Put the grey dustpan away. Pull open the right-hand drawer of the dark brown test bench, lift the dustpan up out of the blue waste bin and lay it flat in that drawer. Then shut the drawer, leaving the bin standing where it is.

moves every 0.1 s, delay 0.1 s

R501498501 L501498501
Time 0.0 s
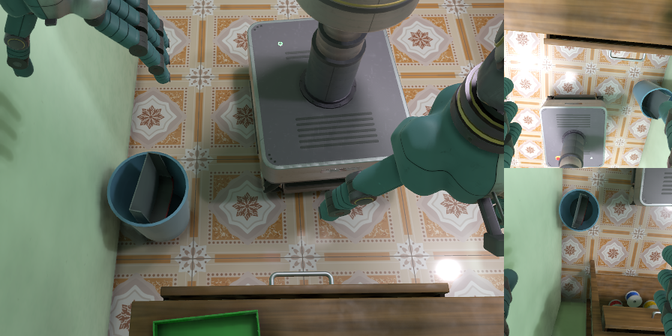C564 R432655377500600500599500511202t500381732i537616735m500616735r463616735e454481445 L558651312500600499401500489202t500620732i537383734m500383734r463383734e601504398

Le505505495
L501498502e515508492
Le522511489
Le525513488
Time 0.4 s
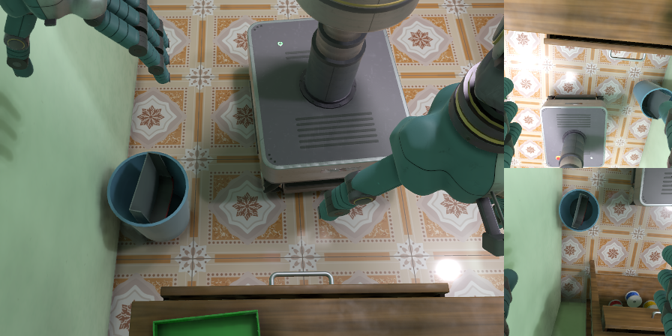C564 R432655377500600500599500511202t500381732i537616735m500616735r463616735e454481445 L558651313501600499401501489202t500620732i537383734m500383734r463383734e606505396

Le525514488
Le525516487
Le526518487
Le526519487
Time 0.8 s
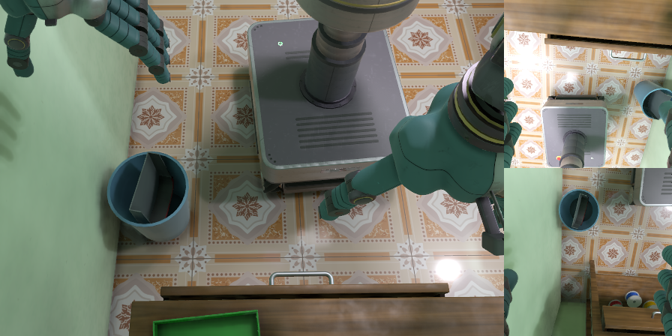C564 R432655377500600500599500511202t500381732i537616735m500616735r463616735e454481445 L558650312501600499401501489202t500620732i537383734m500383734r463383734e616510392

Le525520488
L500499501e524522488
Le523523488
Le523525488
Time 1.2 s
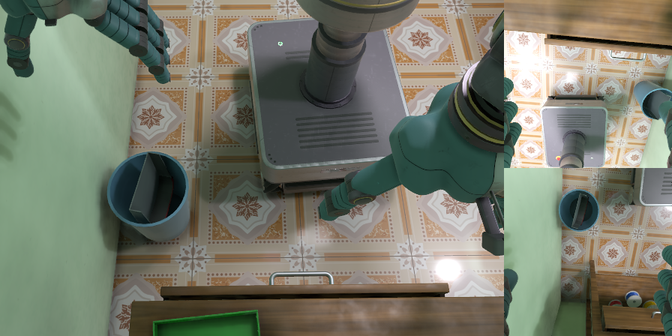C564 R432655377500600500599500511202t500381732i537616735m500616735r463616735e454481445 L558651312501600499401501489202t500620732i537383734m500383734r463383734e626517388

L501498502e523526489
Le522528489
Le521530489
Le519532489
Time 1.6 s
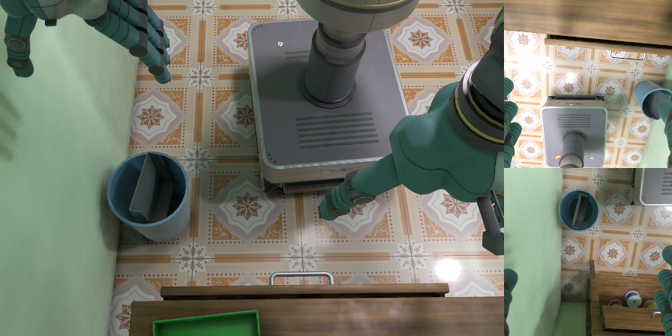C564 R432655377500600500599500511202t500381732i537616735m500616735r463616735e454481445 L558650312501600499401501489202t500620732i537383734m500383734r463383734e635526385

Le518533490
Le517535490
L500499501e515535491
Le513538491
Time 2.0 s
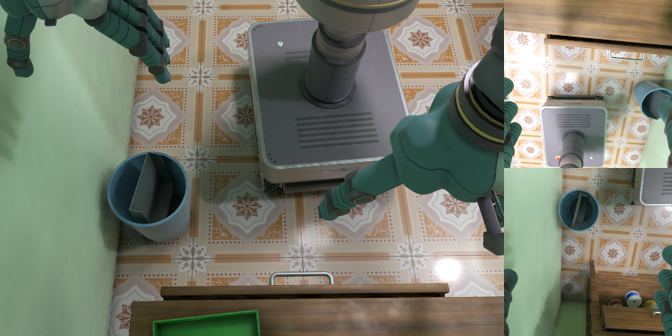C564 R432655377500600500599500511202t500381732i537616735m500616735r463616735e454481445 L558650312501600499401501489202t500620732i537383734m500383734r463383734e642538382

R500503503500499500500t500505500i500495500m500495500r500495500 L500501502499502500500t500495500i500505500m500505500r500505500e508532492
R500511506500496500500t500510500i500490500m500490500r500490500 L498504504498504498500t500489500i500511500m500511500r500511500e500519495
R499523511500492500500t500511500i500489500m500489500r500489500 L493507506496507496500t500488500i500512500m500512500r500512500e489506496
R498536516500488500500t500510499i500489499m500489499r500489499 L490511508494510493500t500490500i500511500m500511500r500511500e481499496
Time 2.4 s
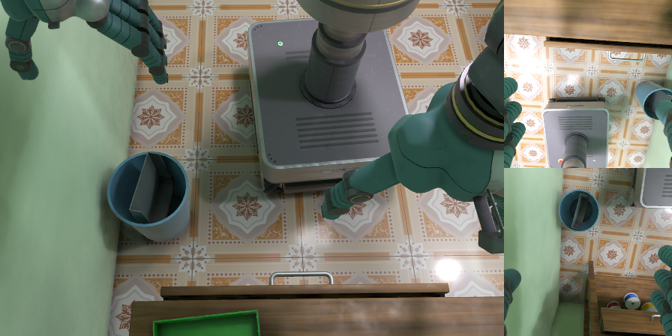C564 R431662379500600500598500518186t500391732i537605735m500605735r463605735e452484444 L557653313504600496400504496185t500608732i537395735m500395735r463395735e644545380

R497545519499485500500t500507499i500489499m500489499r500489499 L488514508492513491500t500493500i500511500m500511500r500511500e478498496
R498550520499484500500t500506500i500489500m500489500r500489500 L487516509491515490500t500494500i500511500m500511500r500511500
R498551521499483501500t500506500i500488500m500488500r500488500 L488517510490515490500t500494500i500511500m500511500r500511500
R499551521499483501500t500508500i500487500m500487500r500487500 L488517510490515490500t500493500i500511500m500511500r500511500
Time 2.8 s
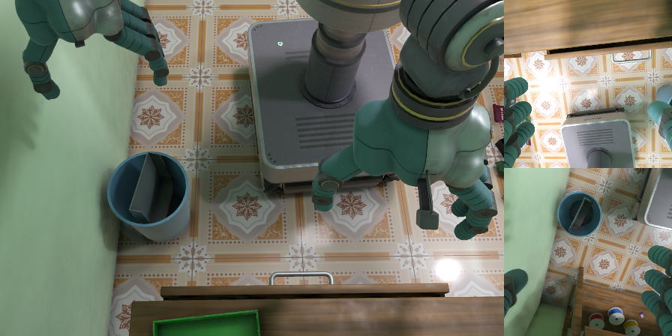C564 R430680386501600500593499538167t500398732i537593735m500593735r463593735e444494437 L552659315515598483402517512166t500602733i537407735m500407735r463407735e636543379

R499552522499483501500t500508500i500488500m500488500r500488500 L488516510491515490500t500492500i500511500m500511500r500511500
R498552522499483501500t500509500i500488500m500488500r500488500 L488516510491515490500t500491499i500511500m500511500r500511500
R497552522499483501500t500509499i500487500m500487500r500487500 L488517510491514490500t500491499i500511500m500511500r500511500e473504497
R497552522500483501500t500510499i500488500m500488500r500488500 L489517510491514490500t500491499i500512500m500512500r500511500e476514495
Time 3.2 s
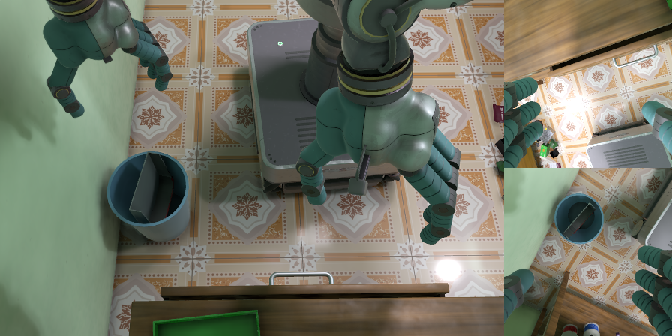C564 R429702394501600500581500559141t500408732i537577734m500577734r463577734e436509428 L547666318523591467410533529143t500592732i537420735m500420735r463420735e625542378

R498552522500483501500t500510499i500488500m500488500r500488500 L489517510491515490500t500490500i500512500m500512500r500512500e475516495
R498552521500483501500t500511500i500488500m500488500r500488500 L489517509491515490500t500490500i500512500m500512500r500512500e473511497
R497551521499483501500t500511500i500488500m500488500r500488500 L488517509490515490500t500489500i500512500m500512500r500512500e469509498
R496552521499483501500t500512500i500488500m500488500r500488500 L488517510491515490500t500489500i500512500m500512500r500512500
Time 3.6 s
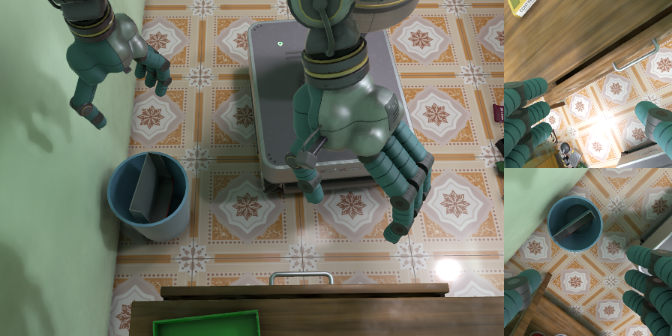C564 R427725402501600500564499577115t500420732i537563734m500563734r463563734e433527415 L542673320528582450424550541118t500581732i537435735m500435735r463435735e615546376

R496552521500483501500t500512500i500488500m500488500r500488500 L489518510491515490500t500489500i500512500m500512500r500512500
R497552520500484502500t500511500i500488500m500488500r500488500e520561451 L490517509491515490500t500489500i500512500m500512500r500512500
R496552518500485502500t500512500i500488500m500488500r500488500e522563455 L490518510491515490500t500489500i500512500m500512500r500512500
R497553517500486502500t500512500i500488500m500488500r500488500e521567461 L490517509491514490500t500488500i500512500m500512500r500512500
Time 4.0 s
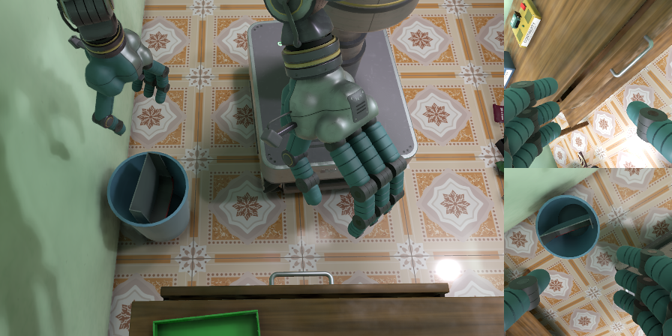C564 R426747410502600499544500590088t500433732i537549734m500549734r463549735e437550399 L537681323526571434443566549091t500569732i537449735m500449735r463449735e602550377

R497553515500487502500t500512500i500495500m500495500r500495500e518567470 L490518509491514490500t500488500i500512500m500512500r500512500
R498554514500488502500t500512500i500495500m500495500r500495500 L489517509491515491500t500488500i500512500m500512500r500513500
R498555512500490502500t500512500 L490519510491515490500t500488500i500506500m500506500r500506500
R499555511500491502500t500512500 L491518509491515490500t500488500i500505500m500505500r500505500
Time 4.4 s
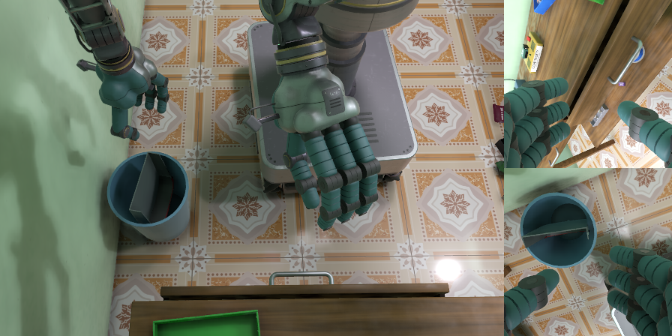C564 R425770416502600500528500596066t500446732i537541734m500541734r463541734e441576392 L532688325521558421464579549064t500555732i537463735m500463735r463463735e589556378

R499555509500493502500t500506500i500500501m500500501r500500501 L491518508491515490500t500488500
R499556507500495502500t500504499i500497499m500497499r500497499e511563501 L491519508491515490500t500488500
R499554505500496502500t500501500i500499500m500499500r500499500e508558506 L491525507491514490500t500498500i500502500m500502500r500502500
R500550503t500504500e507553509 L491535506492514491500t500493498i500505499m500505499r500505499
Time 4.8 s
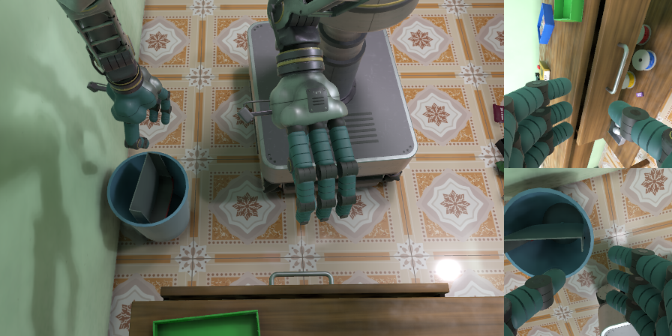C564 R424796419502600501519499598057t500453731i537539734m500539734r463539734e442600394 L527698328509543410489590542049t500543732i537465735m500466735r463465735e577565380

R500541502499499502500e506544510 L493544503493512492500t500496500i500500499m500500499r500500499
R500530500t500502500i500499500m500499500r500499500 L496547500495508495500t500495499i500501499m500501499r500501499
R500518500t500507498i500496499m500496499r500496499 L499542499498504498500t500491498i500503499m500503499r500503499
Rt500500501i500500499m500500499r500500499 L501532499t500498501i500498501m500498501r500499501
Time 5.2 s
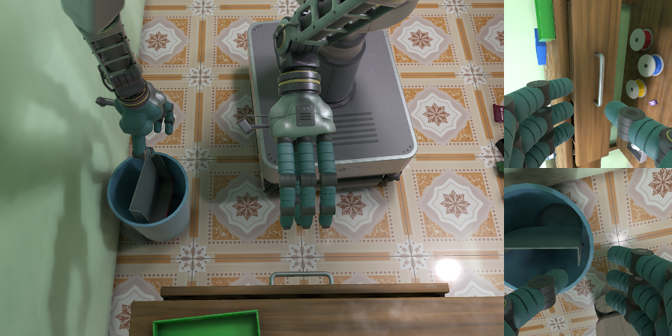C564 R424808419501600500518499598053t500457731i537538734m500538734r463538734e443613398 L525714327503537407499593537042t500538731i537467734m500467734r463467734e568584384

R500499500t500501500i500501500m500501500r500501500 L501519499t500497499i500500501m500500501r500501500
Rt500499501i500503501m500503501 Lt500502501i500497501m500497501r500497501
hold
L501497500501500500500t500502501
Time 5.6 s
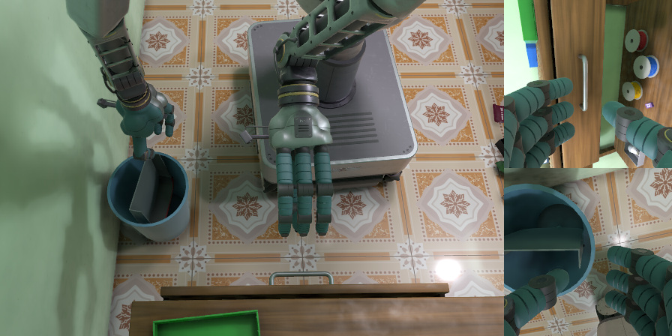C564 R424808419500600500518500598054t500458732i537540735m500540735r463539734e444614398 L525720327502537407499593537042t500537731i537466735m500466735r463466734e567588385

hold
hold
Rr500501500
R501497501 L501498502
R502496501 L502497502
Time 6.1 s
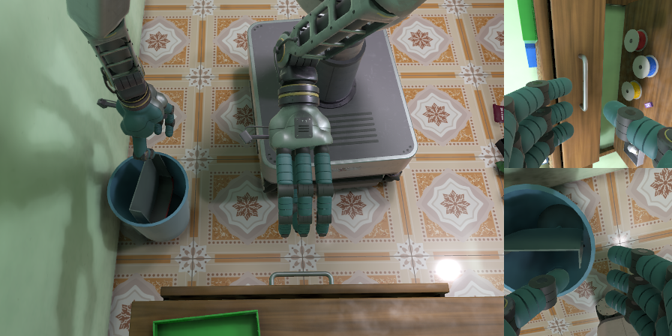C564 R424808419500600500518500598054t500458732i537540735m500540735r463539734e444614398 L525720327503538407499593538044t500537732i537466735m500466735r463466735e568587385

hold
hold
hold
R500506501 L500501494t500496500i500505500m500505500r500504500
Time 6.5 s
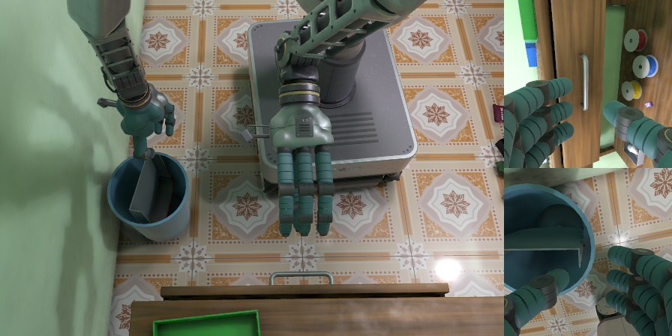C564 R424807419500600500518500598054t500458732i537540735m500540735r463540734e445613397 L525719327503538407499593538044t500537732i537466735m500466735r463466735e568587384

R499515501 L500504486t500495500r500505500
R499526502 L500507475i500505500m500505500r500505500
R498530500 L500509469t500495500i500505500m500505500r500505500
R499529501e495529522 L500510466t500496500i500505500m500505500r500505500
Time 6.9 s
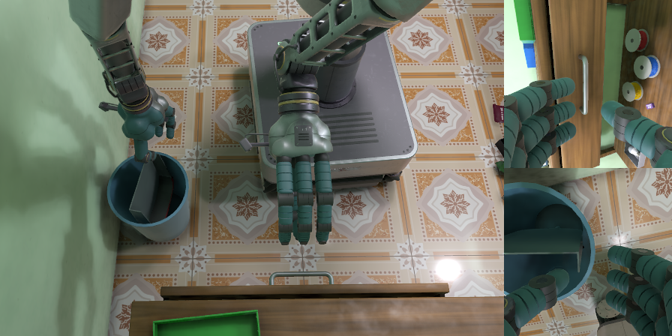C564 R424815419501600501518499598054t500458732i537540735m500540735r463540734e443622403 L525722320503537407499593537034t500533732i537471735m500471735r463470735e569590384

R499525500e497526520 L500510468500501501500t500496500i500505500m500505500r500505500
R500523501e497525521 L501508474t500496500i500505500m500505500r500505500
R501523500e497525523 L501506479t500496500i500505500m500505500r500505500
R501524500e498526523 L500504484t500496500i500505500m500505500r500505500
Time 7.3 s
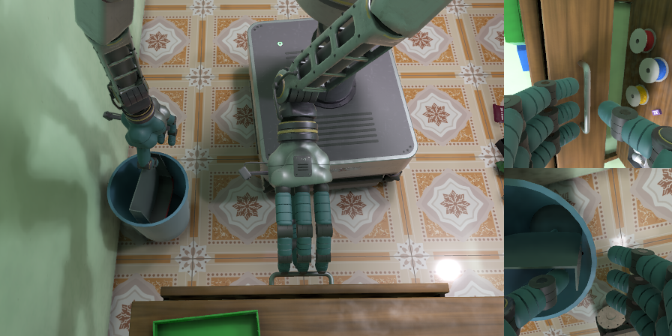C564 R424827420501600501518499598054t500458732i537540735m500540735r463540734e441631412 L525727307503537407499593537024t500528732i537476735m500476735r463476735e570594384

R500523500e503527519 L500503488t500496500i500505500m500505500r500505500
R499520500e511526511 L501501494t500496500i500505500m500505500r500505500
R500515499e515522504 Lt500496500i500505500m500505500r500505500
R500508499e511514501 Lt500496500i500505500m500505500r500505500
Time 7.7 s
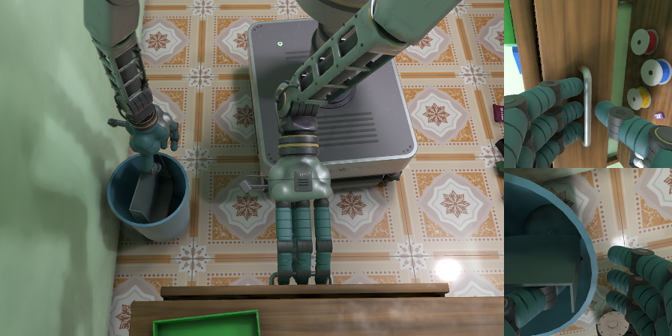C564 R423836419501600500518499598054t500458732i537540735m500540735r463540734e444640416 L525728303502537407499593537013t500524732i537482735m500482735r463482735e571595384

Re505507501 L501499501t500496500i500505500m500505500r500505500
Lt500496500i500501500m500506500r500505500
Lt500496501m500501500r500506500
Lt500496500r500500499
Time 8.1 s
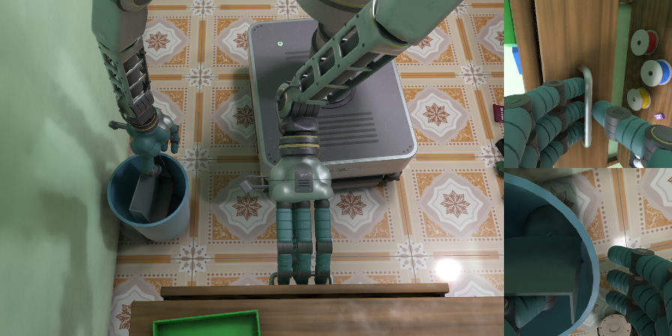C564 R423838419500600500519500598054t500458732i537540735m500540735r463540734e444642417 L525728303502537407499593537004t500520732i537486735m500487735r463487735e571595384

L501499503t500495500r500500499
L501499509t500496498i500503499m500505498r500505498
L501498518t500489495i500508497m500510496r500511497
L500498531t500482491i500513495m500515494r500516494
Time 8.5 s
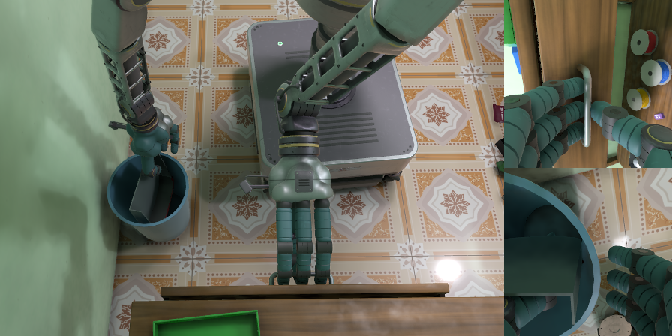C564 R423838419500600500518500598054t500458732i537540735m500540735r463540734e444642417 L525728303502537407499593537003t500517732i537484736m500485736r463485736e571595384

L500498544t500479490i500515494m500516493r500517493
L500498558t500480490
L500498565
L500498569
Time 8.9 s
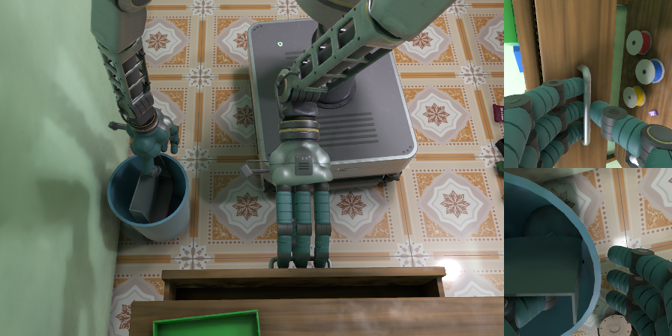C564 R423838419500600500519500598054t500458732i537540735m500540735r463540734e444641417 L525728319501538407499593538002t500515731i537485736m500485736r463486736e568594385

L500498569
L500498568
L500498567
L500498566
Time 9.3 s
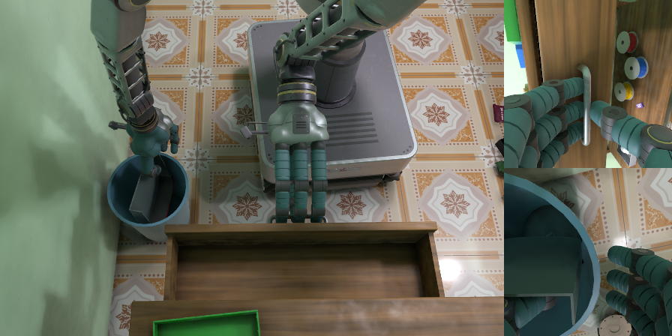C564 R423838419500600500518500598054t500458732i537540735m500540735r463540734e444641417 L524728339501538407499593538002t500515731i537485736m500485736r463486736e563598388

L500498563
L500497553
L500497543
L500497533
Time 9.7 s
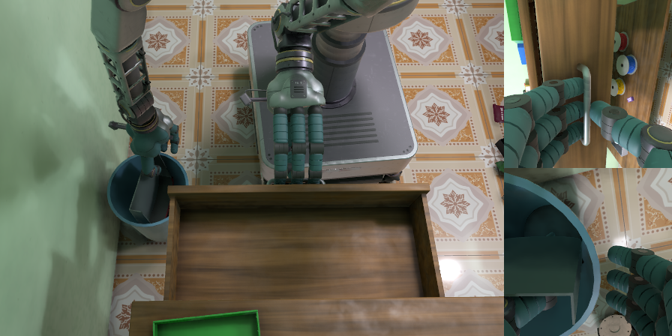C564 R423838419500600500518500598054t500458732i537540735m500540735r463540734e444641417 L524728358502537407499593537002t500516731i537485736m500485736r463486736e558602392

L500497528
L501497521500500499500
L501497516
hold
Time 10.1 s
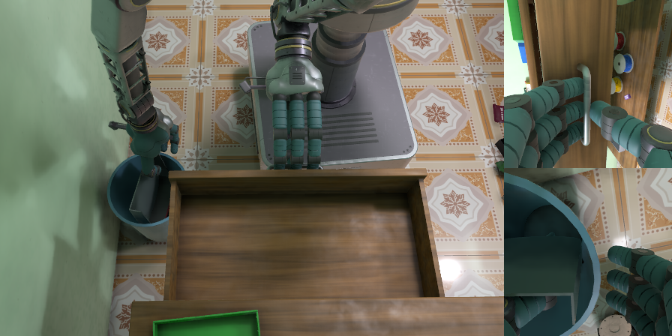C564 R423838419500600500518500598054t500458732i537540735m500540735r463540734e444641417 L524729364502537407499593537002t500515731i537485736m500485736r463486736e557604393

hold
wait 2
R502496502
hold
R501496502
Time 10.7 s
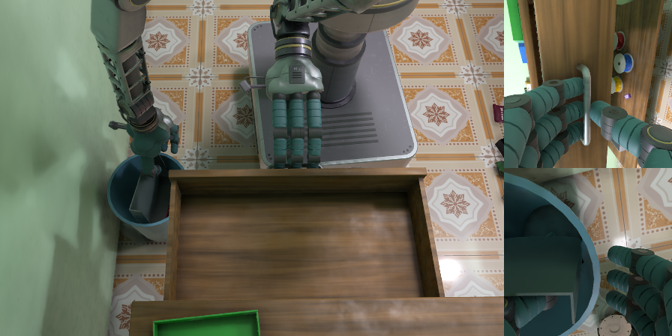C564 R423838419500600500519500598054t500458732i537540735m500540735r463540734e444641417 L524729364502537407499593537002t500515731i537485736m500485736r463486736e557604393

hold
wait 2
R502497502t500505500i500495500m500495500r500496500 L500497511
R502497503 L500497509
Ri500495500m500495500r500496500
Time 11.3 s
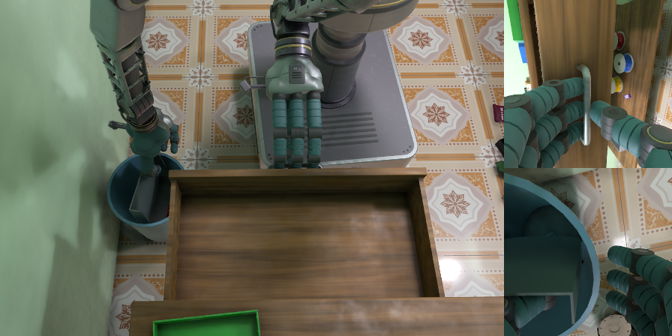C564 R423838419500600500518500598050t500460732i537538735m500538735r463538734e443641417 L524729364502537407499593537002t500515731i537485736m500485736r463486736e557604393

R501497503t500504500i500495500m500495500r500496500 L501497507
R501497503t500504500i500495500m500495500r500496500
R502497503t500504500i500495500m500495500r500496500 L501497506
R502497503t500504500i500495500m500495500r500496500 L500497505
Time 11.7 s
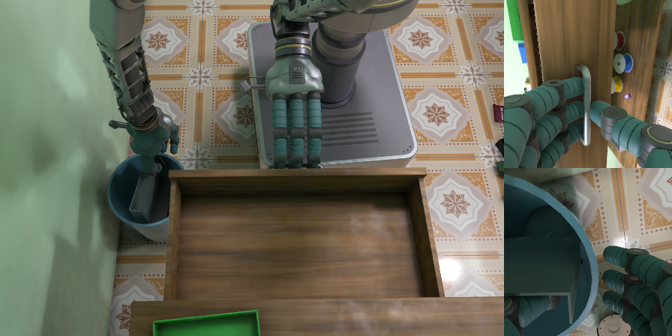C564 R423838420500600500518500598038t500465732i537531735m500531735r463533734e443641418 L524729364502537407499593537002t500515731i537485736m500485736r463486736e557604393

R502497503t500504500i500495500m500495500r500496500 L500497504
Rt500504500i500495500m500495500r500496500
R502497503t500504500i500495500m500495500r500496500
Rt500504500i500495500m500495500r500496500
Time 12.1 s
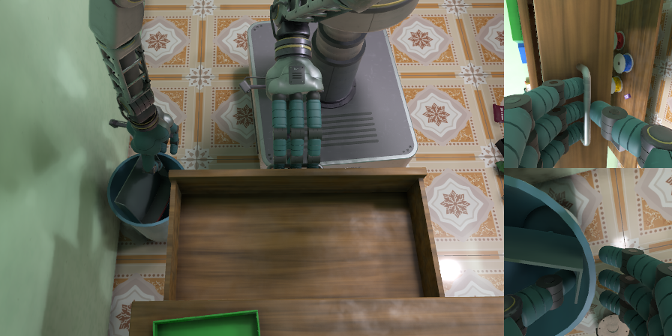C564 R423838421500600500518500598029t500469732i537526735m500526735r463529734e442641419 L524729364502537407499593537002t500515731i537485735m500486736r463487736e557604393

R502497503t500499500i500495500m500495500r500496500e499501503 L501497504
R502497502i500495500m500495500r500496500e499501503
R502497503i500495500m500495500r500496500e500501502
R502497503i500495500m500495500r500496500e501502501
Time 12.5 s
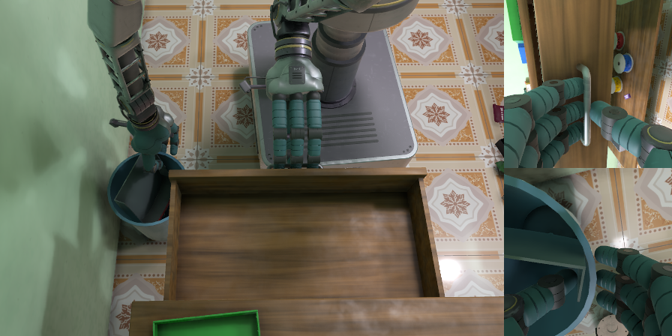C564 R424838421500600500518500598023t500469732i537520735m500520735r463524734e441641420 L524729364502537407499593537002t500515731i537485735m500486736r463487736e557604393

R501497503i500495500m500494500r500496500e501501501
Ri500495500m500499500r500496500e501502500
Ri500494499r500496500
Ri500494500r500496500
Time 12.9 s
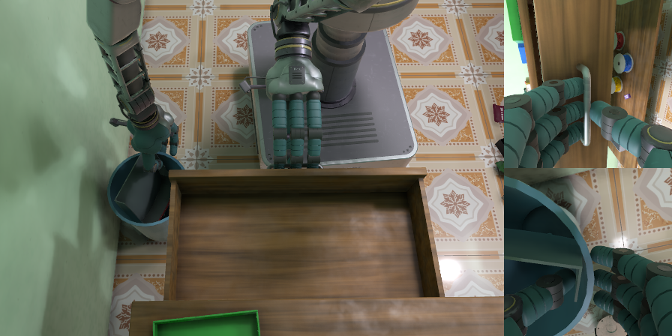C564 R423838422500600500518500598021t500468732i537514735m500517735r463520734e441641420 L524729364502537407499593537001t500515731i537485735m500486736r463487736e557604393

Rr500496500
R502497502r500496500
Rr500496500
Rr500496500
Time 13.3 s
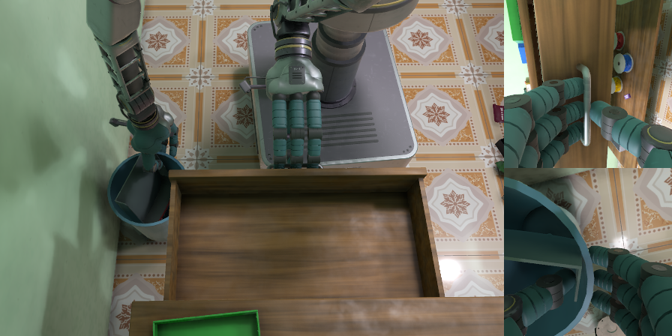C564 R424838422500600500519500598022t500468732i537510735m500517735r463515734e441641420 L524729364502537407499593537001t500515731i537485735m500486736r463487736e557604393

Rr500496500
Rr500496500
Rt500503499i500498499m500497499r500500499
Rt500510497i500494498m500494498r500498499
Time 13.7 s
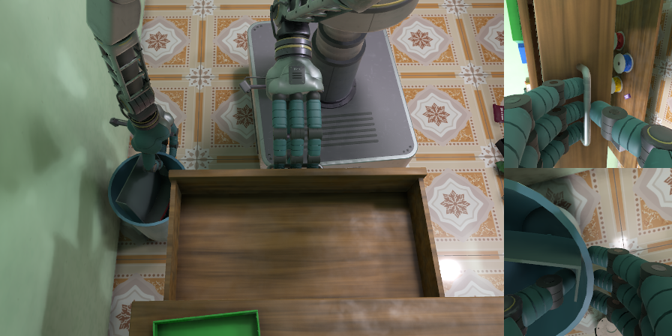C564 R424838422500600500519500598021t500468732i537509735m500517735r463510734e441641420 L524729364502537407499593537001t500515731i537485735m500486736r463487736e557604393

Rt500518494i500490496m500490496r500494497
Rt500521492i500488495m500488495r500492496
Rr500493497
Rt500513496i500491497m500489497r500493498
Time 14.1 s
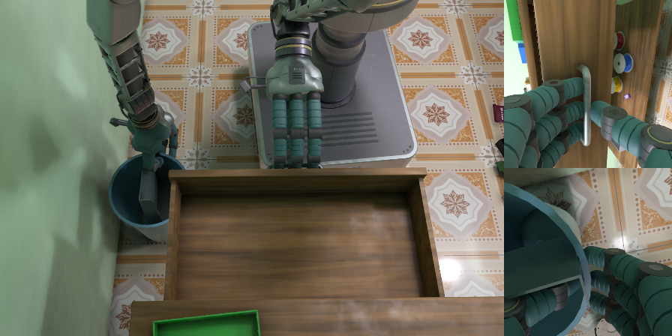C564 R424838422500600500519500598005t500478728i537503732m500512733r463506731e441641420 L524729364502537407499593537001t500515731i537485735m500486736r463487736e557604393

Rm500489496
hold
Rt500515494i500491496m500488495r500493497
Rt500515494m500488496r500492497
hold
Ri500491496
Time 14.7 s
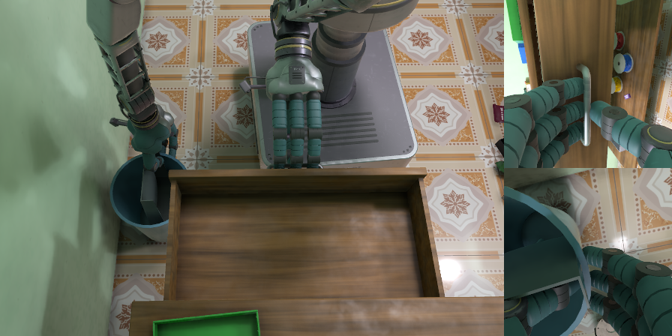C564 R424838422500600500518500598004t500478729i537502733m500511734r463505732e441641420 L524729364502537407499593537001t500515731i537485735m500486736r463487736e557604393

hold
hold
Rr500492496
hold
Rm500488495
hold
hold
Rr500492496
hold
hold
Rr500491496
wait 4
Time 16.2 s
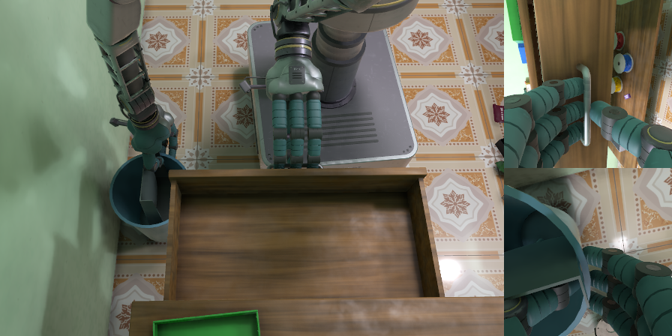C564 R424838422500600500518500598004t500478729i537502733m500510734r463504732e441641420 L524729364502537407499593537001t500515731i537485735m500486736r463487736e557604393

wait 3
Ri500492496
Rt500515494
hold
hold
Rr500491495
hold
Rt500515494
Rt500515495i500492497
hold
Rt500513495m500489496r500492496
R502496501t500506498i500496498m500495498r500496498
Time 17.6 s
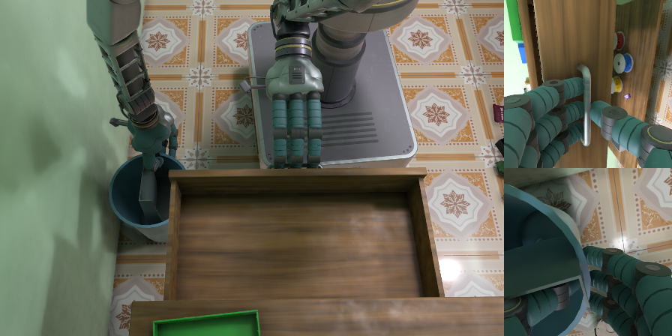C564 R423838422500600500518500598004t500478730i537502734m500510734r463504732e441641421 L524729364502537407499593537001t500515731i537485735m500486736r463487736e557604393

Rt500500499i500500499m500501500r500501500
R502495502t500499500i500501500
R502495502t500498500i500502500m500502500r500502500
R501493501t500498500i500502500m500502500r500502500
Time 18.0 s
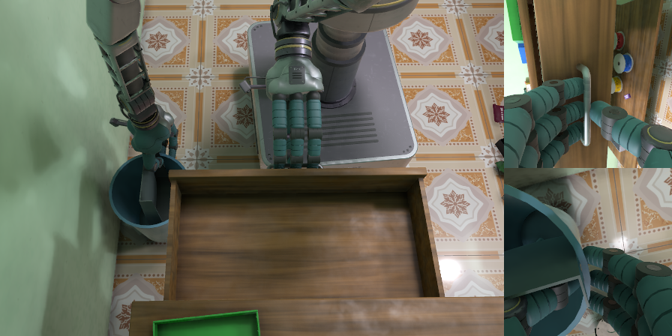C564 R424838422500600500518500598008t500476730i537504734m500512734r463505732e440640421 L524729364502537407499593537001t500515731i537485735m500486736r463487736e557604393

R502492501t500497500i500504500m500504500r500504500
R502485501t500488500i500516500m500514500r500517501
R503476503t500485501i500517500m500515500r500520502
R502464502500499500500t500486501i500518501
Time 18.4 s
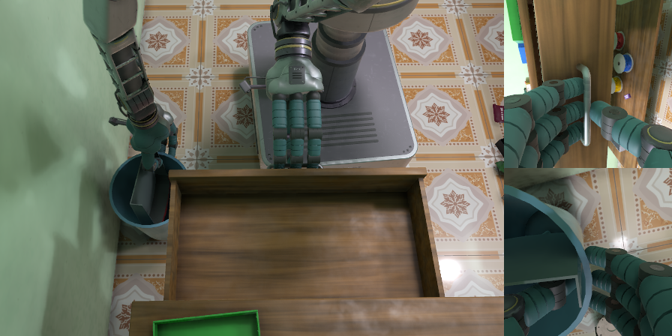C564 R423835422500600500519500598024t500469731i537513734m500521734r463515733e440636417 L524729364502537407499593537001t500515731i537485735m500486736r463487736e557604393

R503455501t500495501i500512501r500509501
R504450502501500500500t500501500
R505450501501502499500t500505500r500502500
R504460498502507498500t500506500
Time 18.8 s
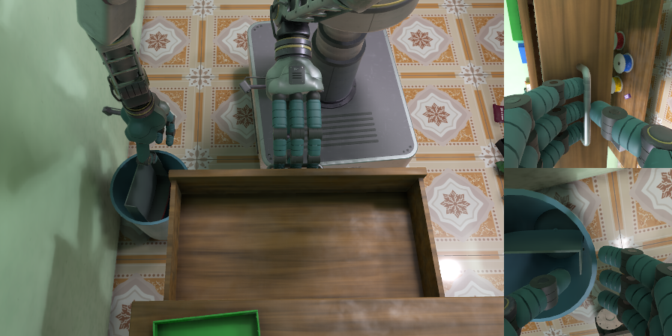C564 R423817421499600499518502598040t500461731i537528735m500529734r463528734e444620401 L524729364502537407499593537001t500515731i537485735m500486736r463487736e557604393

R501473493502513498500t500506500i500501500
R499486488501518497500t500505501 L500497504
R498492486500520497500
R496494487500520498500
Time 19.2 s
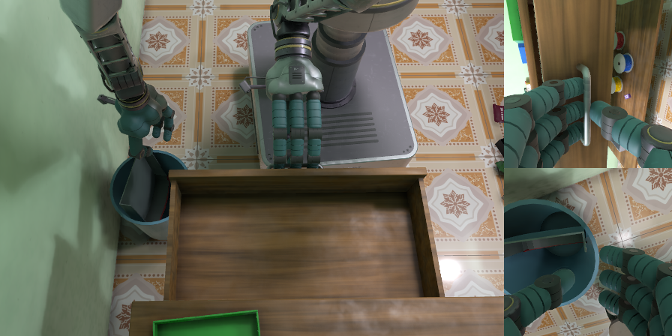C564 R422808418501600500537500593034t500467732i537529735m500529734r463529734e435611405 L524729364502537407499593537001t500515731i537485735m500486736r463487736e557604393

R498494487500520498500t500501500
R497494487499520498500
R495494487499520498500 L501497504
R497495487499520498500
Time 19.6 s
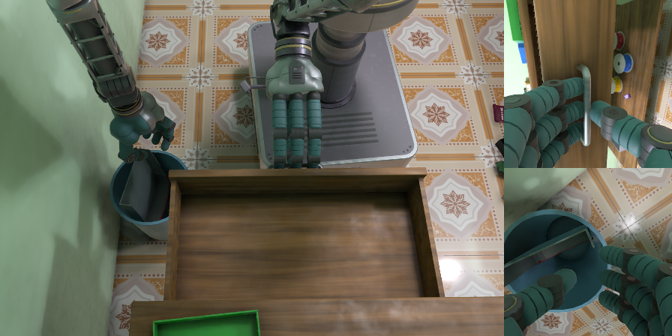C564 R420806412502600500562498579033t500468732i537529735m500529734r463529734e424608418 L524729364502537407499593537001t500515731i537485735m500486736r463487736e557604393

R496495487499520498500
R497495486498520498500e488504523
R497495488499520499500e492504517
R498495486499520499500e494505514
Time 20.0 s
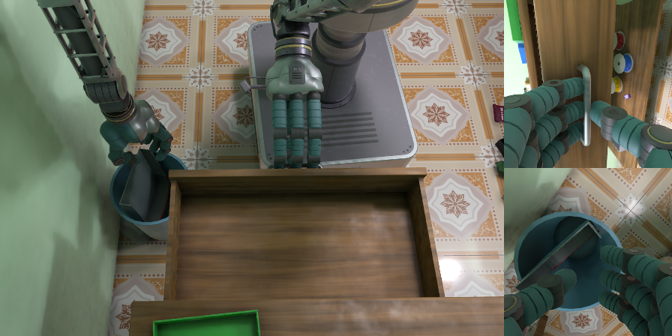C564 R418805406505600499581497558033t500468732i537529735m500529734r463529734e419608426 L524729364502537407499593537001t500515731i537485735m500486736r463487736e557604393

R496495487499519499500e495505512
R496495487499519498500e496505511
R496496487499520499500e498505507 L500497504
R496496487499519499500e499505505
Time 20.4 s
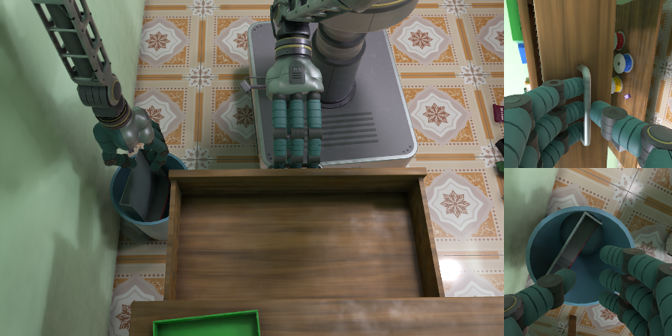C564 R416804401506600498594495533033t500468732i537529735m500529734r463529734e418608429 L524729364502537407499593537001t500515731i537485735m500486736r463487736e557603393

R497496489500517499500e500505503
R497496491500513499500
R498496493499509500500
R500497498499505500500
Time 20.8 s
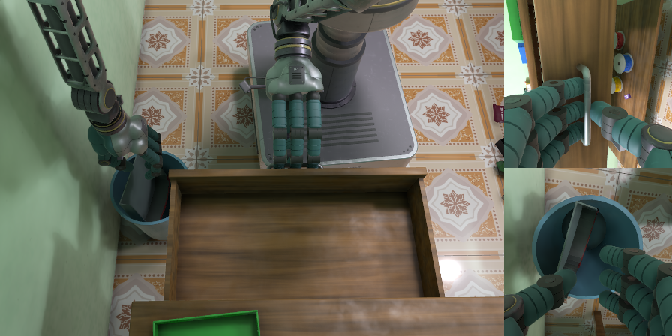C564 R415803396507600496599493511033t500468732i537529735m500529734r463529734e418609429 L524729364502537407499593537001t500515731i537485735m500486736r463487736e557604393

hold
hold
hold
R500498500
R499500501500501500500t500505500i500496500m500496500r500496500
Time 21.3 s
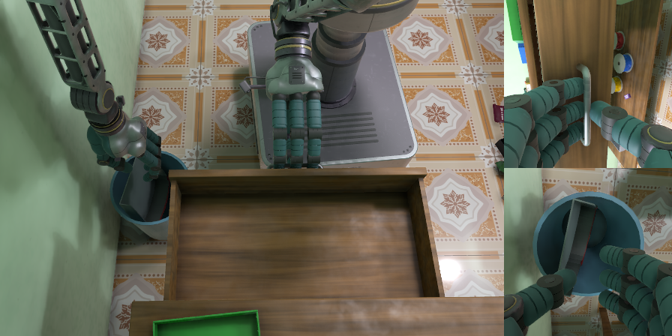C564 R415803395507600495599494508032t500468732i537529735m500529734r463529734e417609429 L524729364502537407499593537001t500515731i537485735m500486736r463487736e557604393

R495506502500504501500t500506500i500495500m500495500r500495500
R489513505500508501500i500495500
R482521506500512501500t500505500i500495500m500495500r500495500
R478527507499514501500t500502500i500499500m500499500r500499500
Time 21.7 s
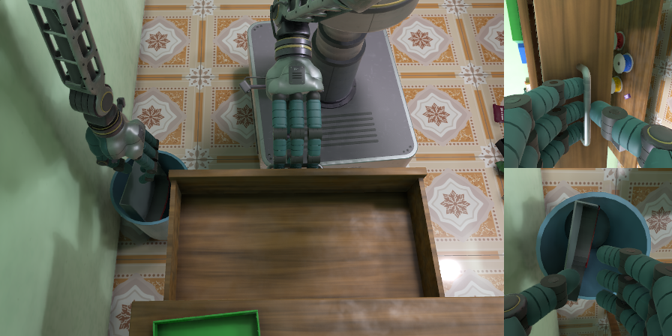C564 R411809397506600496600494498022t500474732i537523735m500524734r463524734e418615433 L524729364502537407499593537001t500515731i537485735m500486736r463487736e557603393

R481529505499513502500t500506498i500497499m500497499r500497499
R486529504499510502500t500501500i500498500m500498500r500498500
R492527501t500504499i500497500m500498500r500498500
R497525500499502502500t500506498i500496499m500497499r500497499 L501497504
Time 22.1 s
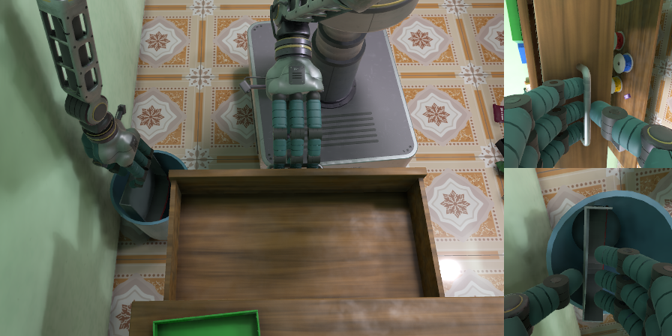C564 R404821398505600495599494484016t500477731i537521735m500521734r463521734e422631440 L524729364502538407499593538001t500515731i537485735m500486736r463487736e557603393

R500522499t500499500i500500499m500499500r500500501
R501517499i500501500
R501508500r500501501
R501500500499500502500t500498501
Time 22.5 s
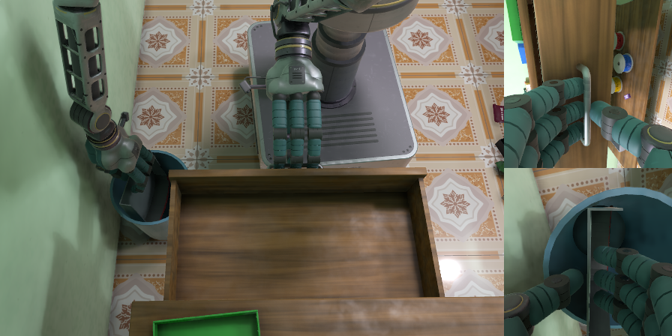C564 R404829398505600495599494484015t500478731i537520734m500521734r463521735e428641442 L524729364502538407499593538001t500515731i537485735m500486736r463487736e557603393

hold
R500497500
Ri500499500r500498499
R501498500t500505500i500496500m500496500r500494499
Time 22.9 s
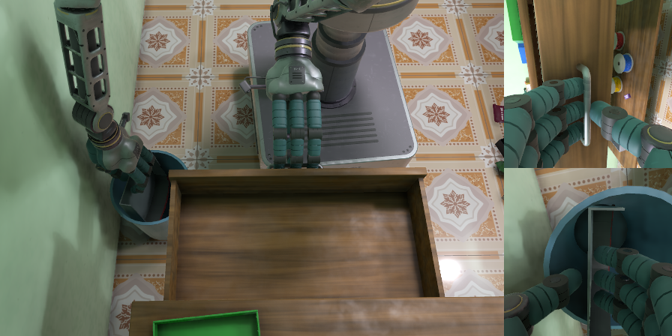C564 R404829397504600494599496484016t500477732i537521734m500521734r463521735e427640441 L524729364502537407499593537001t500515731i537485735m500486736r463487736e557604393

R501498499r500495500
Ri500496500m500496500r500496500
R501497498t500505500i500495500m500496500r500496500
Rt500505500m500496500r500495500
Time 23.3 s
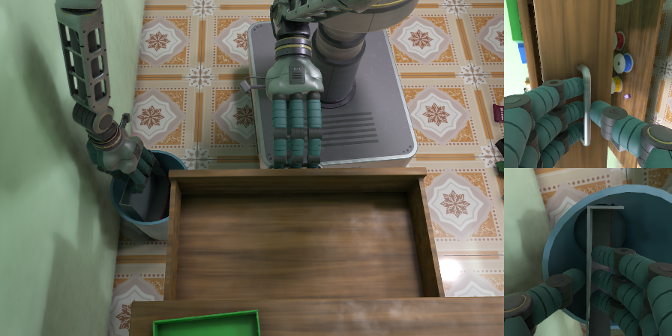C564 R404829397504600494599496484006t500482732i537516734m500516734r463515734e428640441 L524729364502537407499593537001t500515731i537485735m500486736r463487736e557604393

R500497499i500495500m500496500
R500498500t500505500i500495500m500496500r500495500
R500497500t500499500i500501500m500496500r500500499
R502492500t500502499i500499499m500500499r500499499
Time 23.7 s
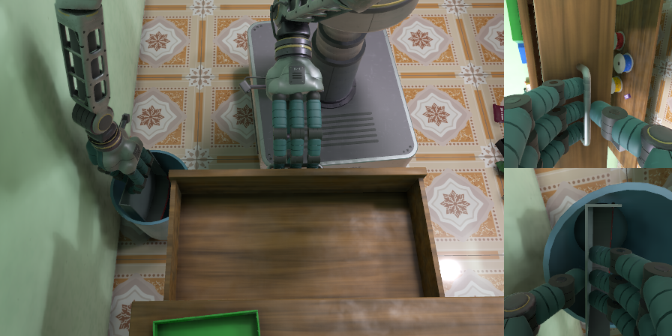C564 R404829396504600494599496484000t500484733i537513735m500513735r463512735e428640441 L524729364502537407499593537001t500515731i537485735m500486736r463487736e557604393

R504485499t500511495i500495497m500496498r500494497
R507479498t500519491i500490496m500493496r500490496
R510476498501500499500t500523489i500488495m500489495r500488495
R514474497502500498500t500521490
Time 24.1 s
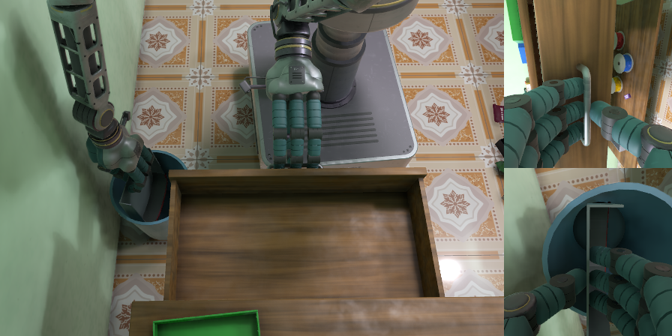C564 R406822396503600494599496484000t500486731i537512734m500512734r463511734e424631437 L524729364502537407499593537001t500515731i537485735m500486736r463487736e557604393

R516473496504500497500m500490496r500488495
R516475495504500497500
R514479496504500497500
R509486498
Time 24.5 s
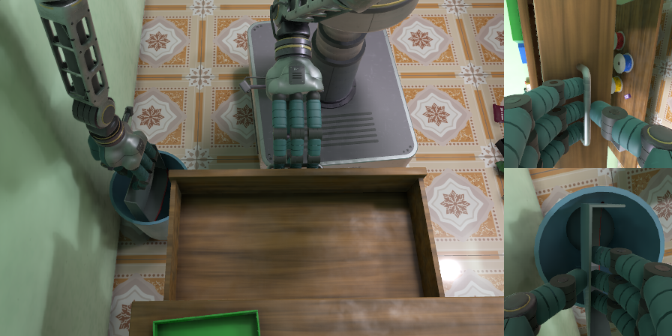C564 R412813394505600498598494483000t500486731i537512734m500512734r463511734e422620429 L524729364502537407499593537001t500515731i537485735m500486736r463487736e557604393

R505493500
hold
L500497504
hold
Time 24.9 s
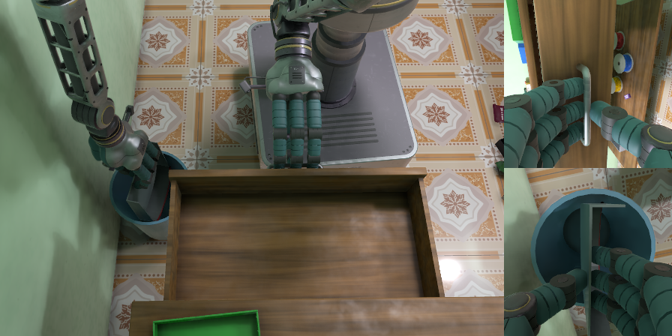C564 R413812394507600499598493483000t500486731i537512734m500512734r463511734e422619429 L524729364502537407499593537001t500515731i537485735m500486736r463487736e557604393

hold
hold
R500498500
R500499499
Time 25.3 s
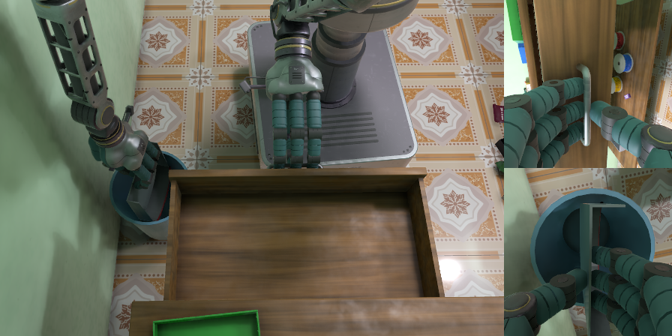C564 R413812394507600499598493483000t500486731i537512734m500512734r463511734e422620429 L524729364502537407499593537001t500515731i537485735m500486736r463487736e557604393

hold
hold
R500497501
hold
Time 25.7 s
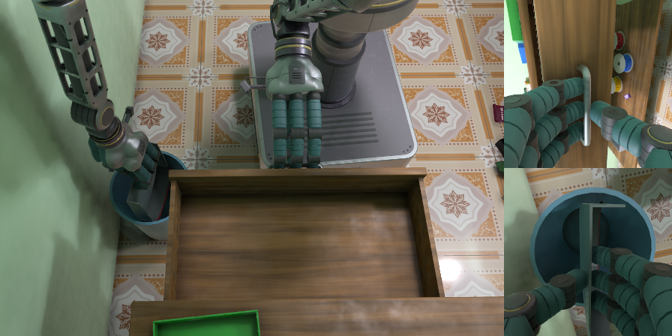C564 R413813394507600499598493483000t500486731i537512734m500512734r463511734e422620429 L524729364502537407499593537001t500515731i537485735m500486736r463487736e557604393

R501494501
R501485501
R500474500
R500460500
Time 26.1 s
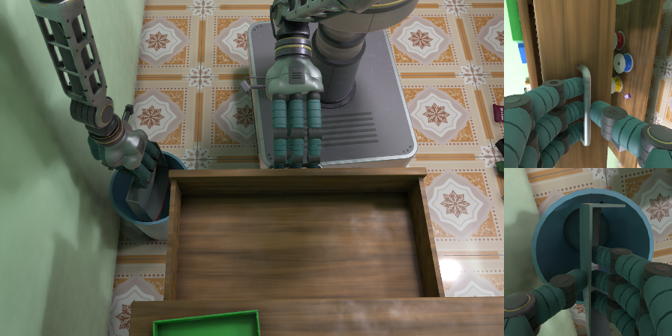C564 R413806394506600498598494483000t500486731i537512734m500512734r463511734e420614427 L524729364502537407499593537001t500515731i537485735m500486736r463487736e557604393

R501451500
R501443500
R502441500 Lt500480490m500514495r500514494
R501440501
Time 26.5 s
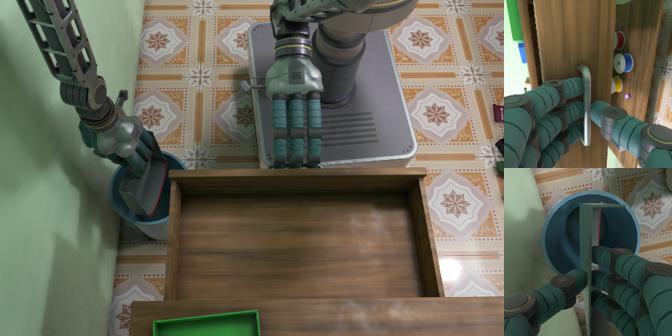C564 R413787394505600498598494483000t500486731i537512734m500512734r463511734e417591422 L524729364502537407499593537001t500515731i537485735m500486736r463487736e557604393

R502441499
R502441499
R502440497
R503440495501499497500
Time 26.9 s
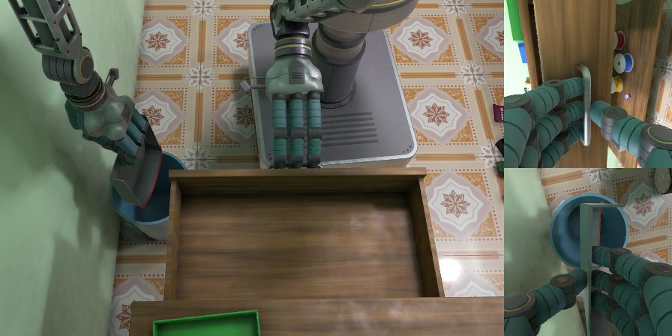C564 R413763393505600498598494483000t500487731i537512734m500512734r463511734e417568421 L524729364502537407499593537001t500515731i537485735m500486736r463487736e557604393

R503441492
R503442491501499496500
R505442488501499496500
R505442488501499496500
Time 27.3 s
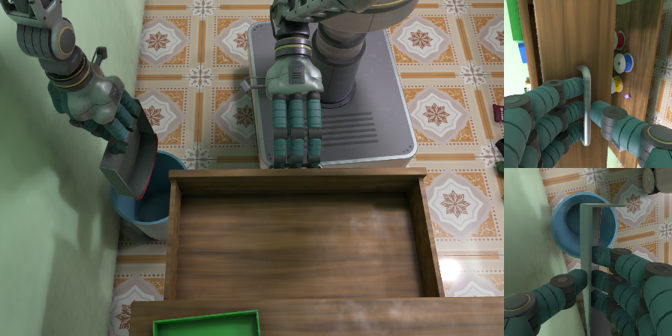C564 R414740389508600498598492484000t500487731i537512734m500512734r463511734e417548427 L524729364502537407499593537001t500515731i537485735m500486736r463487736e557604393

R506442486500499496500
R505442486500499496500
R505442486500500496500
R505442486500500496500t500519491i500489496r500487495
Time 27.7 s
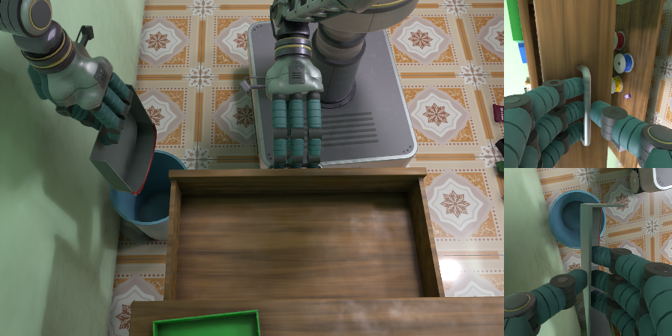C564 R416718384511599498598489485000t500487731i537512734m500512734r463511734e419531435 L524729364502537407499593537001t500515731i537485735m500486736r463487736e557604393

R506442485500499495500
R505442486
R505442486500499496500
R505442486500500496500
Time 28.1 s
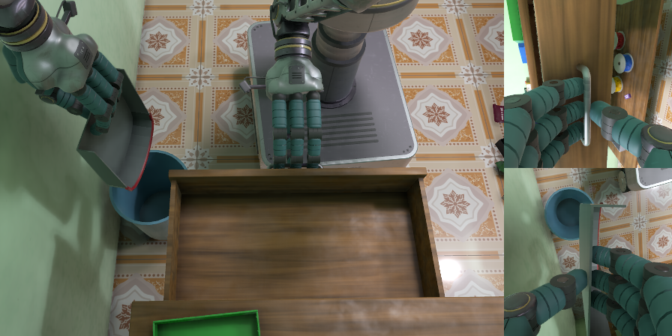C564 R418695378515599498598485486000t500486731i537512734m500512734r463511734e423517442 L524729364502537407499593537001t500515731i537485735m500486736r463487736e557604393

R505442485500500495500
R505442485
R505442486500499496500
R505441486500499496500
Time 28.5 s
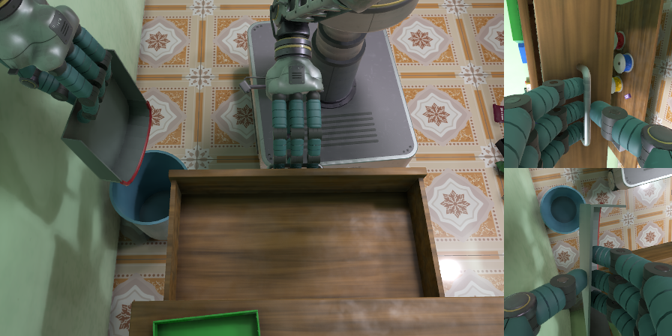C564 R421669372519598498597481486000t500486731i537512734m500512734r463511734e429505448 L524729364502537407499593537001t500515731i537485735m500486736r463487736e557604393

R505441486500499496500
R505442485500499496500
R506442484500499496500
R508442484500499495500
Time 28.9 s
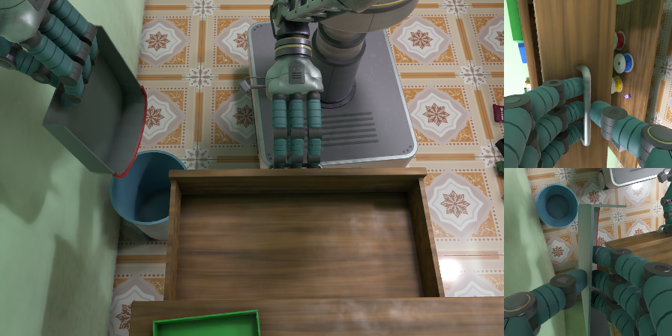C564 R423650366522597498597478487000t500486731i537512734m500512734r463511734e435496451 L524729364502537407499593537001t500515731i537485735m500486736r463487736e557604393

R512443483500499495500
R519448480500499493500
R527455476500498492500
R535468473499498490500
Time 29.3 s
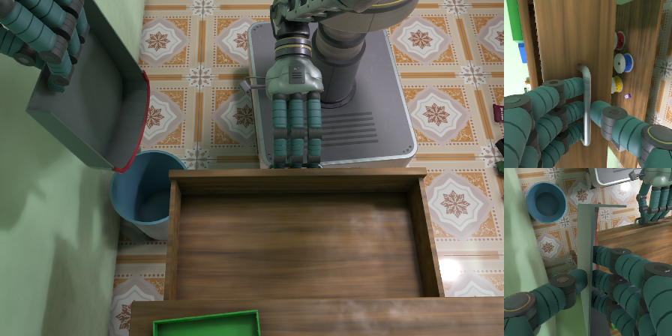C564 R430629358529596498595471488000t500486731i537512734m500512734r463511734e440491452 L524729364502537407499593537001t500515731i537485735m500486736r463487736e557604393

R543480471499498488500
R548494472499498487500
R550505473499497487500
R551513475498497488500
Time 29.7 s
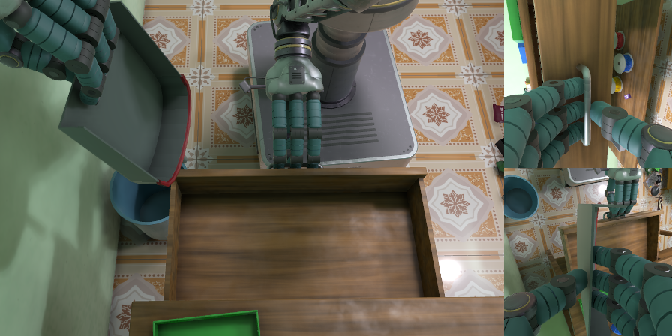C564 R451627346545589499589455492000t500486731i537513734m500512734r463511734e437496445 L524729364502537407499593537001t500515731i537485735m500486736r463487736e557604393

R549517477498498488500
R549518477498499488500
R549519477498498488500
R550519477498498488500
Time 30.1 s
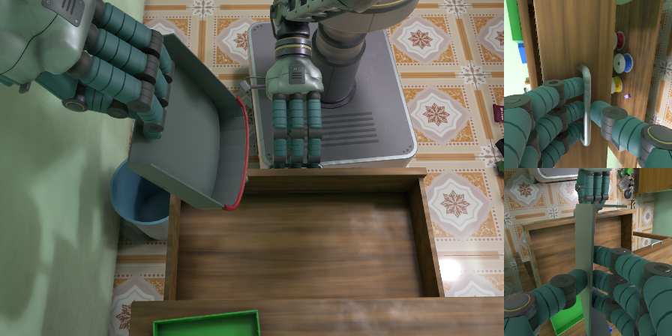C564 R471635337559581501581441495000t500486731i537513734m500512734r463511734e432508436 L524729364502537407499593537001t500515731i537485735m500486736r463487736e557604393

R549520477498498488500
R549520477497499489500
R549520477497499489500e488544476
R550519478497499489500
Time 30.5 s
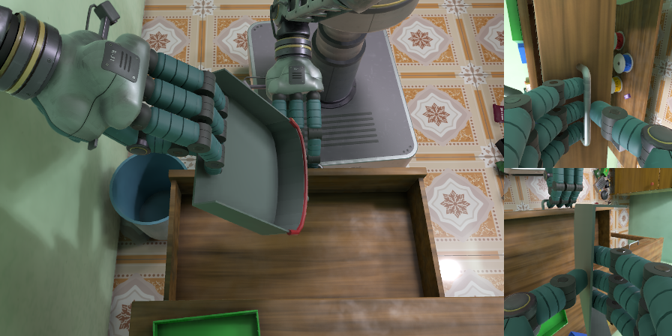C564 R488642329569573502573431498000t500486731i537513734m500512734r463511734e428523425 L524729364502538407499593538001t500516731i537485735m500486736r463487736e557603393

R548518478498499489500
R545517479498499489500
R539515482498499491500
R529511487498500493500
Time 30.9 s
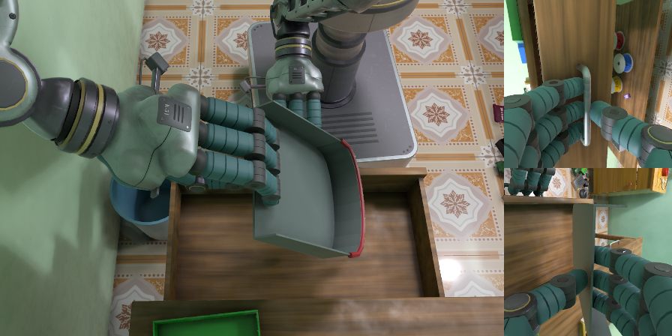C564 R506650320578562504562422500000t500486731i537513735m500512734r463511734e428539414 L524729364502538407499593538001t500515731i537485735m500486736r463487736e557603393

R520506492498501495500
R510502497
R503499500
Ri500487495r500487494
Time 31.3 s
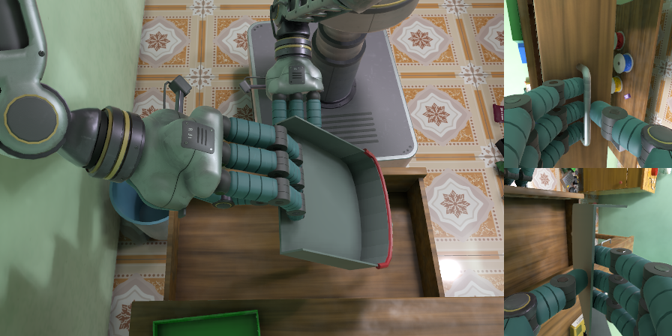C564 R512652318581559503559419501000t500486731i537513735m500512734r463511734e428544412 L524729364502537407499593537001t500516731i537485735m500486736r463487736e557604393

hold
hold
R502504501 Li500513494m500515493
R504514501
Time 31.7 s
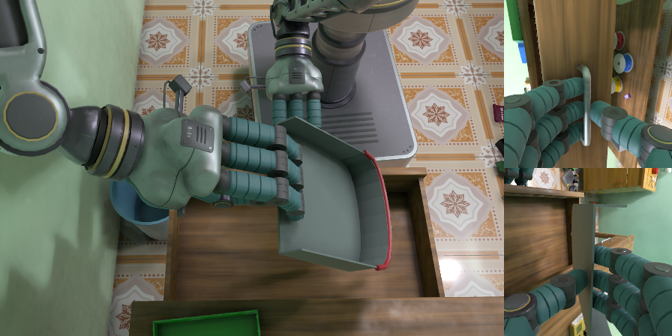C564 R511653318581559502559419501000t500486731i537512735m500512734r463511734e427544412 L524729364502537407499593537001t500516731i537485735m500486736r463487736e557604393

R507527501
R509536501
R509541501499500501500 L501497504
R509543500
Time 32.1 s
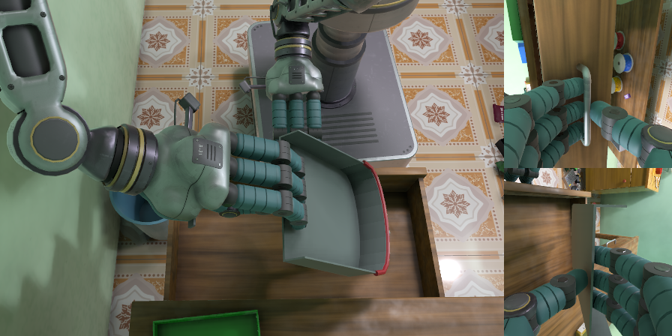C564 R514667317581559503559419501000t500486731i537512735m500512734r463511734e428554408 L524729364502537407499593537001t500516731i537485735m500486736r463487736e557604393

R506542501499501502500
R501541501
R494538501499501502500
R489536501 L500497504
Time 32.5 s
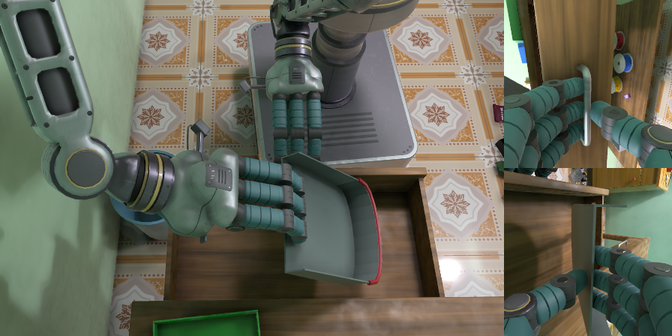C564 R514686317580560502560420502000t500486731i537512735m500512734r463511734e429566405 L524729364502538407499593538001t500516731i537485735m500486736r463487736e557603393

R486536501500501503500
R486537502500501504500
R488537501499501505500
R488539501499500506500
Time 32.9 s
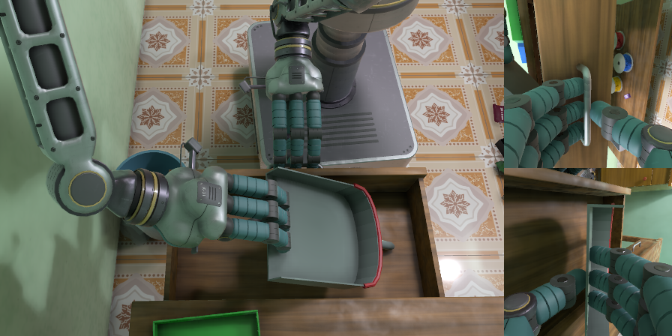C564 R509700317578562502562422501000t500486732i537512735m500512734r463510734e430576403 L524729364502538407499593538001t500516731i537485735m500486736r463487736e557603393

R489540501499500506500
R491539501500501505500
R492538502500501505500 L501497504
R494535501
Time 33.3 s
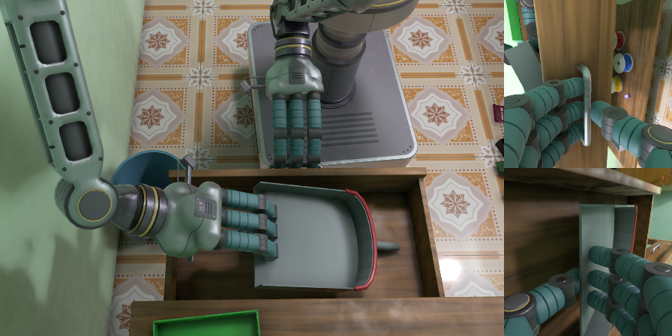C564 R504717317576565503565424501000t500483733i537512734m500511733r463510733e433587401 L524729364502538407499593538001t500516731i537485735m500486736r463487736e557603393

R496529501i500489495m500492497r500489495
R498522501
R498516501499501504500
R499514501
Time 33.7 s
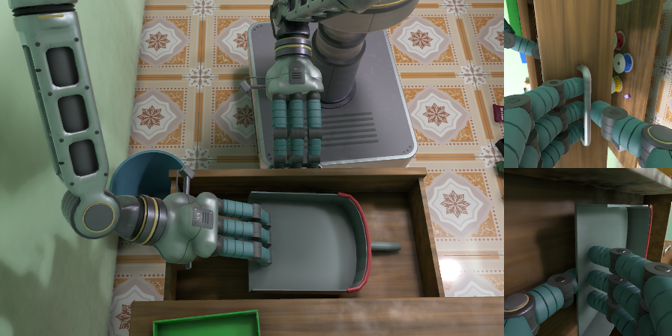C564 R503727317576565502565424502002t500481733i537512734m500511733r463511733e435597400 L524729364502538407499593538001t500516731i537485735m500486736r463487736e557603393

R499510501
R500505501
Rt500527488m500493498r500489497
hold
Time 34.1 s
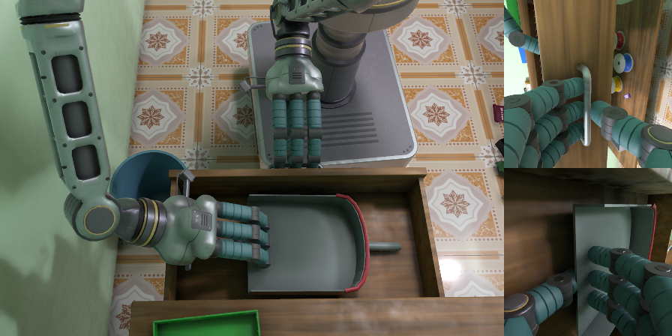C564 R502730317577564502564423502003t500480734i537512734m500512733r463511733e436600400 L524729364502537407499593537001t500516731i537485735m500486736r463487736e557604393

hold
R502499501500500509500t500518492i500493497m500495498r500493497
R503499501500500512500t500504498i500498499m500499499r500498499
R505497500500500514500t500500499i500501500m500501500r500501500
R505497500500500514500t500500499m500502500r500501500
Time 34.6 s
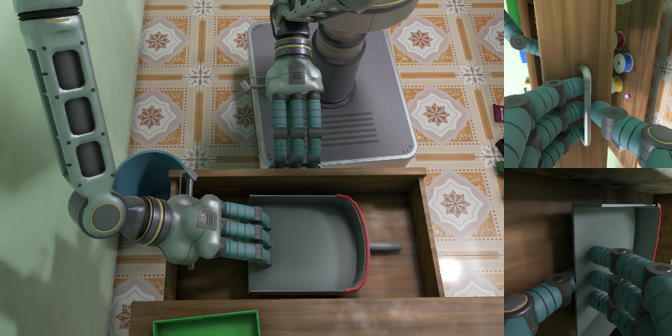C564 R503730317570571501571430501009t500475735i537513734m500513733r463513733e436593399 L524729364502537407499593537001t500516731i537485735m500486736r463487736e557604393

R504497500500500513500t500501499i500502500m500502500r500502500
R503498501500499513500t500501499i500502500m500502500r500502500
R504498502500499513500t500498498i500506500m500506501r500506500
R505498502500500513500t500493496i500513500m500513500r500513500
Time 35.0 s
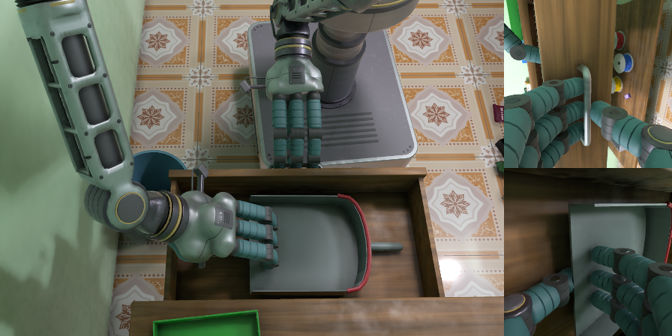C564 R505729317561579501579439502016t500473735i537518734m500518734r463518734e438582395 L524729364502537407499593537001t500516731i537485735m500486736r463487736e557604393

R505498502500500514500t500488495i500516500m500516500r500516500
R506498501500499514500t500485496i500519500m500519500r500520500
R507496500500499514500t500486498i500512501m500515501r500514501
R507496501501499513500t500489500i500503501m500504501r500504501
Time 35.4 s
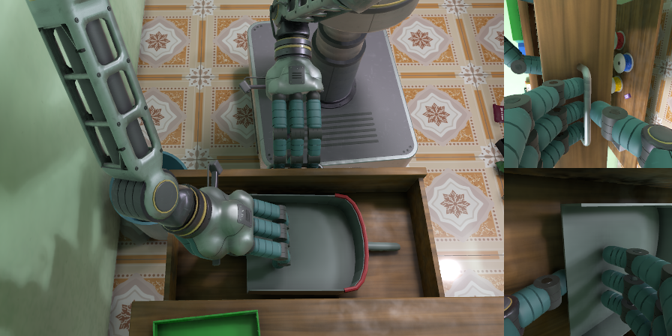C564 R506730317547588500588453502047t500463729i537537734m500538734r463538734e446569388 L524729364502537407499593537001t500516731i537485735m500486736r463487736e557604393

R505496502501500512500m500498501r500497501
R501497501500500510500i500497500m500495500
R488495501500500508500t500494501m500499500r500499500
R476493501t500503500i500497499m500498499r500498499
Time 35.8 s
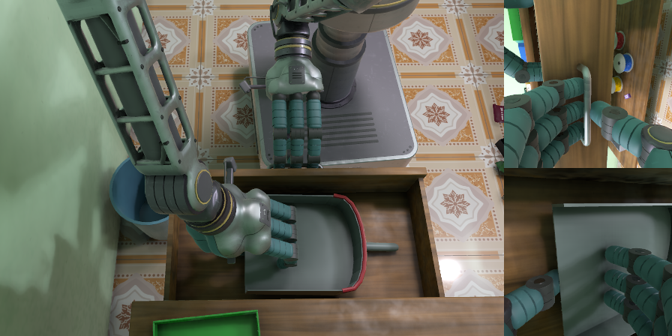C564 R503729317534594500594466502056t500452731i537536735m500536735r463536735e455559383 L524729364502537407499593537001t500516731i537485735m500486736r463487736e557604393

R476488501t500507500 L500497504
R487485501i500497499r500498499
R498487500t500507499i500497499m500498499r500498499
Rt500506499i500496499m500497499r500497499
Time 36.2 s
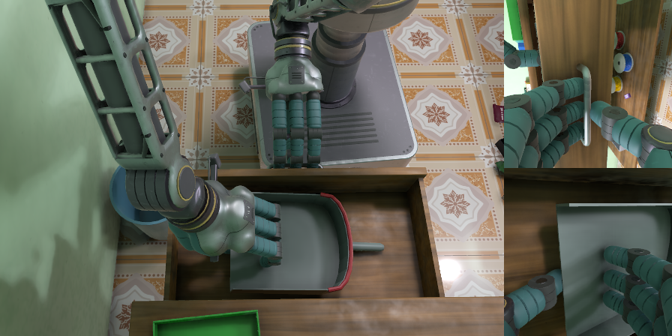C564 R499725317534594500594466502048t500459731i537534734m500535734r463535734e452556385 L524729364502537407499593537001t500516731i537485735m500486736r463487736e557604393

Rt500506499i500496500m500496500r500496500 L501497504
R500498501500499501500t500506499i500495500r500496500
Rt500507499m500496500r500496500
Rt500508498i500495499r500496499 Li500512495
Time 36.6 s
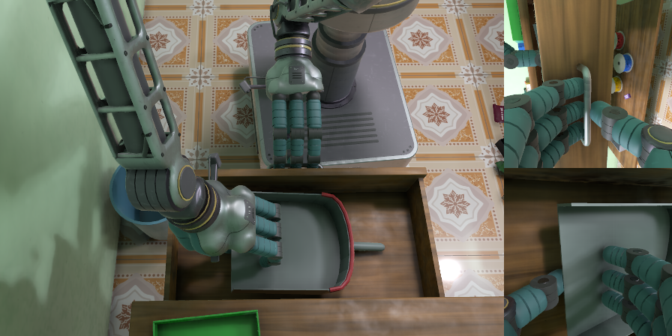C564 R499725317534594501594466503044t500460731i537532734m500533734r463533734e452556385 L524729364502537407499593537001t500516731i537485735m500486736r463487736e557604393

R500501501500500502500t500506498i500497499m500499499r500498499
R499505501500500504500t500497500i500506500m500507500r500507500
R500509501500500506500t500488501i500514501m500514501r500515501
R501511501500500507500t500485501i500515501m500515501r500516501
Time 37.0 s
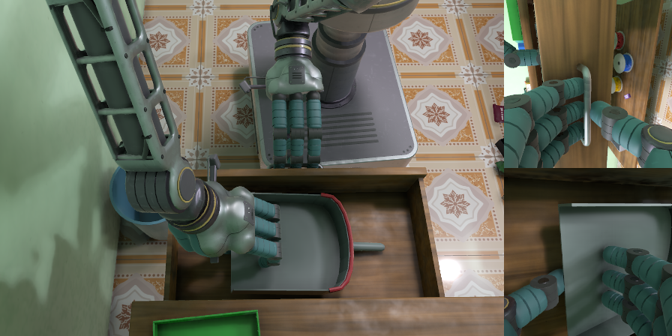C564 R498727317532595501595468502052t500458731i537537734m500538734r463538734e454557384 L524729364502537407499593537001t500516731i537485735m500486736r463487736e557604393

R503509501499500507500t500487501i500515501m500514501r500514501
R501505501499500506500t500493500i500509500
R500502501500500506500
R498502501500500507500t500495501r500501500
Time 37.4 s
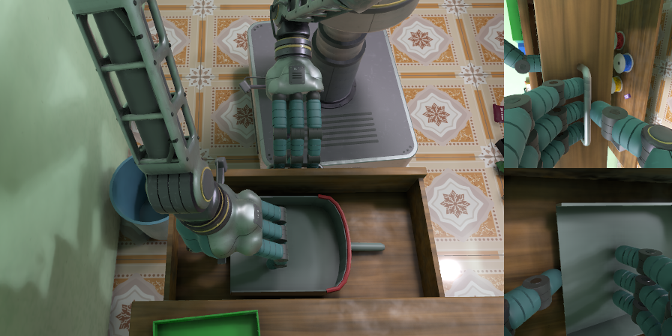C564 R498730316524597500597476502073t500450731i537551735m500551735r463551735e461555380 L524729364502537407499593537001t500516731i537485735m500486736r463487736e557604393

R499502501500500508500t500494501
R499502502500500509500t500493501
R499502502500500509500t500493501
R498502502500500509500t500493501
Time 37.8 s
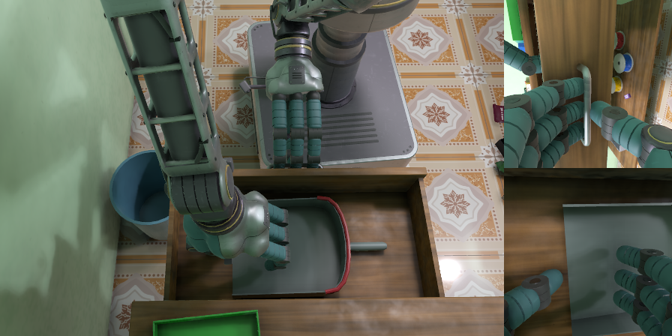C564 R497731316514599500599486502076t500447731i537552735m500551735r463552735e472551375 L524729364502537407499593537001t500516731i537485735m500486736r463487736e557604393

R498501501500500506500t500494501
Rt500495501
L500497504
hold
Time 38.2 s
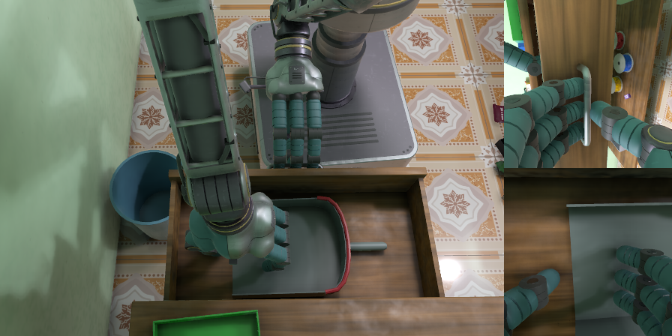C564 R496732316508600500600492502080t500444732i537552735m500552735r463552735e478549373 L524729364502537407499593537001t500516731i537485735m500486736r463487736e557604393

R501499502
R501497502500499500500t500498500
R501489502t500499500
R501479501500500500500t500501500
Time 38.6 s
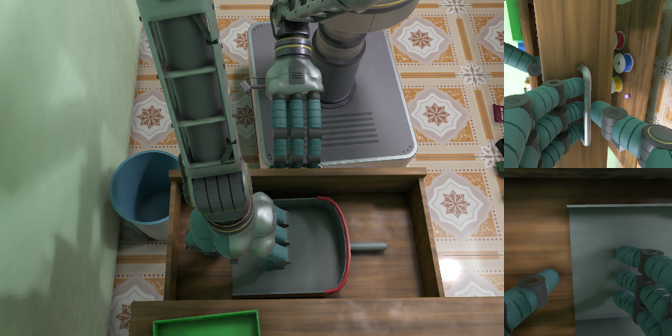C564 R496731317508600500600492503081t500442732i537552735m500552735r463552735e478548373 L524729364502537407499593537001t500516731i537485735m500486736r463487736e557604393

R500464500t500503500 L501497504
R500454501 L501497502
R497447503 L501497496499500500500
R493445505 L501498488
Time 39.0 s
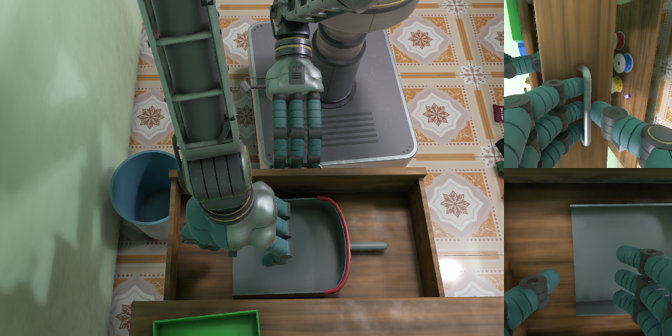C564 R495715317507600499600493502079t500444732i537552735m500552735r463552735e478534378 L524729363502537407499593537001t500516731i537486735m500487735r463487736e557604393

R485446509 L501498477498500500500
R479449512 L501497464497500500500
R472453515 L500496453496500501500t500483492i500506498m500507497r500507497
R469455516 L501496441495500501500t500484493
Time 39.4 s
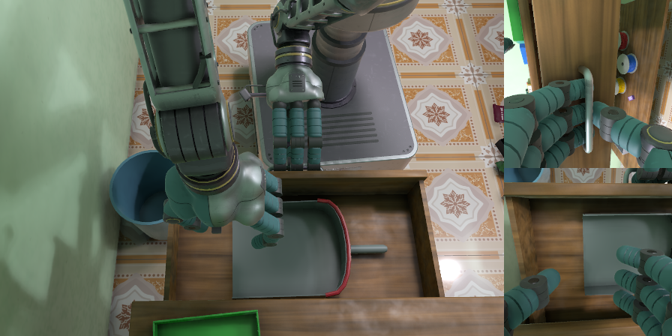C564 R486692322507600499600493503079t500445732i537552735m500552735r463552735e472518389 L524729353502533406499594533000t500512729i537496730m500498730r463499730e558603393

R468456517 L501496434495499500500m500503500
R468457516 L501496434496499500500
R470459516 L501496435496500500500
R474464515 L501497436496500500500
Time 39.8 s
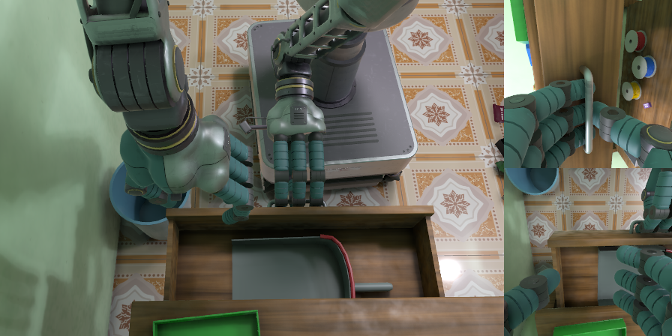C564 R475678327508600499600492503079t500445732i537552735m500552735r463552735e464506402 L524729333502529404500596529000t500511729i537497729m500498730r463499730e561603391

R481472513 L501497436496500500500
R486481508 L501497437495500500500
R493490504 L502497438494500500500
L502497442494500500500
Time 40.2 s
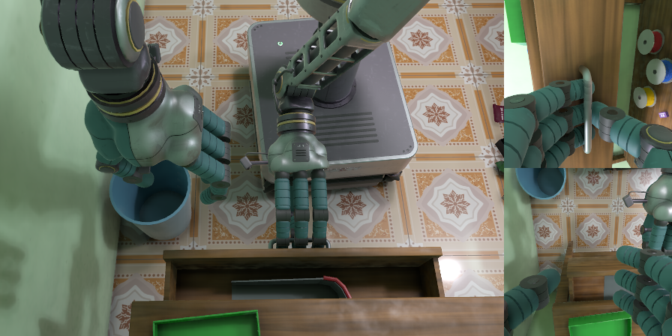C564 R468670331508600499600492503079t500445732i537552735m500552735r463552735e462501408 L525729312502525403500597525000t500511728i537496729m500498730r463499730e564604390

L501496451494500500500
L501496461
L501496469494500501500
L501496472
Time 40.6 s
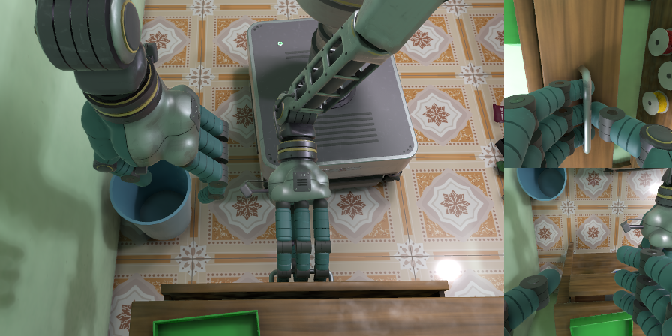C564 R468670331508600500600492502079t500445732i537552735m500552735r463552735e462501408 L525729298502524403499597524000t500510728i537496729m500497730r463498730e566605389

L501497473493500500500
L501497473
L501497474493500500500
L501496475
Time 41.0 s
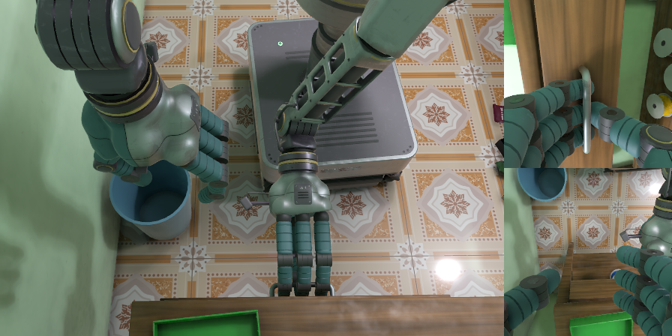C564 R468670331508600500600492502079t500445732i537552735m500552735r463552735e462501408 L525729293502523403500597523000t500510728i537496729m500497730r463498730e566607389

L501496480
hold
hold
hold
L501497485
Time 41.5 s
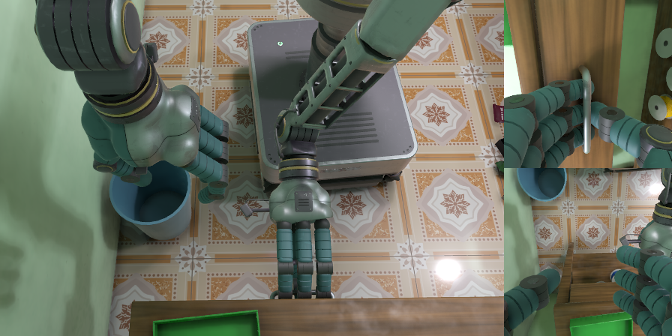C564 R468670331508600500600492502079t500445732i537552735m500552735r463552735e462502408 L525729291502523403500597523000t500510728i537496729m500497730r463498730e567607389

L501497481
L501497478
L501497479
L501497483
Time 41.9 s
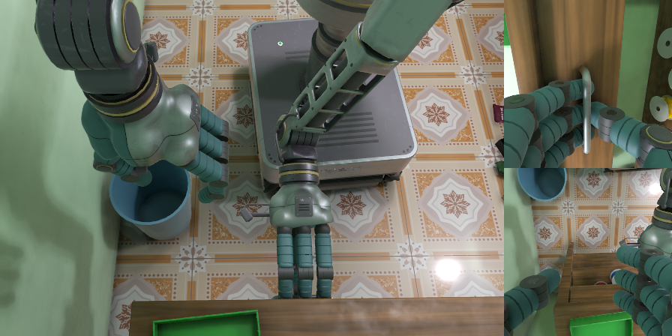C564 R468670331508600500600492502079t500445732i537552735m500552735r463552735e462502408 L525729288502523403500597523000t500510728i537496729m500497730r463498730e567608389

hold
hold
L501497489t500490496m500502500r500502500e501522507
L501497495t500497498i500501500m500501500r500501500
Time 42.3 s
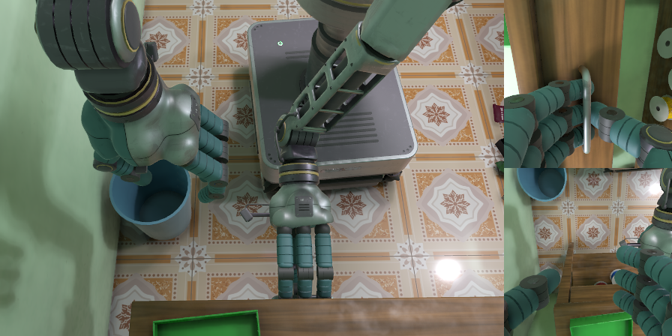C564 R468670331508600500600492502079t500445732i537552735m500552735r463552735e462502408 L525729288502523403500597523000t500510728i537496729m500497730r463498730e567608389

L501497501t500501500i500499500m500500501r500499500
L501497505t500501500m500499500
L501497507t500502500i500498500m500498500r500498500
L501497507t500503500i500497500m500497500r500497500
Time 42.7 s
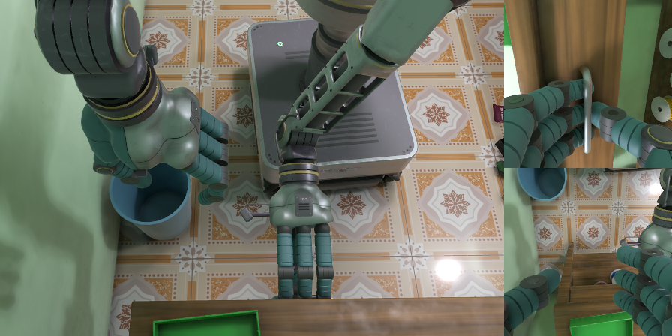C564 R468670330508600500600492502079t500445732i537552735m500552735r463552735e462501408 L525729288502521402500598521000t500512728i537495729m500496729r463497730e568609389

L501497509t500508501i500491502m500489502r500490502
L501496510t500520503i500484504m500477504r500479504
R501497502 L501494510t500522502i500480503m500477503r500479502
Lt500523502i500468504m500465504r500468503
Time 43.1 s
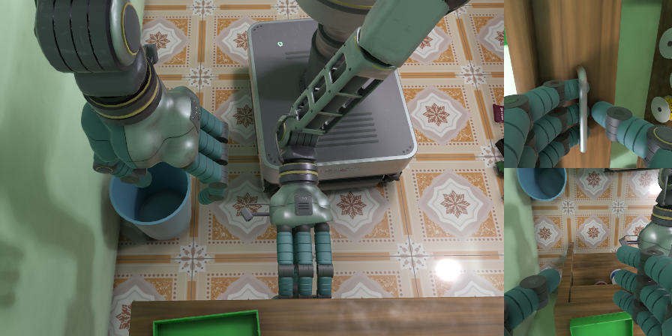C564 R468670330508600500600492502079t500445732i537552735m500552735r463552735e462501408 L525731290502521402500598521017t500528730i537485731m500483731r463485731e567610390

L500490508t500514501i500466503m500464503r500470502
L500497505t500506501i500484502m500484502r500483502
L500498507i500497500m500495501r500498501
L500495512i500503501r500504501
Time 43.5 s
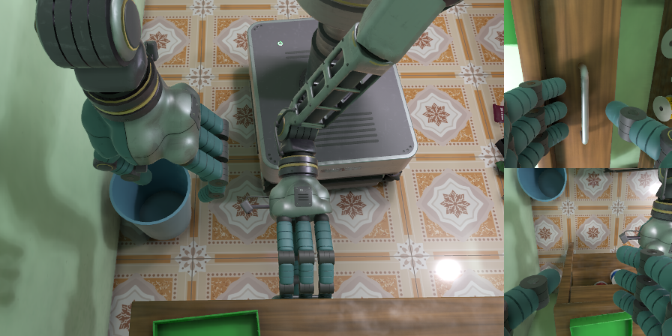C564 R468670331508600500600492502079t500445732i537552735m500552735r463552735e462501408 L525729293502518402500598518056t500541732i537457734m500457734r463458734e566610391

R501498501 L500494521i500504500m500503500
L501492528i500503500m500505500
L501489536
L500486543499499500500i500502500m500503500
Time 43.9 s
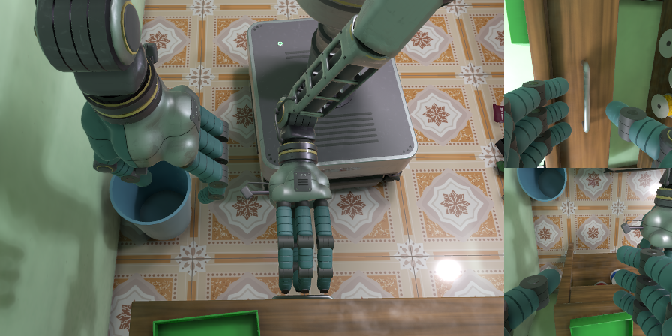C564 R468670331508600500600492502079t500445732i537552735m500552735r463552735e462501408 L525726304501518402500598518052t500541732i537461735m500461734r463462735e565606390

R501498501 L499484546i500501500
L499484544
L501487535
L501490524
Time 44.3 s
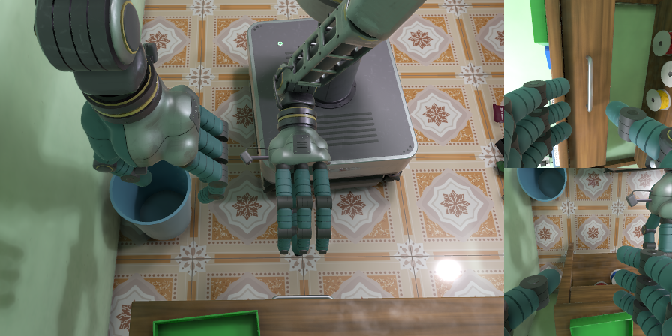C564 R468670331508600500600492502079t500445732i537552735m500552735r463552735e462501408 L525721321501519402500598519051t500541732i537462735m500462734r463462735e562601390

L500494513
hold
hold
hold
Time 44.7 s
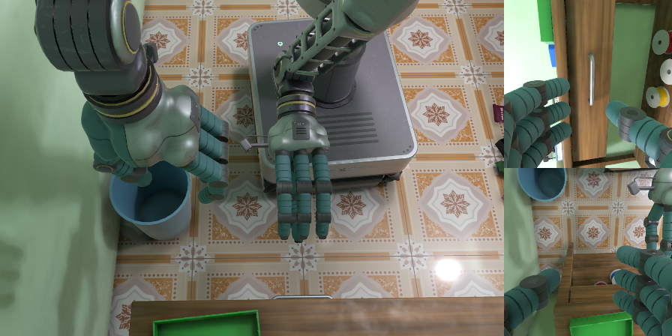C564 R468670331508600500600492502079t500445732i537552735m500552735r463552735e462501408 L524720324502517402500598517051t500541732i537462735m500462734r463462735e561601391

hold
hold
hold
hold
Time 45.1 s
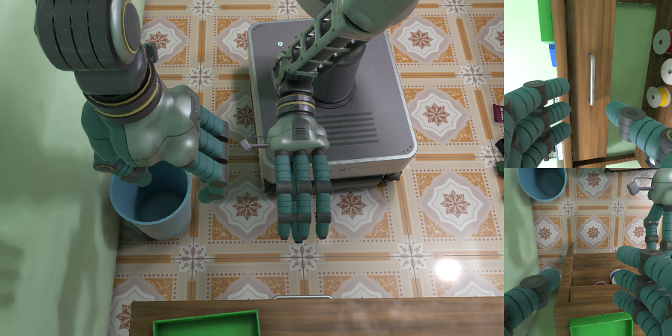C564 R468670331508600500600492502079t500445732i537552735m500552735r463552735e462501408 L524720324502517402500598517051t500541732i537462735m500462734r463462735e561602391

hold
hold
hold
hold
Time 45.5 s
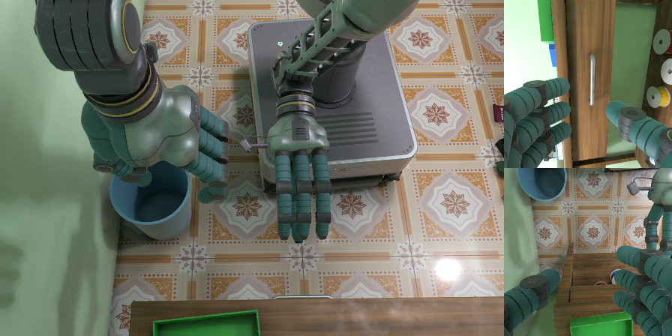C564 R468670331508600500600492502079t500445732i537552735m500552735r463552735e462501408 L524720324502517402500598517051t500541732i537462735m500462734r463462735e561602391

done
